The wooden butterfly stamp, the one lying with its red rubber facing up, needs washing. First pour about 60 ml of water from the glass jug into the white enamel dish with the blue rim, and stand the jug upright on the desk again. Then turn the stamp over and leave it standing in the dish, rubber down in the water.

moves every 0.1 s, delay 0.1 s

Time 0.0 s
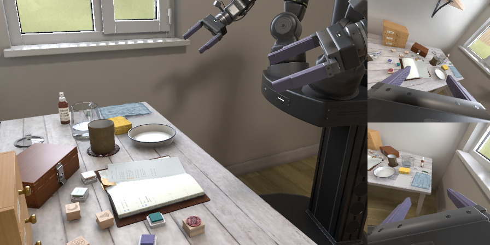C522 R508547603423557472444461573110e618454592 L546536415414544525513472595110e634454458

hold
R497501497
R492502491499499499500
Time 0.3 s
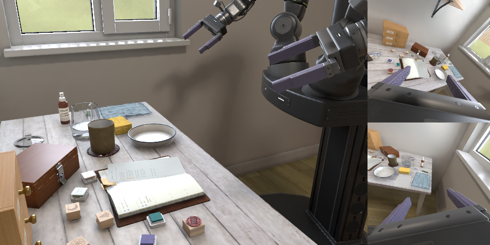C522 R508547602423557472444461573110e618454592 L546536415414544525513472595110e634454458

R484505482498498498500
R475508472498497497500
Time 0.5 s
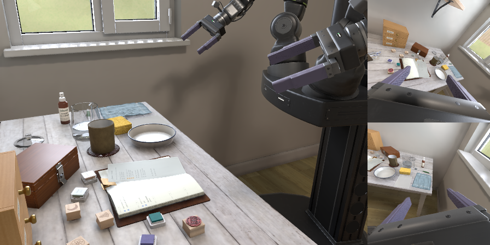C522 R505547600424558470443462573110e616454593 L546536415414544525513472595110e633454458

R468510465498497497500
R465511462497497496500
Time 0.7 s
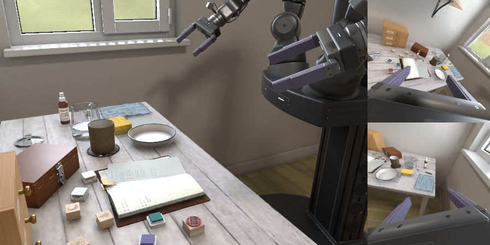C522 R499550593426559468440465572110e612453596 L546536415414544525513472595110e633454458

R465511461497496496500
R465511460497496496500
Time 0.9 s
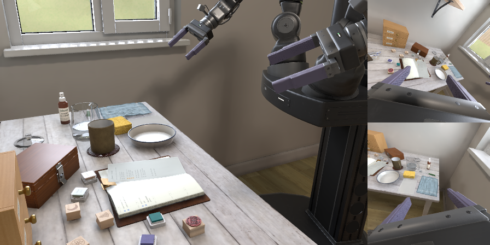C522 R491552584429561464437469571110e604454599 L546536415414544525513472595110e633454458

R465511460497497497500
R465511461497497497500
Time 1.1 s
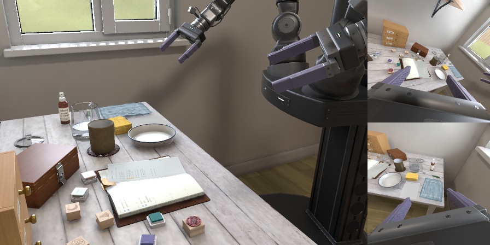C522 R483555575432562461434472570110e594455602 L546536415414544525513472595110e633454458

R465511461497497496500
R465511460497496496500
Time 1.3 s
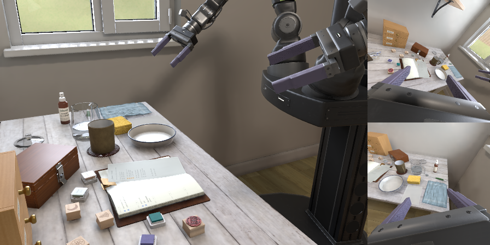C522 R476558566435563458432476569110e584457603 L546536415414544525513472595110e634454458

R465511460497496497500
R465511461497497497500
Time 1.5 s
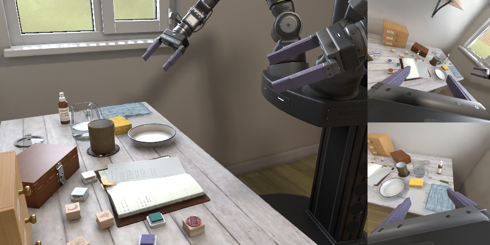C522 R468560557439564454429480567110e574460602 L546536415414544525513472595110e634454458

R466510461497497497500
R465510461496496496500
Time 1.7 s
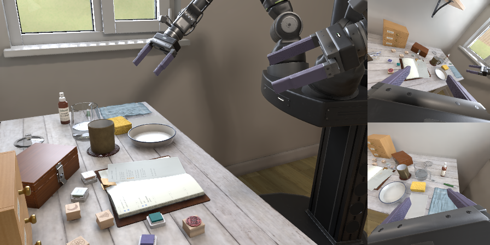C522 R460563549441565451427483566110e565463600 L546536415414544525513472595110e634454458

R465511461496496496500
R466512461497497497500
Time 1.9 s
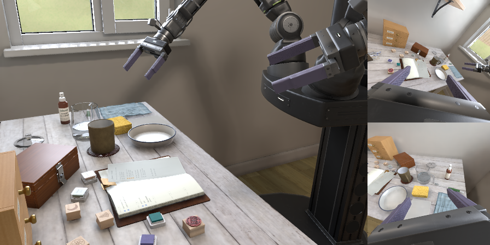C522 R452566540445565448424488564110e556467596 L546536415414544525513472595110e634454458

R466513462497497497500
R466513462497496497500
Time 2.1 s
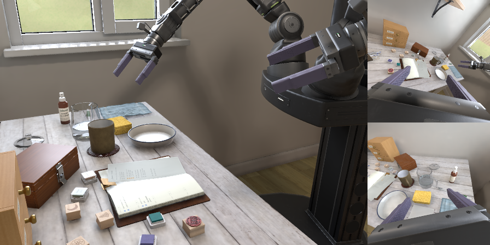C522 R445569531449566445422491562110e547472590 L546536415414544525513472595110e634454458

R467513463497497497500
R469514465497497497500
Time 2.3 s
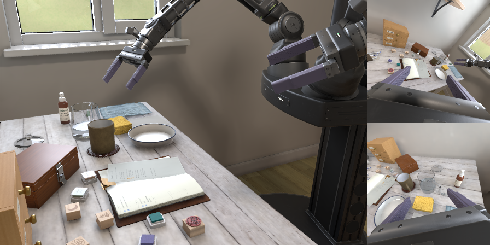C522 R437572522452566442420495560110e540479582 L546536415414544525513472595110e634454458

R476512472498498498500
R485509482499499499500 L501499501
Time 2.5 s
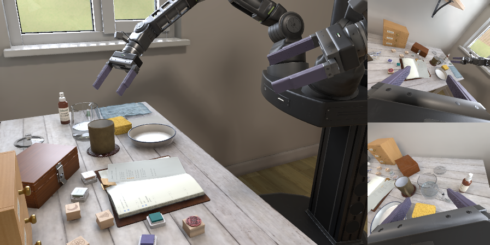C522 R431575514456566439418499558110e534487575 L546537415414544525513472595110e634454458

R492505492499499499500
R497501498
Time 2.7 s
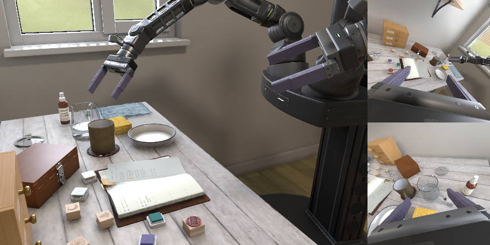C522 R428577511457566439418500557110e531492571 L546536415414544525513472595110e634454458

hold
hold
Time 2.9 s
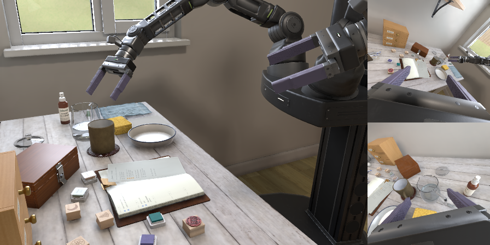C522 R428578511458566438418500557110e530494570 L546536415414544525513472595110e634454458

R501499501
hold
R500500500
R497504496
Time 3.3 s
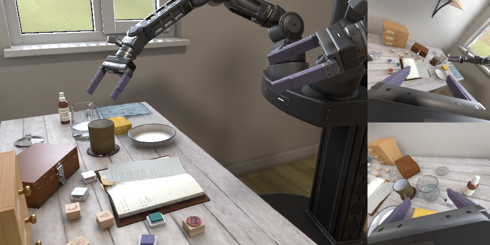C522 R428578511457566438418500557110e530494570 L546536415414544525513472595110e634454458

R494509491
R490516484500501500500
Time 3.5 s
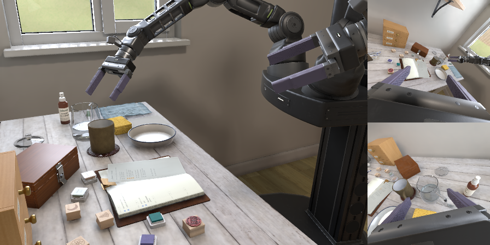C522 R427578510457566438418500557110e530495570 L546536415414544525513472595110e634454458

R487521480
R485523478500501501500
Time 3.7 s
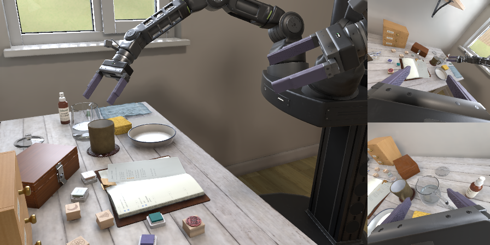C522 R425582506457566438418500557110e528500567 L546536415414544525513472595110e634454458

R485521480
R488517483
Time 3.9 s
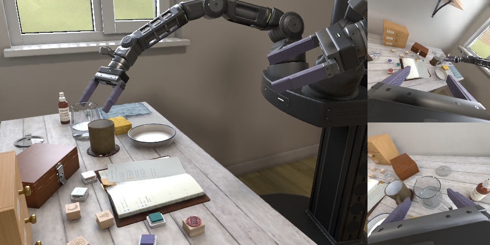C522 R421587502457566439418500558110e526508562 L546536415414544525513472595110e634454458

R491514487500501501493
R493511489
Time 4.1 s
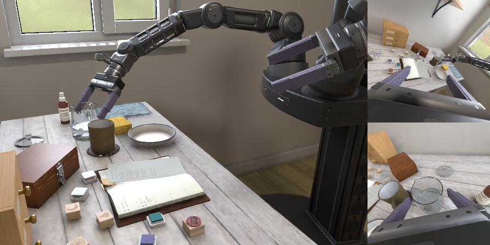C522 R419591498457566439418500558110e525516559 L546536415414544525513472595110e634454458

R495508492499500500500
hold
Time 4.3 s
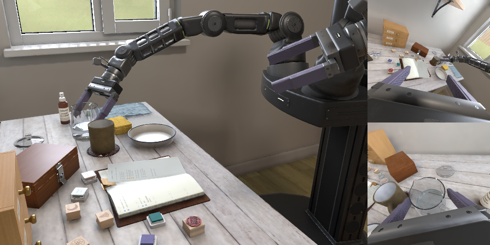C522 R417594495456566439419500558110e525523557 L546536415414544525513472595110e634454458

R500500500
hold
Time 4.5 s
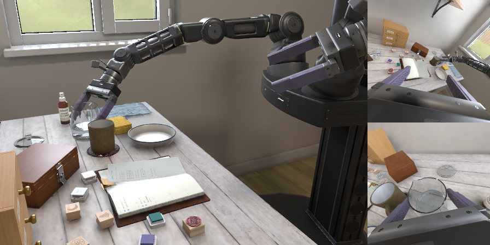C522 R416595494456566439419500558110e525527556 L546537415414544525513472595110e634454458

R501500501500500500474
hold
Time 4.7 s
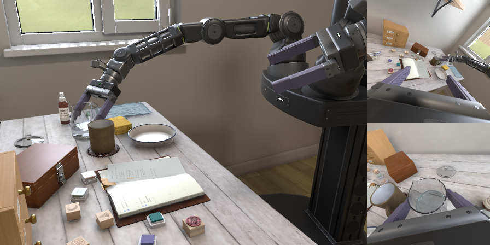C522 R416595494456566438419500558103e525528556 L546536415414544525513472595110e634454458

R501499501
hold
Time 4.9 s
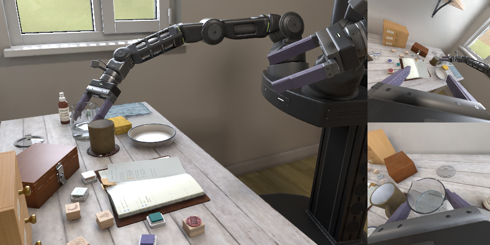C522 R416595494456566439419500558096e525528556 L546536415414544525513472595110e634454458

hold
hold
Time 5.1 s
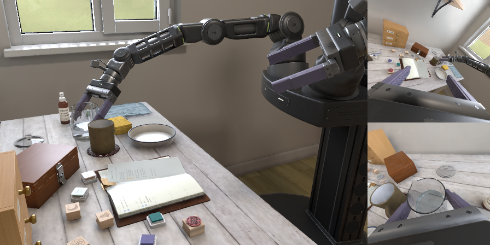C522 R416595494456566439419500558096e525528556 L546536415414544525513472595110e634454458

hold
hold
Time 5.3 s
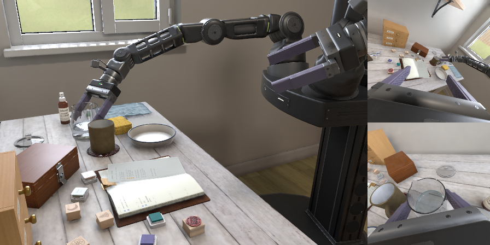C522 R416595494456566439419500558096e525528556 L546536415414544525513472595110e634454458

R502499501
R502498502
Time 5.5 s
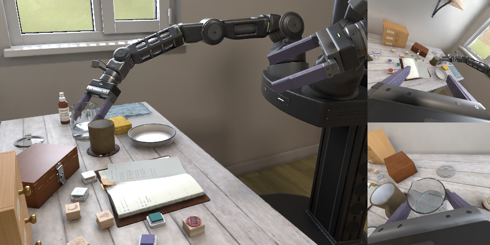C522 R416595494456566439419500558096e525527556 L546536415414544525513472595110e634454458

hold
hold
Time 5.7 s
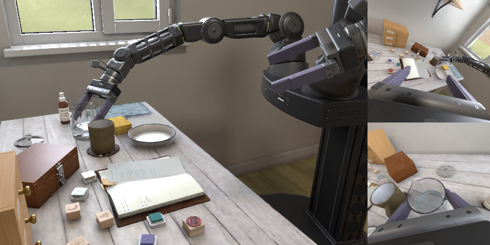C522 R416595494456566438419500558096e525527556 L546537415414544525513472595110e634454458

R501497501
R501492501
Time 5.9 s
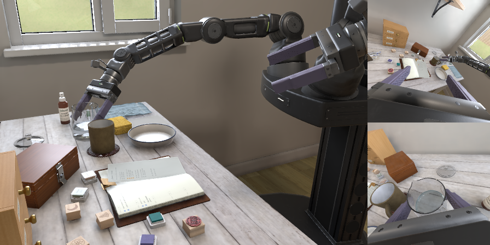C522 R416595494456566438419500558096e525527556 L546536415414544525513472595110e634454458

R502483501
R503468501
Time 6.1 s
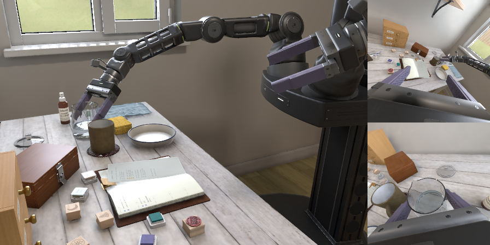C522 R416594494457566439419501558096e525526556 L546537415414544525513472595110e634454458

R507457502500499501500
R513452503500497501500
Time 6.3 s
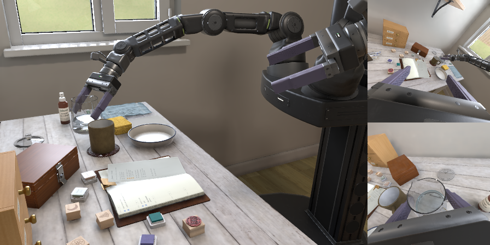C522 R417587494456566439419500558096e525520557 L546536415414544525513472595110e634454458

R520453503501496500500
R530461505503495500500
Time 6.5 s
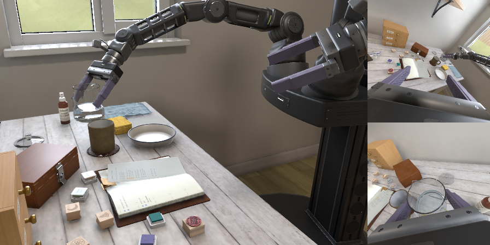C522 R420577495457566438417500556096e527509558 L546536415414544525513472595110e634454458

R538470506506494500500
R538482505511495500500
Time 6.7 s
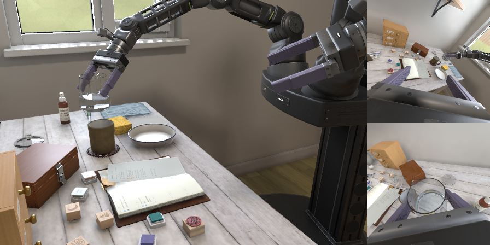C522 R427569496459567438415498553096e530497560 L546536415414544525513472595110e634454458

R533491505515496501500
R531498505517496501500
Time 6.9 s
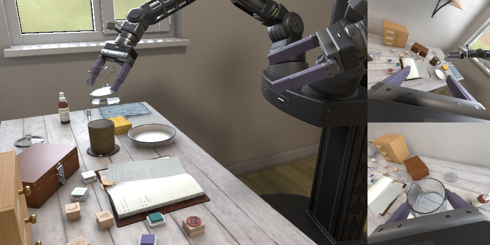C522 R435566497461573444414492550096e536487560 L546536415414544525513472595110e634454458

R530501506517497502500
R530504506517497502500
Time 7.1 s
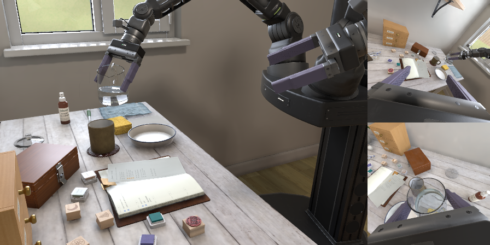C522 R441566498462579452412485546096e541481556 L546536415414544525513472595110e634454458

R530506506517497502500
R528510506518497503500
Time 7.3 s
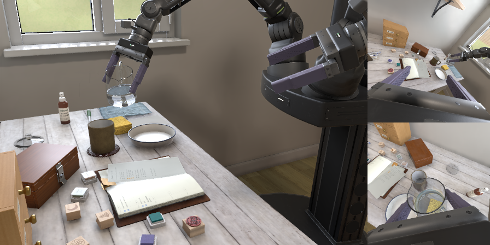C522 R448567499461584462412478542096e546476551 L546536415414544525513472595110e634454458

R527513506518497503500
R526515506518498503500
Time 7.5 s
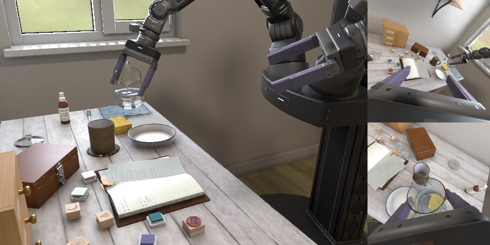C522 R454570500460587472411471536096e552474546 L546536415414544525513472595110e634454458

R525516507517499503500
R524518506516499503500
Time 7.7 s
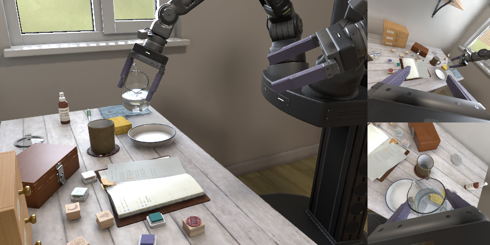C522 R460574501458589483412465531096e557473539 L546537415414544525513472595110e634454458

R523519506514499502500
R518516505509500502500
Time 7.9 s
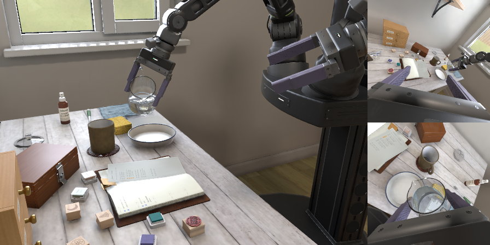C522 R465578502457590493412460526096e563474532 L546537415414544525513472595110e634454458

R513511504
hold
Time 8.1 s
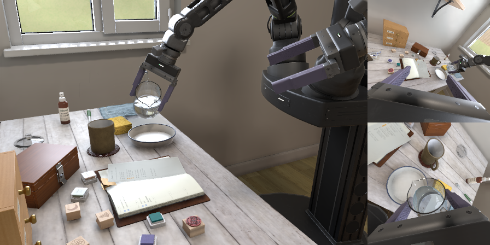C522 R468582503456590498413457524096e566476527 L546537415414544525513472595110e634454458

R503500502
R501498501501500500500
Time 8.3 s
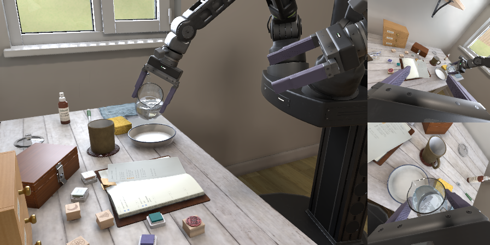C522 R469583503456590497413457524096e567476527 L546536415414544525513472595110e634454458

hold
hold
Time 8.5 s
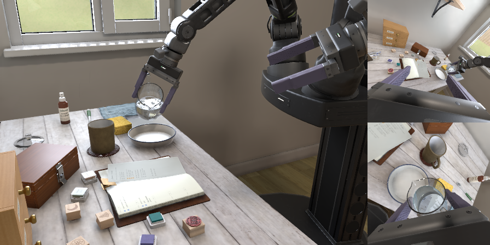C522 R469583503456590498413457524096e567476526 L546536415414544525513472595110e634454458

hold
hold
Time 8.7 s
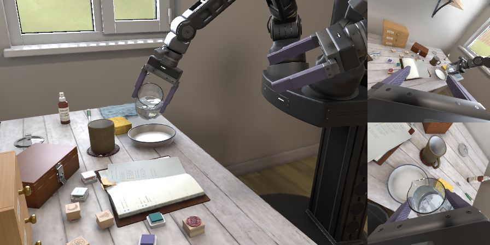C522 R469583503456590498413457524096e567476526 L546537415414544525513472595110e634454458

hold
hold
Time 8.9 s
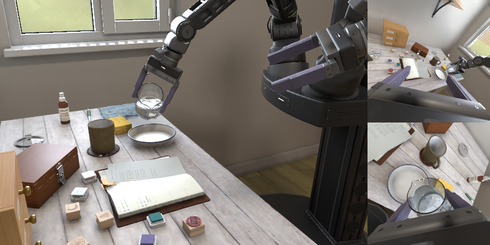C522 R469583503456590498413457524096e567476526 L546536415414544525513472595110e634454458

hold
hold
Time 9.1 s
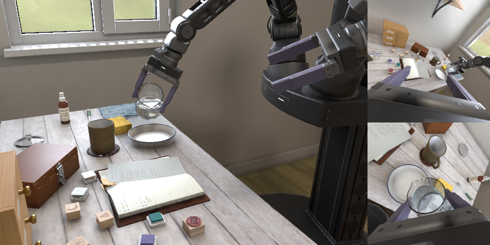C522 R469583503456590498413457524096e567476526 L546537415414544525513472595110e634454458

hold
hold
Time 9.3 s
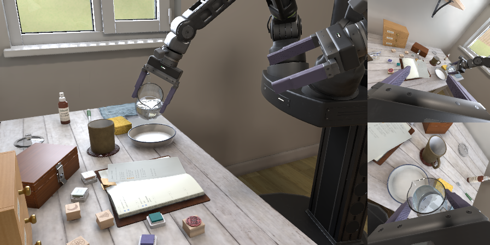C522 R469583503456590498413457524096e567476526 L546537415414544525513472595110e634454458

hold
hold
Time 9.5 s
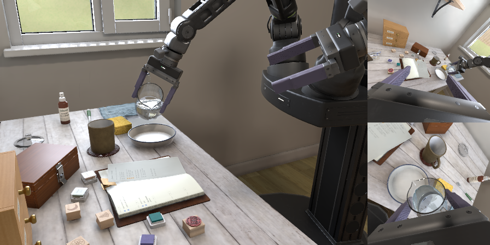C522 R469583503456590498413457524096e567476526 L546537415414544525513472595110e634454458

hold
hold
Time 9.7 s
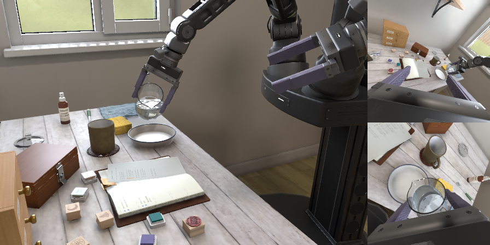C522 R469583503456590498413457524096e567476526 L546537415414544525513472595110e634454458

hold
hold
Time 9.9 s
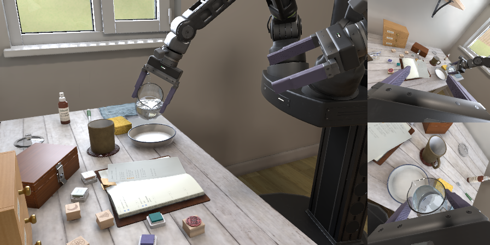C522 R469583503456590498413457524096e567476526 L546537415414544525513472595110e634454458

hold
hold
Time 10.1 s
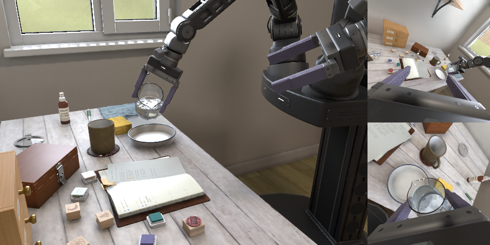C522 R469583503456590498413457524096e567476526 L546537415414544525513472595110e634454458

hold
hold
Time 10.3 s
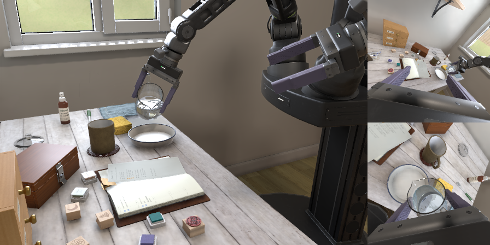C522 R469583503456590498413457524096e567476526 L546537415414544525513472595110e634454458

hold
hold
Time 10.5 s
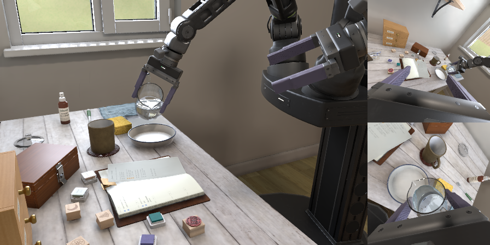C522 R469583503456590498413457524096e567476526 L546537415414544525513472595110e634454458

hold
hold
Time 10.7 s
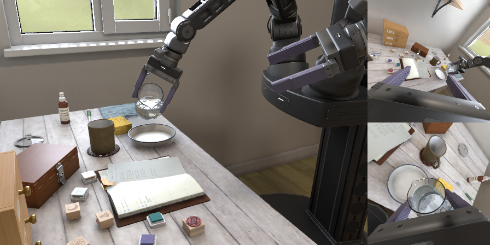C522 R469583503456590498413457524096e567476526 L546537415414544525513472595110e634454458

hold
hold
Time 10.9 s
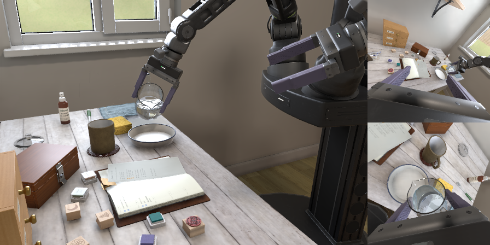C522 R469583503456590498413457524096e567476526 L546537415414544525513472595110e634454458

hold
hold
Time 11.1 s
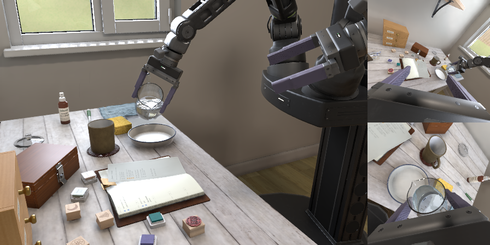C522 R469583503456590498413457524096e567476526 L546537415414544525513472595110e634454458

hold
hold
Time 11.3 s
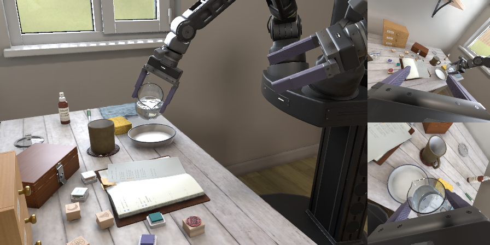C522 R469583503456590498413457524096e567476526 L546537415414544525513472595110e634454458

hold
hold
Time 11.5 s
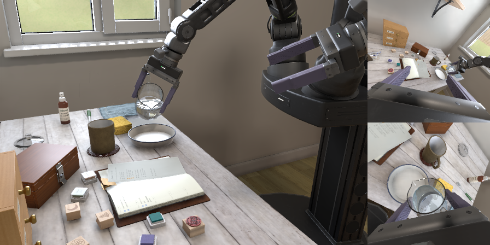C522 R469583503456590498413457524096e567476526 L546537415414544525513472595110e634454458

hold
R500499501506500501500
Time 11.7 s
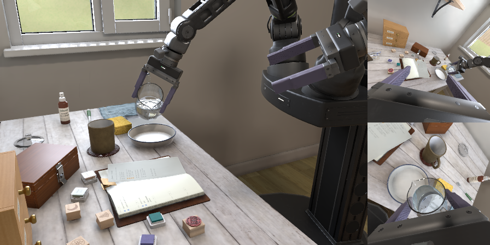C522 R469583503456590498413457524096e567476526 L546537415414544525513472595110e634454458

R500500502513499502500
R500500500515499503500
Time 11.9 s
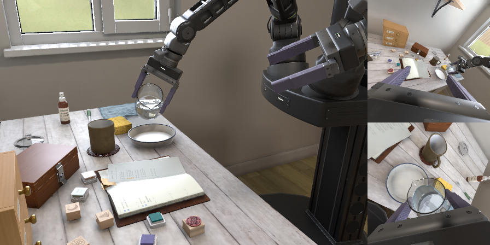C522 R469583503455589504413456521096e568478524 L546536415414544525513472595110e634454458

R501500500515500503500
R501501500515500503500
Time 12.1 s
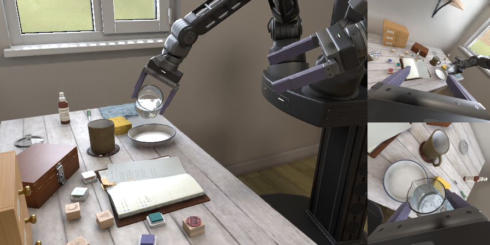C522 R469584503453587514414452515096e571483518 L546537415414544525513472595110e634454458

R501501500514500503500
R501500500510500503500
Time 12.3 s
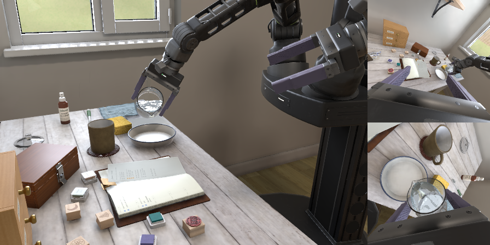C522 R469584503452584523415449510096e574488513 L546537415414544525513472595110e634454458

R501500500507500502500
R501500500505500501500
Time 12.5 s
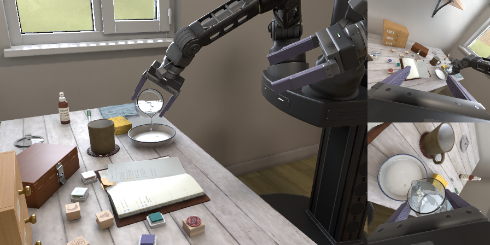C522 R469585502450582529416446506096e575493509 L546537415414544525513472595110e634454458

R501499500503500501500
R501498501503500501500
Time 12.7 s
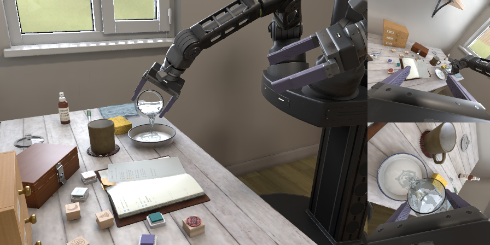C522 R469585502450580532416446504096e576496508 L546537415414544525513472595110e634454458

hold
R501497501501500500500
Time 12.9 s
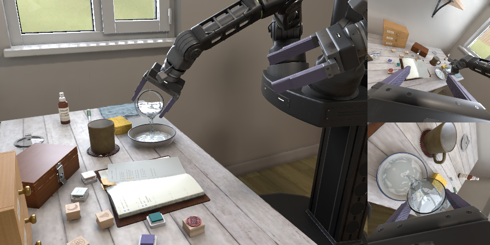C522 R469585502449579533416445503096e576497507 L546536415414544525513472595110e634454458

hold
hold
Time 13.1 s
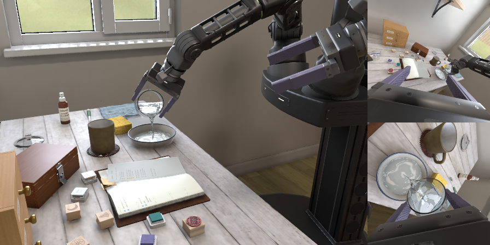C522 R469585502450580534416445503096e576497507 L546537415414544525513472595110e634454458

hold
hold
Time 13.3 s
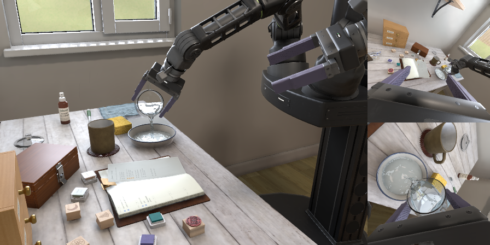C522 R469585502450580534416446503096e576497507 L546537415414544525513472595110e634454458

hold
R501498502495500499500
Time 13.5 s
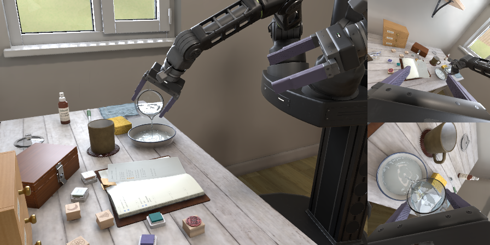C522 R469585502450580534416446503096e576497507 L546537415414544525513472595110e634454458

R500497503489500498500
R500495503486500498500
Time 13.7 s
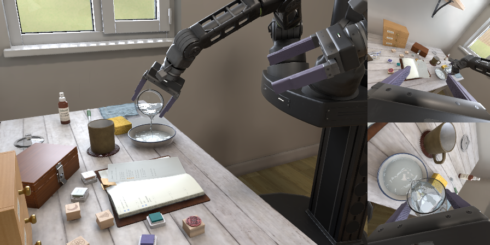C522 R469585502450582529416447506096e576495508 L546537415414544525513472595110e634454458

R501495502486500498500
R501495502487500498500
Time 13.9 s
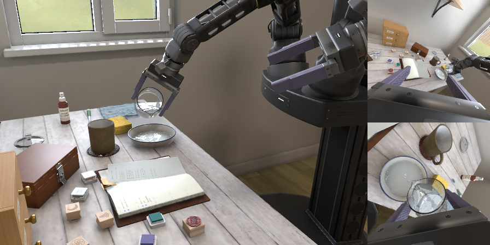C522 R469584503452585520415449512096e574489512 L546536415414544525513472595110e634454458

R501496501487500497500
R501496501487500497500
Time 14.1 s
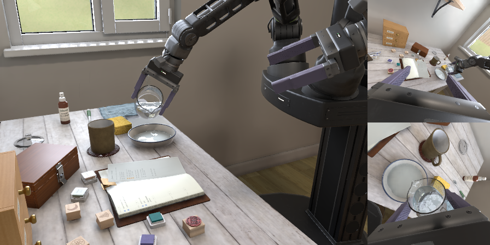C522 R469584503453588511414452517096e572484517 L546537415414544525513472595110e634454458

R501496501488500498500
R501496501492500499500
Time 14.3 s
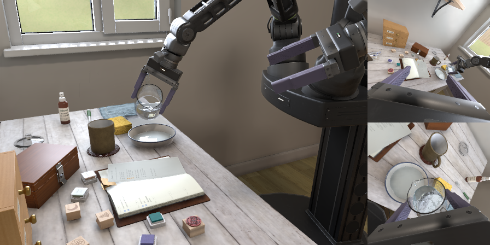C522 R469583503455589502413456521096e569479522 L546537415414544525513472595110e634454458

hold
hold
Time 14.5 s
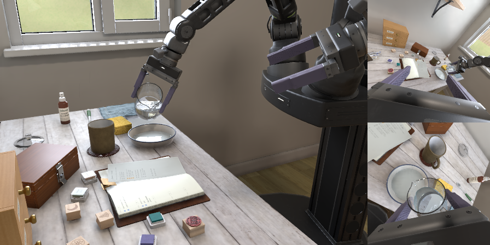C522 R469583503456590497412458524096e567476526 L546536415414544525513472595110e634454458

hold
hold
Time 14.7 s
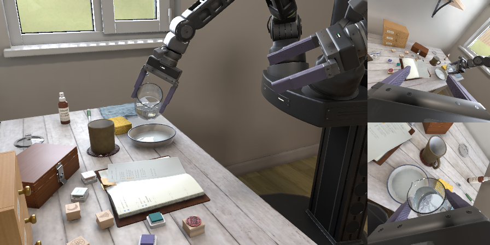C522 R469583503456590498412458523096e567476527 L546537415414544525513472595110e634454458

hold
hold
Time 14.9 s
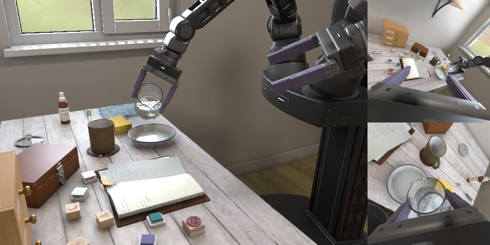C522 R469583503456590498412458524096e567476527 L546537415414544525513472595110e634454458

hold
hold
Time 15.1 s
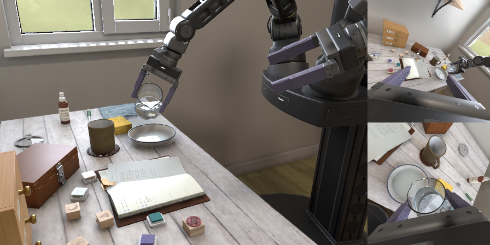C522 R469583503456590498412458524096e567476527 L546536415414544525513472595110e634454458

R496493500500500500500
R490487499498500499500
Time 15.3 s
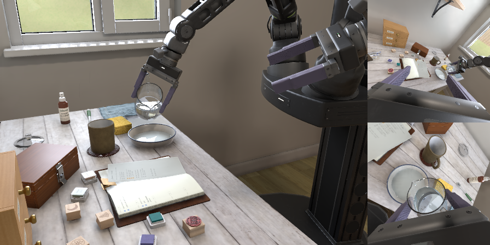C522 R469583503456590498412458524096e567476527 L546537415414544525513472595110e634454458

R483481497492500499500
R477477496487500498500
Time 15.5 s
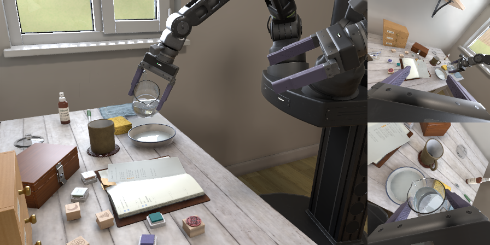C522 R466580502457590495412460525096e565476528 L546537415414544525513472595110e634454458

R474475496484501498500
R474477496482502498500
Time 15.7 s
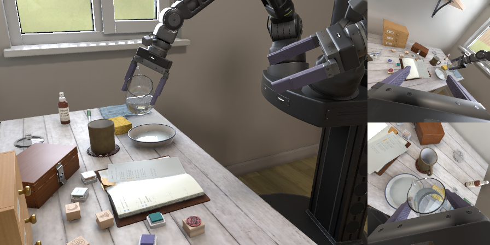C522 R460575501459590486411464529096e560474534 L546536415414544525513472595110e634454458

R473480495481502498500
R472482496481503498500
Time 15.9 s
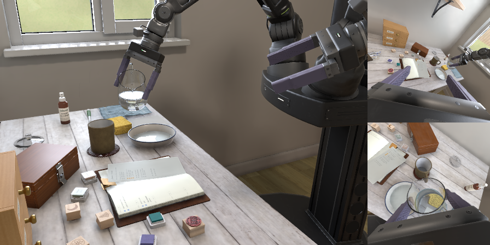C522 R454571500460588474411471535096e555474541 L546536415414544525513472595110e634454458

R471486496481504498500
R470490495481503498500
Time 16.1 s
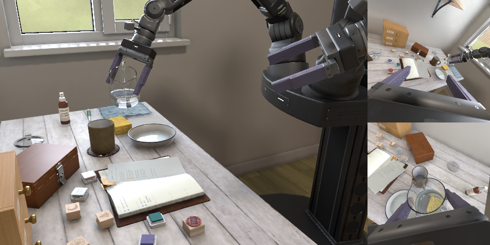C522 R448568499461584462412478541096e549475548 L546536415414544525513472595110e634454458

R469494495481503498500
R468498496482504498500
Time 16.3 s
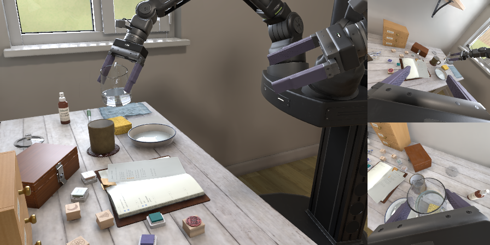C522 R441566497462579452412486546096e543479554 L546536415414544525513472595110e634454458

R465504496483505499500
R462512495485505500500
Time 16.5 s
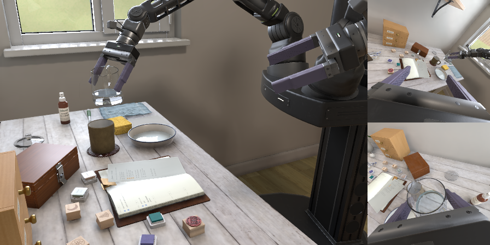C522 R433567497462573443414494550096e537485558 L546536415414544525513472595110e634454458

R465526495491505500500
R471538496496505500500
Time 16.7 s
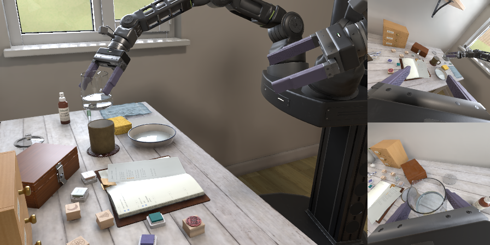C522 R425570496460567438416499553096e531495560 L546536415414544525513472595110e634454458

R480543496499505501500
R489542498
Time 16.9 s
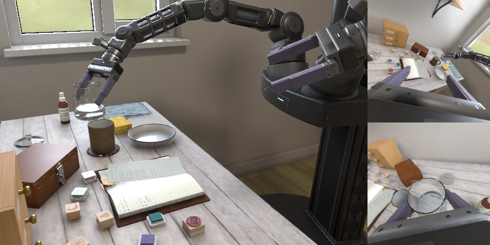C522 R419580495458566438417500556096e527508558 L546537415414544525513472595110e634454458

R496531499
R500521500
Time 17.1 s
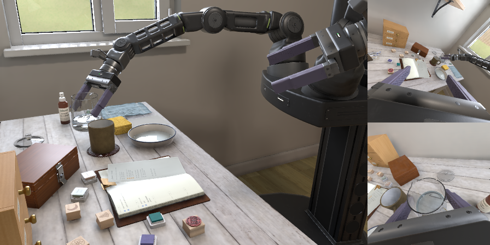C522 R417589494457566439418500558096e525518557 L546537415414544525513472595110e634454458

R501513500
R501510500
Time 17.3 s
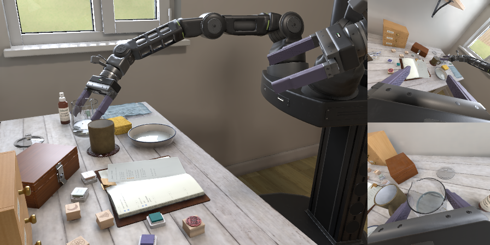C522 R416593494456566439418500558096e525523557 L546536415414544525513472595110e634454458

R501504500
hold
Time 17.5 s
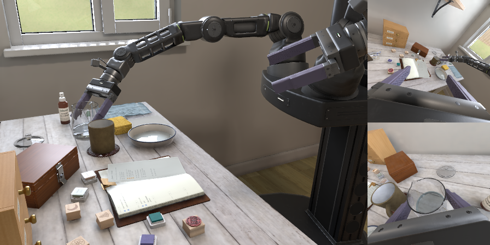C522 R416595494456566439418500558096e525526557 L546536415414544525513472595110e634454458

hold
R501498501499501500514
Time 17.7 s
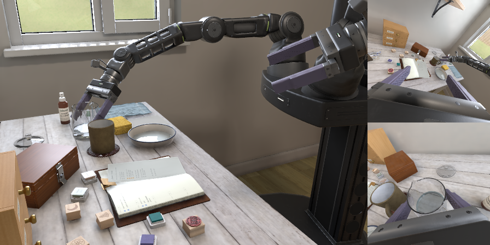C522 R416595494456566439418500558096e525526557 L546536415414544525513472595110e634454458

hold
R501498501500500500500
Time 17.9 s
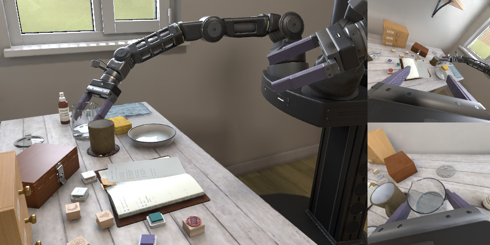C522 R416595494456566439419500559096e525526557 L546536415414544525513472595110e634454458

hold
hold
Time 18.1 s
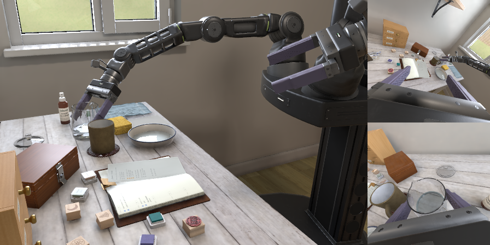C522 R416595494456566439419500558099e525526557 L546536415414544525513472595110e634454458

hold
hold
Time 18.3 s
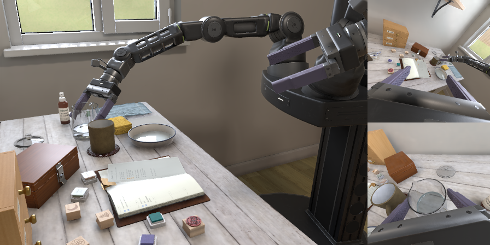C522 R416595494456566439419500558110e525526556 L546536415414544525513472595110e634454458

hold
hold
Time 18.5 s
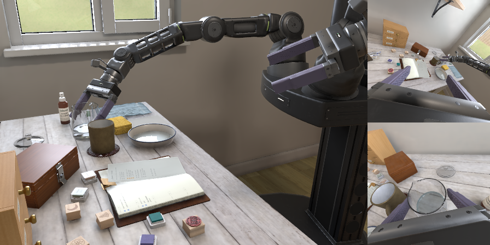C522 R416595494456566439419500558110e525526556 L546537415414544525513472595110e634454458

R504495505 L499503498499499499460
R507490510 L495510495499497498460
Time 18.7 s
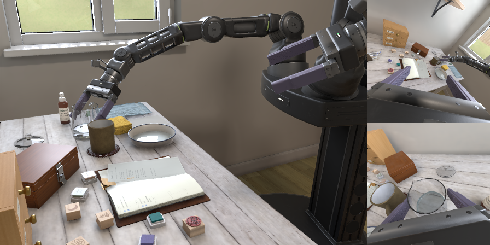C522 R416595494456566439419500558110e525526556 L546537415414544525513472595110e634454458

R511484515 L490519490498494497460
R514480519 L485529485496491495500
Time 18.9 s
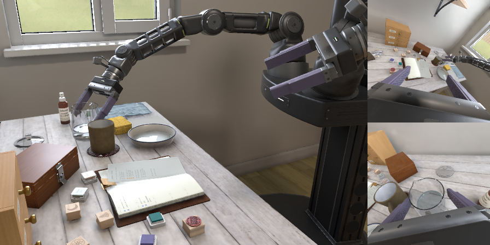C522 R418592497456566439419500558110e525520558 L544540413414546522510472596108e633454457

R518473524 L481535481495489493460
R522469529e512451521 L479539479495488492462
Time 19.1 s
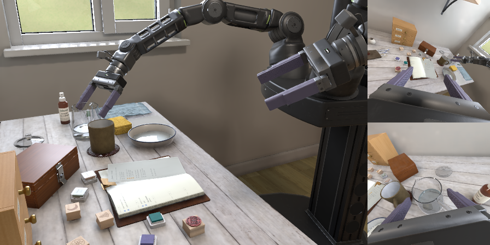C522 R421588501456566439419500559110e526510562 L540547409415550514502475597090e630454454

R522465528 L478540478494488492500
R519465525 L479540477494487493500
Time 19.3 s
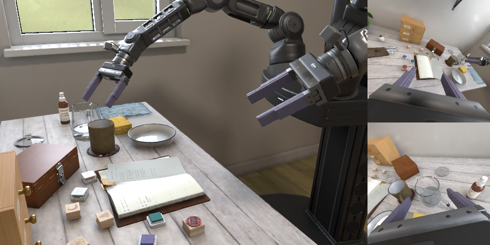C522 R426580507455565439419500559110e528499567 L535556404417556505492479597072e625455449

R513473518 L479541477494487493500
R507482511 L479541477494487492500
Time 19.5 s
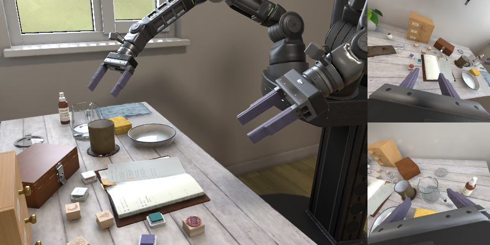C522 R430573512455565439419500559110e532490571 L530565399420560495482483597057e619457444

R503491504 L478540478495487492500
L479539478495487492500
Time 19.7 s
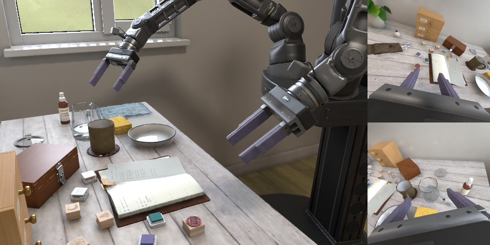C522 R430570514456566439419500558110e534487573 L525574394425564486472488595057e611459439

L480535481495489493500
L482530484495490494500
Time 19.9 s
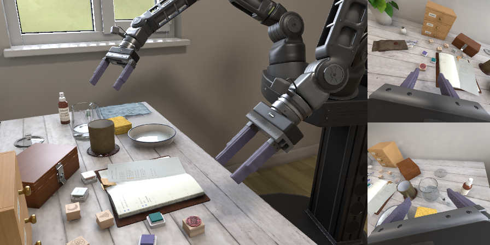C522 R431570514456566439419500558110e534486573 L520583390430568478464493593057e602463435

L487520488496492495500
L492511493497495497500
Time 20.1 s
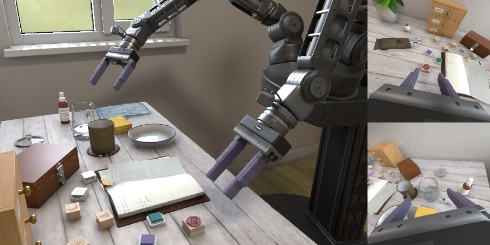C522 R430570514456566439419500558110e534486573 L517590387435570471457497590057e594467433

R502499502 L497504496
hold
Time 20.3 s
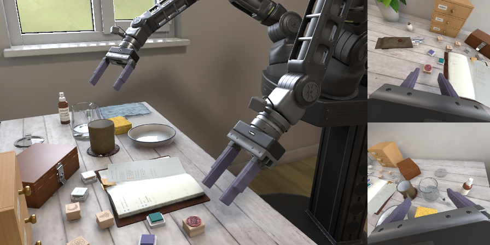C522 R431570514456566439419500558110e534486573 L515592385437571468455500589057e589468433

R501499501
hold
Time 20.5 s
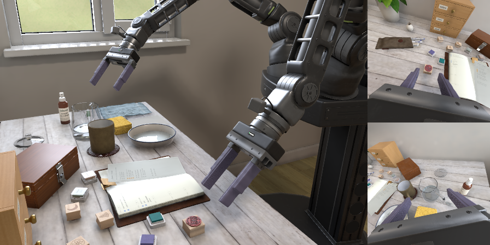C522 R431570514456566439419500558110e534486573 L515592385437571468455500589057e588469433

hold
hold
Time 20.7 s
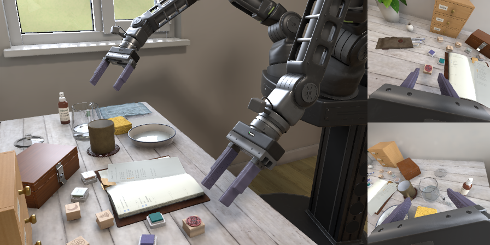C522 R431570514456566439419500558110e534486573 L515592385437571468455500589057e588469434

L501498501
hold
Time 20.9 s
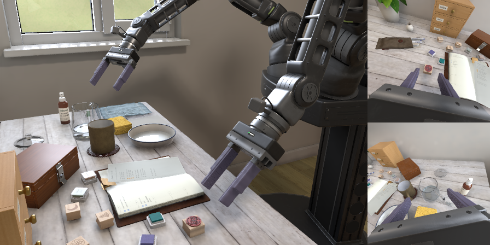C522 R431570514456566439419500558110e534486573 L515592385437571468455500589057e588469434

hold
hold
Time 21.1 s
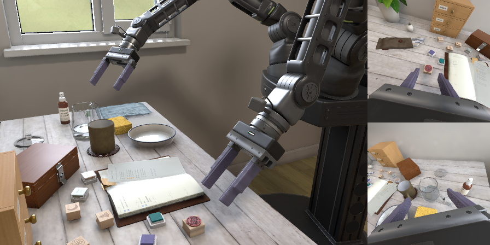C522 R431570514456566439419500558110e534486573 L515591385437571468455500589057e589469434

L496504498
L491510496
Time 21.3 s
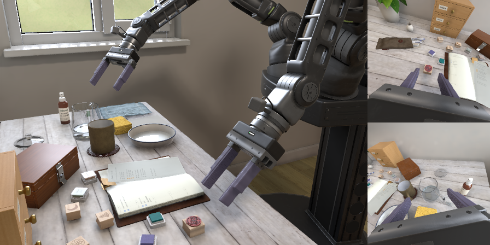C522 R431570514456566439419500558110e534486573 L515592385437571468455500589057e589469434

L485516493
L482520491
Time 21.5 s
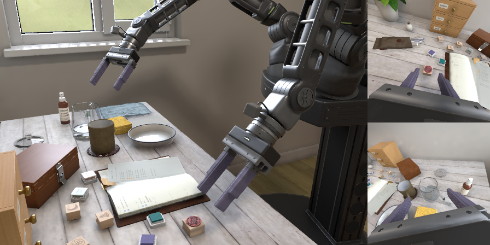C522 R431570514456566439419500558110e534486573 L512595383437571468455500589057e586471433

L482521491
L484518492500500500484
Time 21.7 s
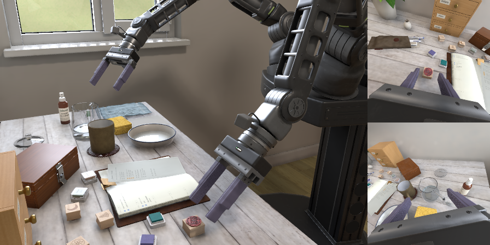C522 R431570514456566439419500558110e534486573 L508600381437571468455500589057e581475431

L488513494
L493508496
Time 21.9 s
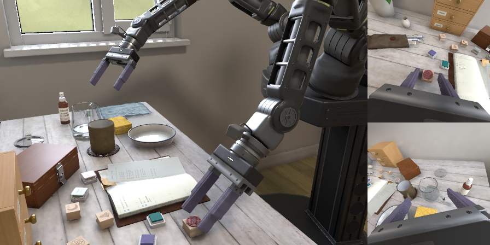C522 R431570514456566439419500558110e534486573 L504604379437571468455500589057e577480429

L497503498
hold
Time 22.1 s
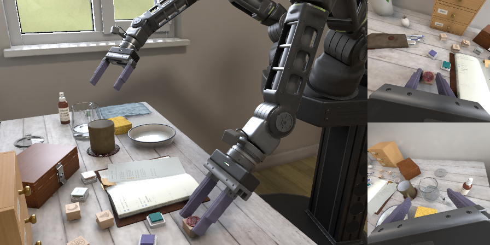C522 R431570514456566439419500558110e534486573 L503605379437571468455500589041e575482429

L500499501
L500498501500500500478
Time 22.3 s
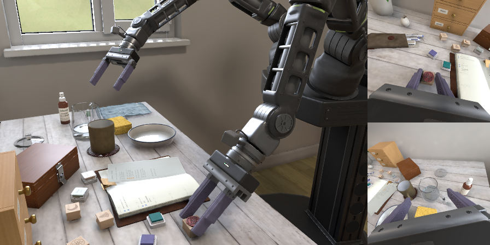C522 R431570514456566439419500558110e534486573 L503606378437571468455500589041e575483428

hold
hold
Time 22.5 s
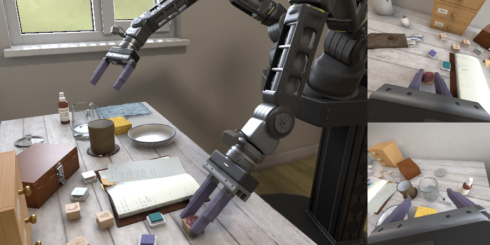C522 R431570514456566439419500558110e534486573 L503605378437571468455500589033e575483428

L501499501
hold
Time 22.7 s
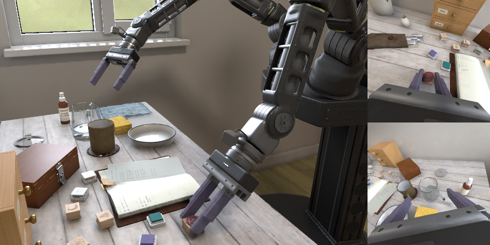C522 R431570514456566439419500558110e534486573 L503605378437571468455500589033e575482428

hold
R502499500500500500460 L502491502
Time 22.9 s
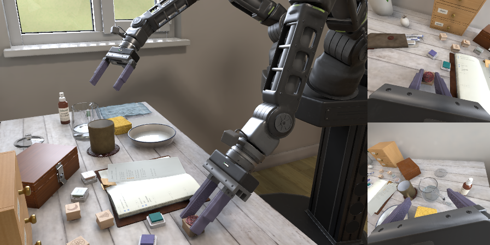C522 R431570514456566439419500558110e534486573 L503605379437571468455500589033e575482429

R502498500499500500460 L503482504
R504497499499500499460 L503471513503499500500
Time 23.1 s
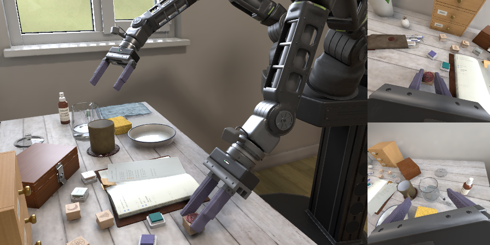C522 R431570514456566439419500558110e534486573 L503603379437571468455500589033e575481429

R505498499499499498500 L501464522506498500500
R507497498498499498500 L498469528512496500500
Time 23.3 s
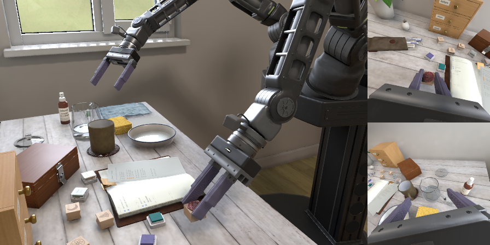C522 R432570513457566438419502558105e534486573 L503596382437572469453497588033e579477431

R508496497498499498460 L496479528516495500500
R508496495498499498468 L496486523515495500500
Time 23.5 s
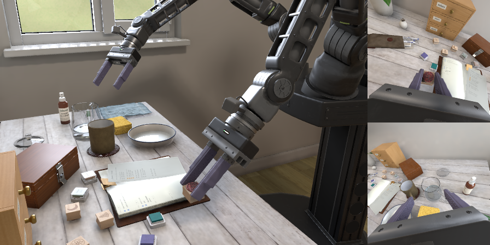C522 R433569513459566437418504557087e535486573 L503590388438574475450488586033e585471432

R508496495498499497500 L497491518514496500500
R508497496498500497500 L497495517513496500500
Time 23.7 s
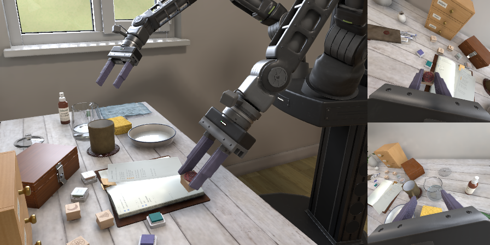C522 R435569512460565436418506557070e535485573 L502588393439577481447479582033e591470431

R509496496497499497500 L497494514512495500500
R510496495497499497500 L496495515513495500500
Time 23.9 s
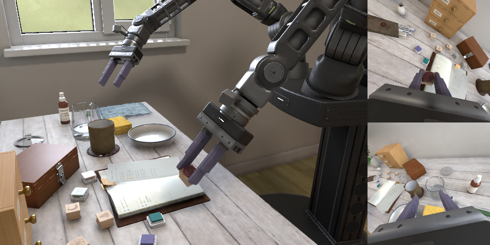C522 R436568510462565435418509557060e535484573 L501587396440579486444472578033e597472426

R511495494497499496500 L495495516515496501500
R514494492496499495500 L495494518516495501500
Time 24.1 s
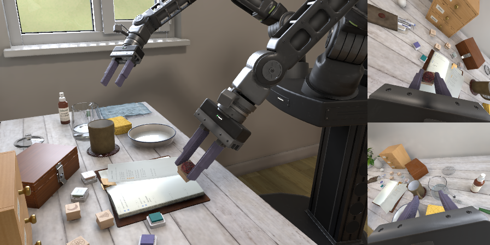C522 R438567509464565433418512556060e536484574 L500586399441580492441464572033e602475421

R515494493496498495500 L494493519517494501500
R514494493496498495500 L494494521518494501500
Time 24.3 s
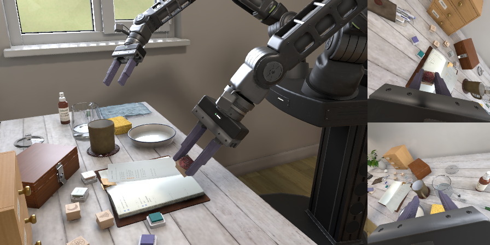C522 R441566507467564430418517554060e536483574 L499585403441580499438455565033e606479417

R514494492496499495500 L495494520519494501500
R515494492496499495500 L495494520518495500500e512526483
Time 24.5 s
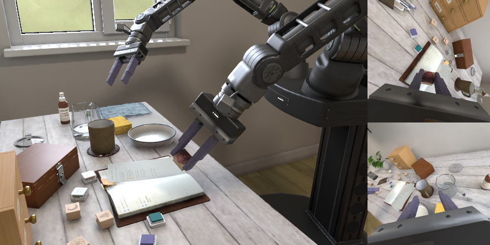C522 R444565506471563428418522553060e537482574 L498584407440580507436446555033e608482414

R515494492496498495500 L495494520518495500500e512530482
R514494492496498495500 L495495519518494500500e510529484
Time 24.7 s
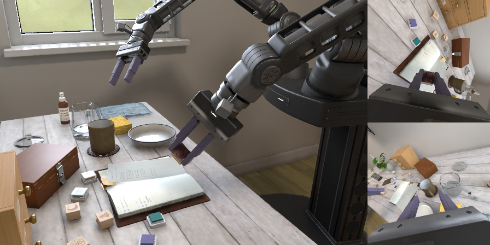C522 R447564504474562426419527552060e537482574 L496583411440578516433440544033e611487410

R514494492496498495500 L495494519518494501500e507526487
R515494493496499495500 L495494520518494501500e507525489
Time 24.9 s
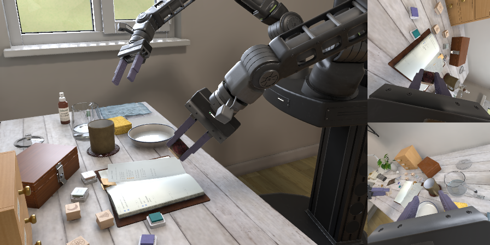C522 R450563502477561424419531550060e538481575 L495582415439575524432434532033e613493407

R515494493496499495500 L495493520518494500500e507528489
R515494492496498495500 L495493520518494500500e506529490
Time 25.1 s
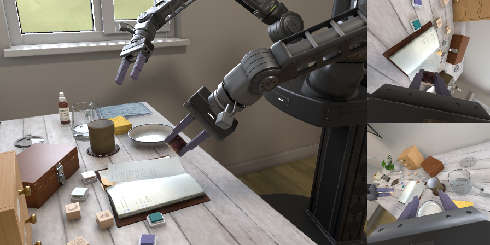C522 R454561500480559422420536548060e538480575 L494580419437571531431431519033e615499405

R514494492496498495500 L495494519517494500500e506531491
R514494492496498494500 L495493519518494500500e506529493
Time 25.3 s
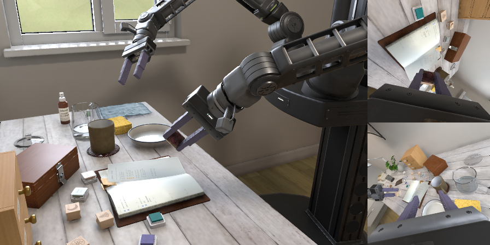C522 R457560498483558420421540546060e539480575 L493579423436567537430429506033e616505402

R514494492496499495500 L496492519518494500500e506531494
R514494492496499495500 L495492518518494501500e506532495
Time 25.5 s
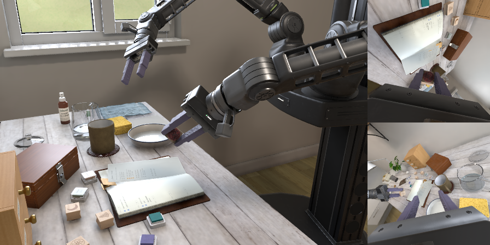C522 R459559496487556418422545544060e539480575 L491578427434562543430429493033e618511401

R514494492496498495500 L495493519518494501500e505530497
R514495492496498495500 L495493519518494500500e504530498
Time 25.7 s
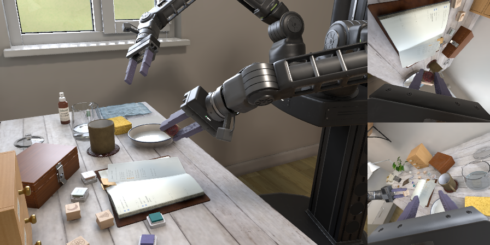C522 R462558494489554417424549542060e539479575 L490576431431555548431431480033e619518400

R514494491496498495500 L495492518517494500500e504527499
R514494491496499495500 L496492518517494500500e504530501
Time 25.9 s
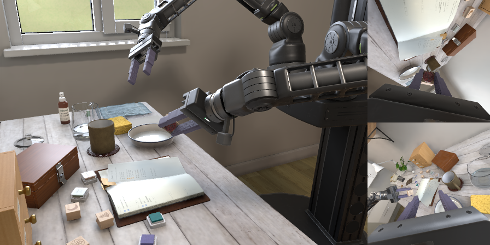C522 R465557492493552415425553539060e539479575 L489575435429548552432434468033e620524399

R515496491496499494500 L496493518518494500500e503530502
R514494491495498495500 L495492518518494501500e503524502
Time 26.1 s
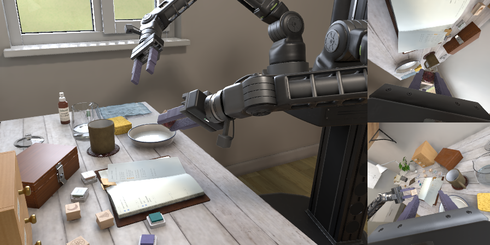C522 R468556489495550413427557537060e539479575 L488573439427541554433440456033e621531399

R513496491496498495500 L495493518518493500500e504527503
R512495491496499495500 L495491517518494500500e504530505
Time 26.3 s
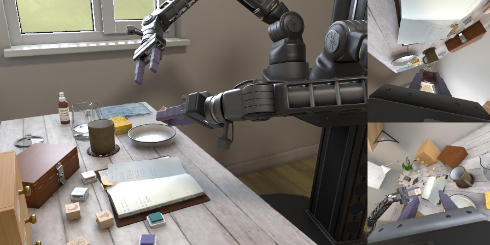C522 R471555487499547412429562534060e539479575 L487572443424533556436446445033e622536400

R512495491496499495500 L496491517518494501500e503528506
R511497492496499496500 L495492519517494501500e501530508
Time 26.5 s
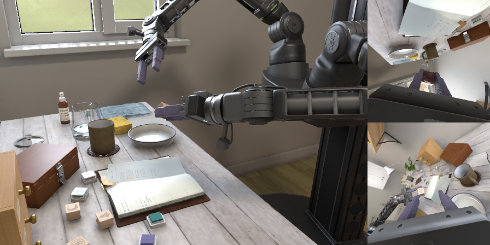C522 R474554485501545410431565532060e539479575 L485570446421525556439455435033e623542401

R509497492497499497500 L495492520517494500500e500527508
R507498493498499497500 L494490522518494500500e499521507
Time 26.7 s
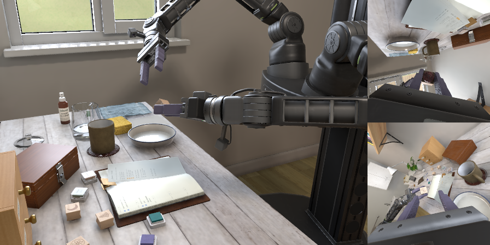C522 R476554483503542409433568529060e539480575 L484569450419518555442464427033e623549402

R506499494498499497500 L493490526517494500500e495518506
R504500496498499498500 L492489532515494500500e490515505
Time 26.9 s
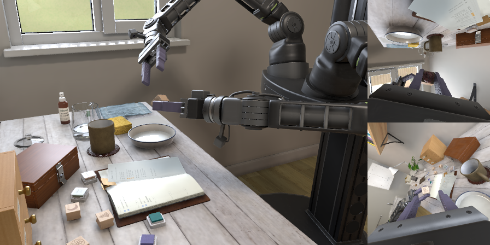C522 R477554481505541409434570528060e539480575 L482567455416510553446475420033e623553404

R502500497 L492489532511496500500e488510503
R501499498499500499500 L494491525506498500500e487501500
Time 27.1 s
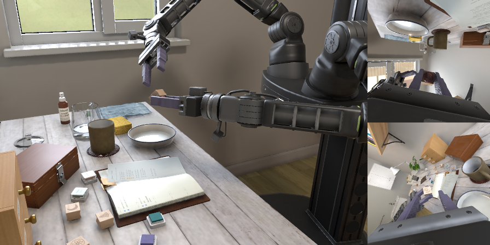C522 R478554480506540408435571527060e538481574 L480564462414505551449484415033e621557405

R502499499 L497494516e491496498
L500497507501500501500e496498499
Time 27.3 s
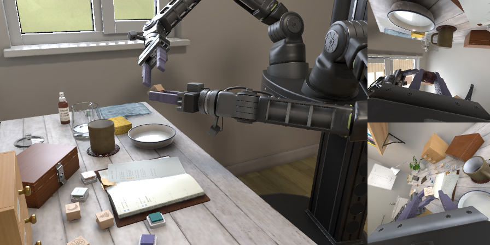C522 R478554479506539408436572526060e538481574 L479563467413503550450486414033e618557405

Le499500500
R500499501 L501499501500500500500
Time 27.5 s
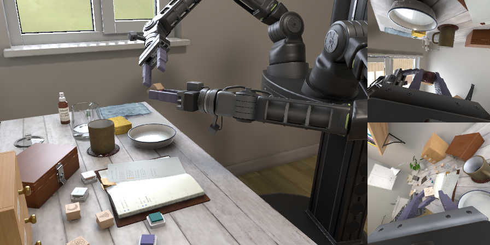C522 R478554479506539408436572526060e538481574 L479563468413502550450487414033e617556405

hold
L501500501
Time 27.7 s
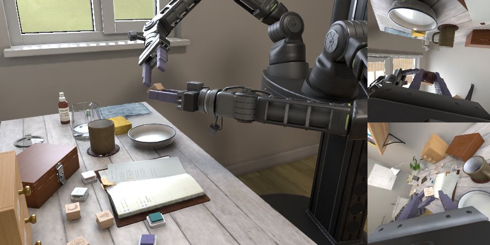C522 R478554479506539408436572526060e538481574 L479563468413502550450487414033e617556405

hold
hold
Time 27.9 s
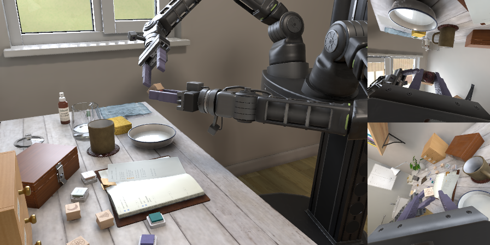C522 R478554479506539408436572526060e538481574 L479563468413503550450487414033e617556405

hold
hold
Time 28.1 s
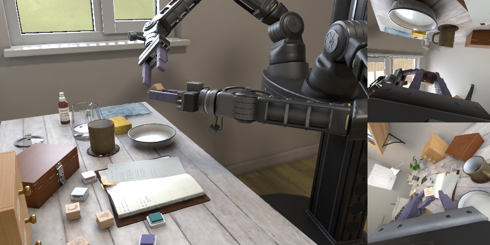C522 R478554479506539408436572526060e538481574 L479563468413503550450487414033e617556405

R502501496
R502503491
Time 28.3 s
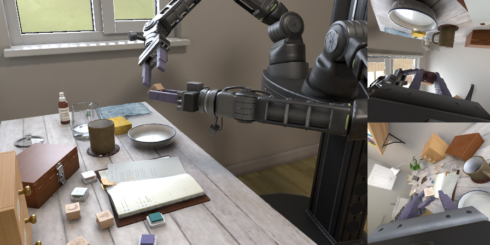C522 R478554479506539408436572526060e538481574 L479563468413503550450487414033e617556405

R502505484500500501500
R503507480
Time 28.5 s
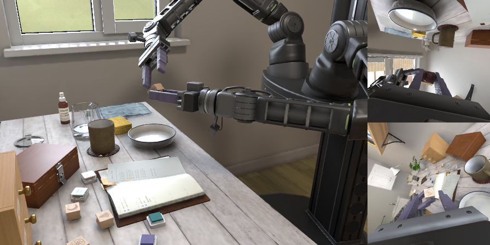C522 R478555476506539408436572526060e537482573 L479563468413503550450487414033e617556405

R503508479
R502507482500501500482
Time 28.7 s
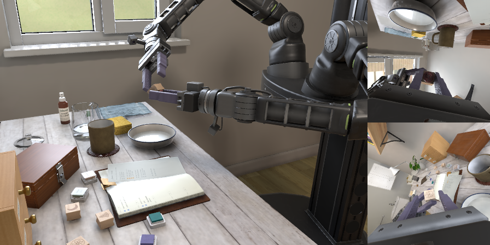C522 R478557471506539408435571526060e536483571 L479563468413503550450487414033e617556405

R501505487
R502504491
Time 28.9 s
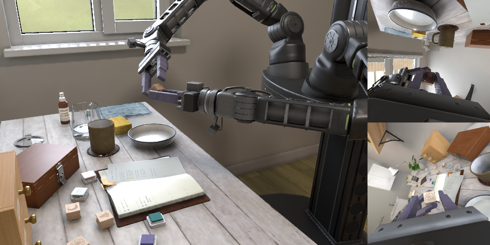C522 R479559467505539408435572527060e535485568 L479563468413503550450487414033e617556405

hold
hold
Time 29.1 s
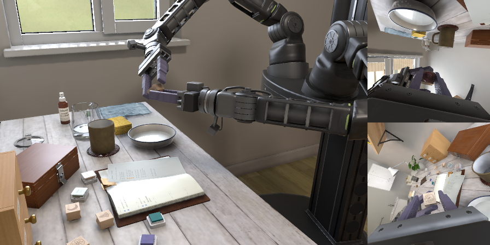C522 R479560466505539408436572527054e535486567 L479563468413503550450487414033e617556405

hold
R500499501500500501477
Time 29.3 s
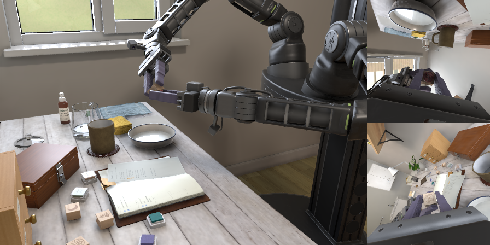C522 R479559466505539408436572527042e535486567 L479563468413503550450487414033e617556405

hold
hold
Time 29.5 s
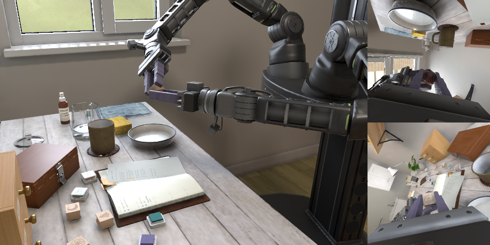C522 R479560466505539408435571527033e535486567 L479563467413502550450487414033e617556405

hold
hold
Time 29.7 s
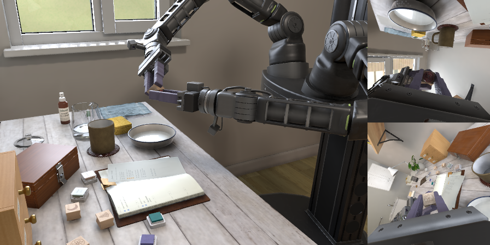C522 R479560466505540408435571527033e535486567 L479563467413502550450487414033e617556405

hold
L501500501499500500523
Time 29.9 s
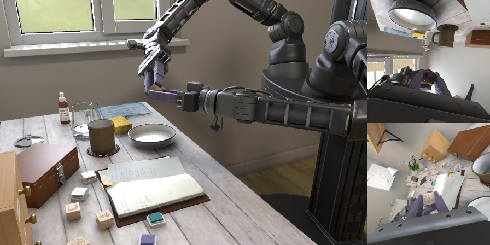C522 R479560466505540408435571527033e535486567 L479563467413502550450487414033e617556405

hold
hold
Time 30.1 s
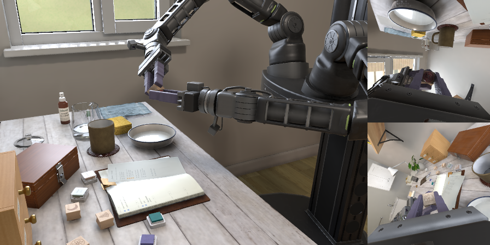C522 R479560466505539408435571527033e535486567 L479563467413502550450487414033e617556405

hold
hold
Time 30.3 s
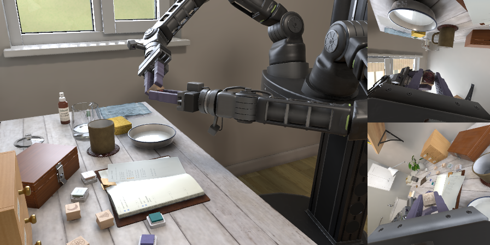C522 R479559466505539408435571527033e535486567 L479563467413502550450487414042e617556405

hold
hold
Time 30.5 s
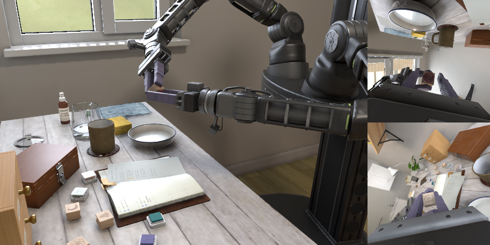C522 R479559466505539408435571527033e535486567 L479563467413503550450486414056e617556405

hold
L504499500
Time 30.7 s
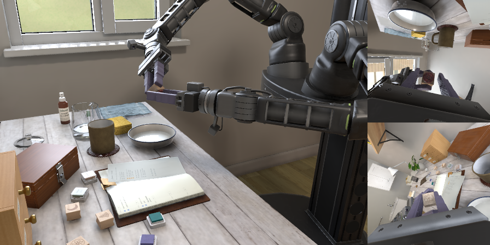C522 R479559466505539408435571527033e535486567 L479563467413503550450486414056e617556405

L510498496
R499498504 L519498491499501500500
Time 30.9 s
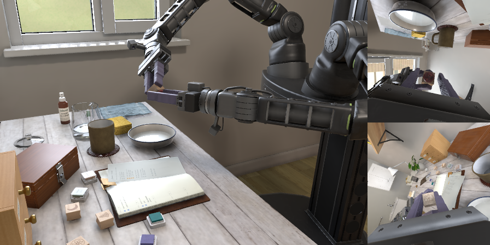C522 R479559466505539408435571527033e535486567 L480563467413503550450486414056e618556405

R496496509 L527499485497501500500
R493500516502501502500 L526499486493503501500e528498503
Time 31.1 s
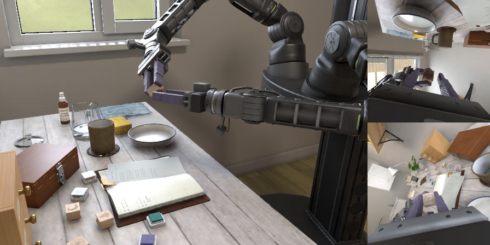C522 R478559467505539408435571527033e535486567 L485563464414503550450486415056e622556405

R493511523506502506500 L518499491488506502500
R495519524509504509500 L510499495484507502500
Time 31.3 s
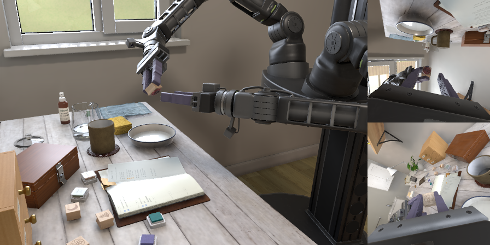C522 R476560470503542409434569529033e535485568 L490563461415506552448479417056e629555405

R497522521511505511500 L505498496483507502500
R498521517512505512500 L502497496483508502500
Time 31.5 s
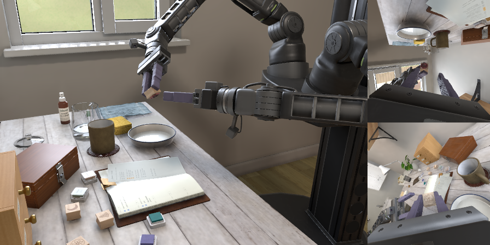C522 R475565475496548412430561537033e536483570 L492563460418512556444468424056e630551404

R499521515513504512500 L500498496483508502500
R499522514513505512500 L499497497483507502500
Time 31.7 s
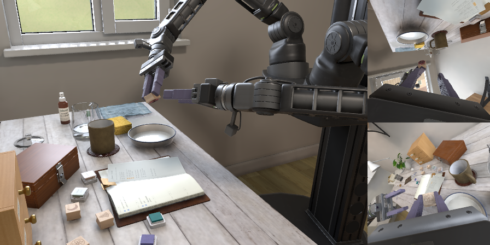C522 R475570479489555418426551544033e538480571 L492562459421518559440458432056e629547403

R498522512512505513500 L498497497483507502500
R498522510512505513500 L498496497483507503500
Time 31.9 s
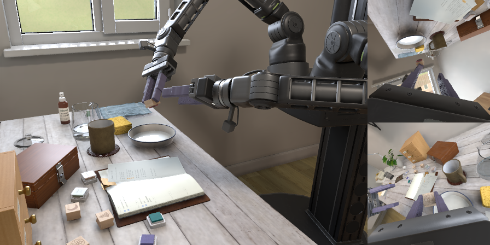C522 R474575481480562424423539551033e540478571 L491562458424525560437449441056e627542401

R497522510512505513500 L497497496483507502500
R504527510513504509500e489515521 L497497497485507502500
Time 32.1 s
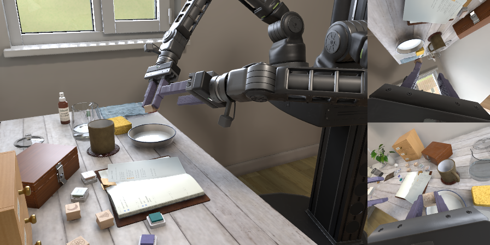C522 R473580483471566430422526557033e540478572 L491561457427531561435441452056e624538400

R504524509511503507500e482527533 L498498499488505502500
R497514506508503509500e483530530 L498498499489504501500
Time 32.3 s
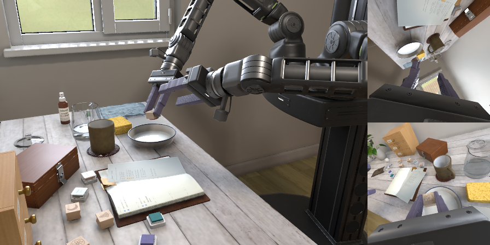C522 R474586485465570438422516561033e538481576 L490561456429536561434435462056e622534400

R495513505506503509500e486528520 L498498498489505501500
R497525504504503507500e484534512 L497498497487506502500
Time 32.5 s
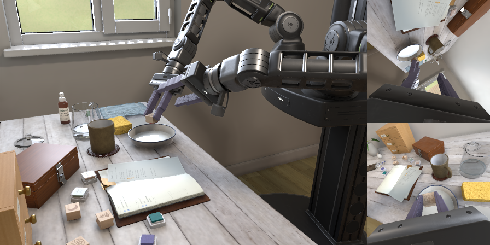C522 R473589486459571443423507563033e534487583 L489561456431541560433432470056e620531399

R499532504503502504500e484537509 L496497497484506502500
R500526503501501502500e489529506 L495497497483507502500
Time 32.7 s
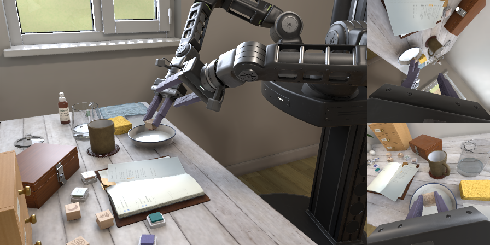C522 R473596487455571446424501565033e531494586 L488561455433546558433428481056e618528399

R501517502 L495496496485507502500
R502511501 L494495496489505502500
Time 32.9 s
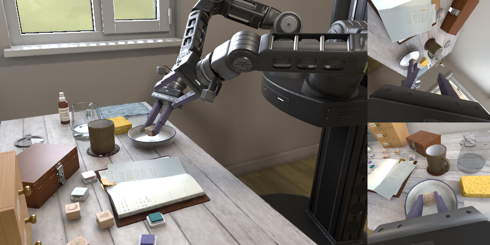C522 R472601488454571447424500566033e528501587 L487560454436552556434425494056e615523399

R501508501 L494495497493502501500
L497497499
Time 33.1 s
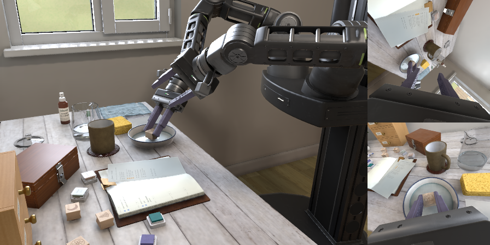C522 R473603488454571447425500566033e528503588 L486559453437556554435424501056e612521399

L500498501499500500500
L501499501
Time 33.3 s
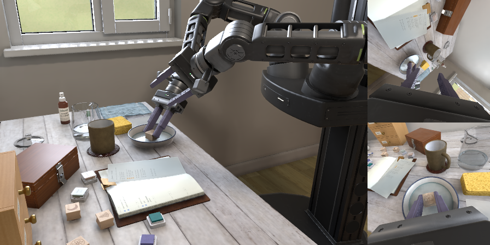C522 R472604488454571447424500566033e527505588 L485559453437557553434425502056e611519400

hold
R501500501500500500525
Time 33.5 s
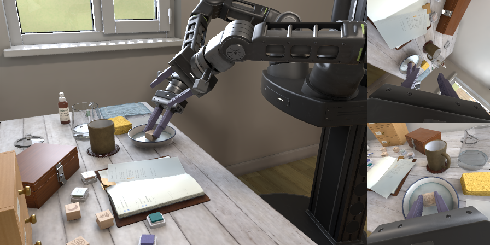C522 R472604488454571447424500566033e527505588 L485559453437557553434425503056e611519400

hold
hold
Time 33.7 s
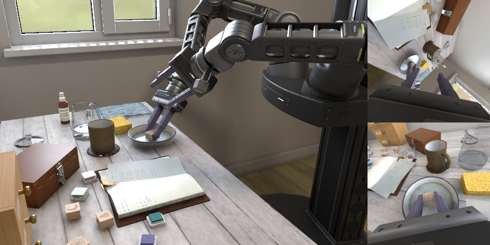C522 R472604488454571447424500566033e527505588 L485559453437557553434425503056e611519400

hold
hold
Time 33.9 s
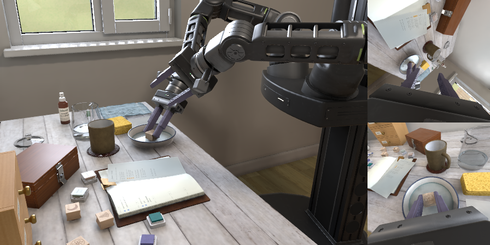C522 R473604488454571447424500566035e527505588 L485559453437557553434425503056e611519400

hold
hold
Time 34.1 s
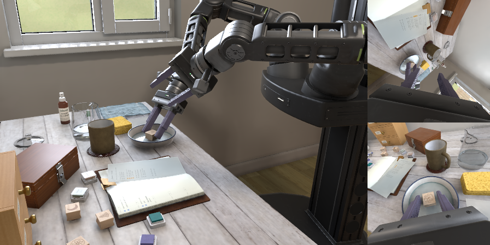C522 R473604488454571447425500566053e527505588 L485559453437557553434425503056e611519400

hold
R501497501
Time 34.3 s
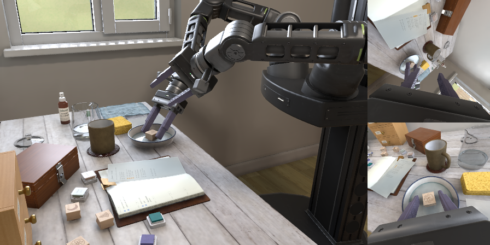C522 R473604488454571447425500566058e527505588 L485559453437557553434425503056e611519400

R503491504
R507482508
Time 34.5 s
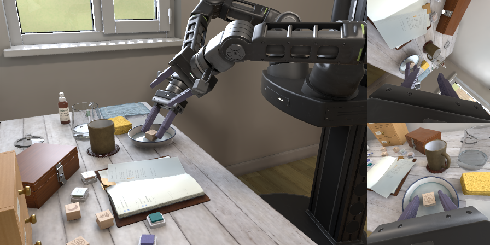C522 R473603488454571447425500566058e527504588 L485559453437557553434425503056e611519400

R512470513
R515461517
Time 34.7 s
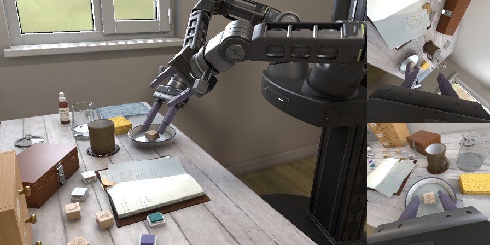C522 R475599490454571447424500566058e529501589 L485559453437557553434425503056e611519400

R516457519
R515460517
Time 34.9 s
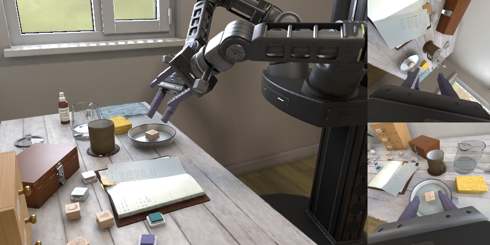C522 R478590494454571447425500566058e533493592 L485559453437557553434425503056e611519400

R511471512
R507483508
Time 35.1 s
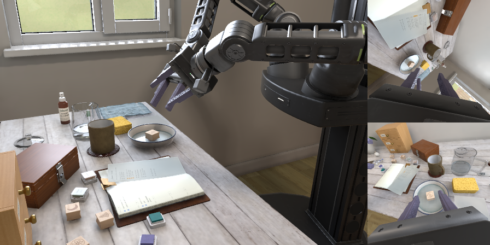C522 R481581497453571447425500566058e539483595 L485559453437557553434425503056e611519400

R503492504
hold
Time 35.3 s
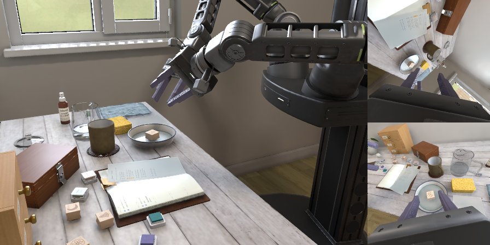C522 R482579498454571447425500566058e543479595 L485559453437557553434425503056e611519400

hold
hold
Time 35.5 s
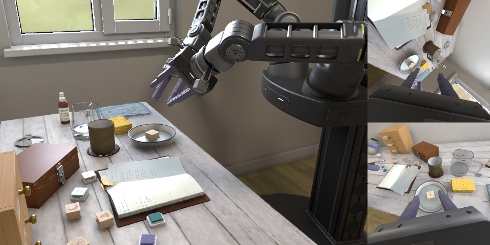C522 R482579498454571447425500566058e543478595 L485559453437557553434425503056e611519400

hold
hold
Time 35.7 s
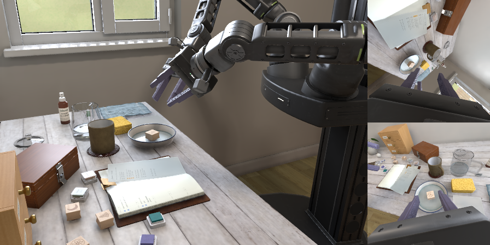C522 R482579498454571447424500566058e543478595 L485559453437557553434425503056e611519400

hold
hold
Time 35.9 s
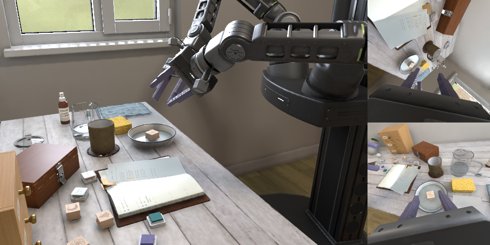C522 R482579498454571447424500566058e543478595 L485559453437557553434425503056e611519400

hold
hold
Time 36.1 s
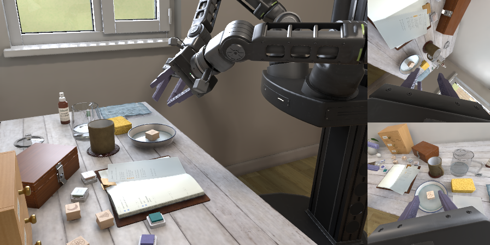C522 R482579498454571447424500566058e543478595 L485559453437557553434425503056e611519400

hold
hold
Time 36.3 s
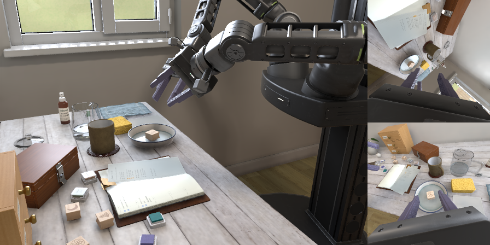C522 R482579498454571447424500566058e543478595 L485559453437557553434425503056e611519400

hold
hold
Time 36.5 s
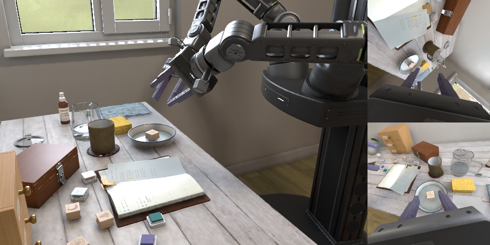C522 R482579498454571447424500566058e543479595 L485559453437557553434425503056e611519400

hold
hold
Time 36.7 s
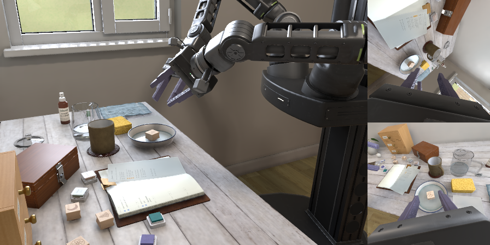C522 R482579498454571447424500566058e543479595 L485559453437557553434425503056e611519400

done
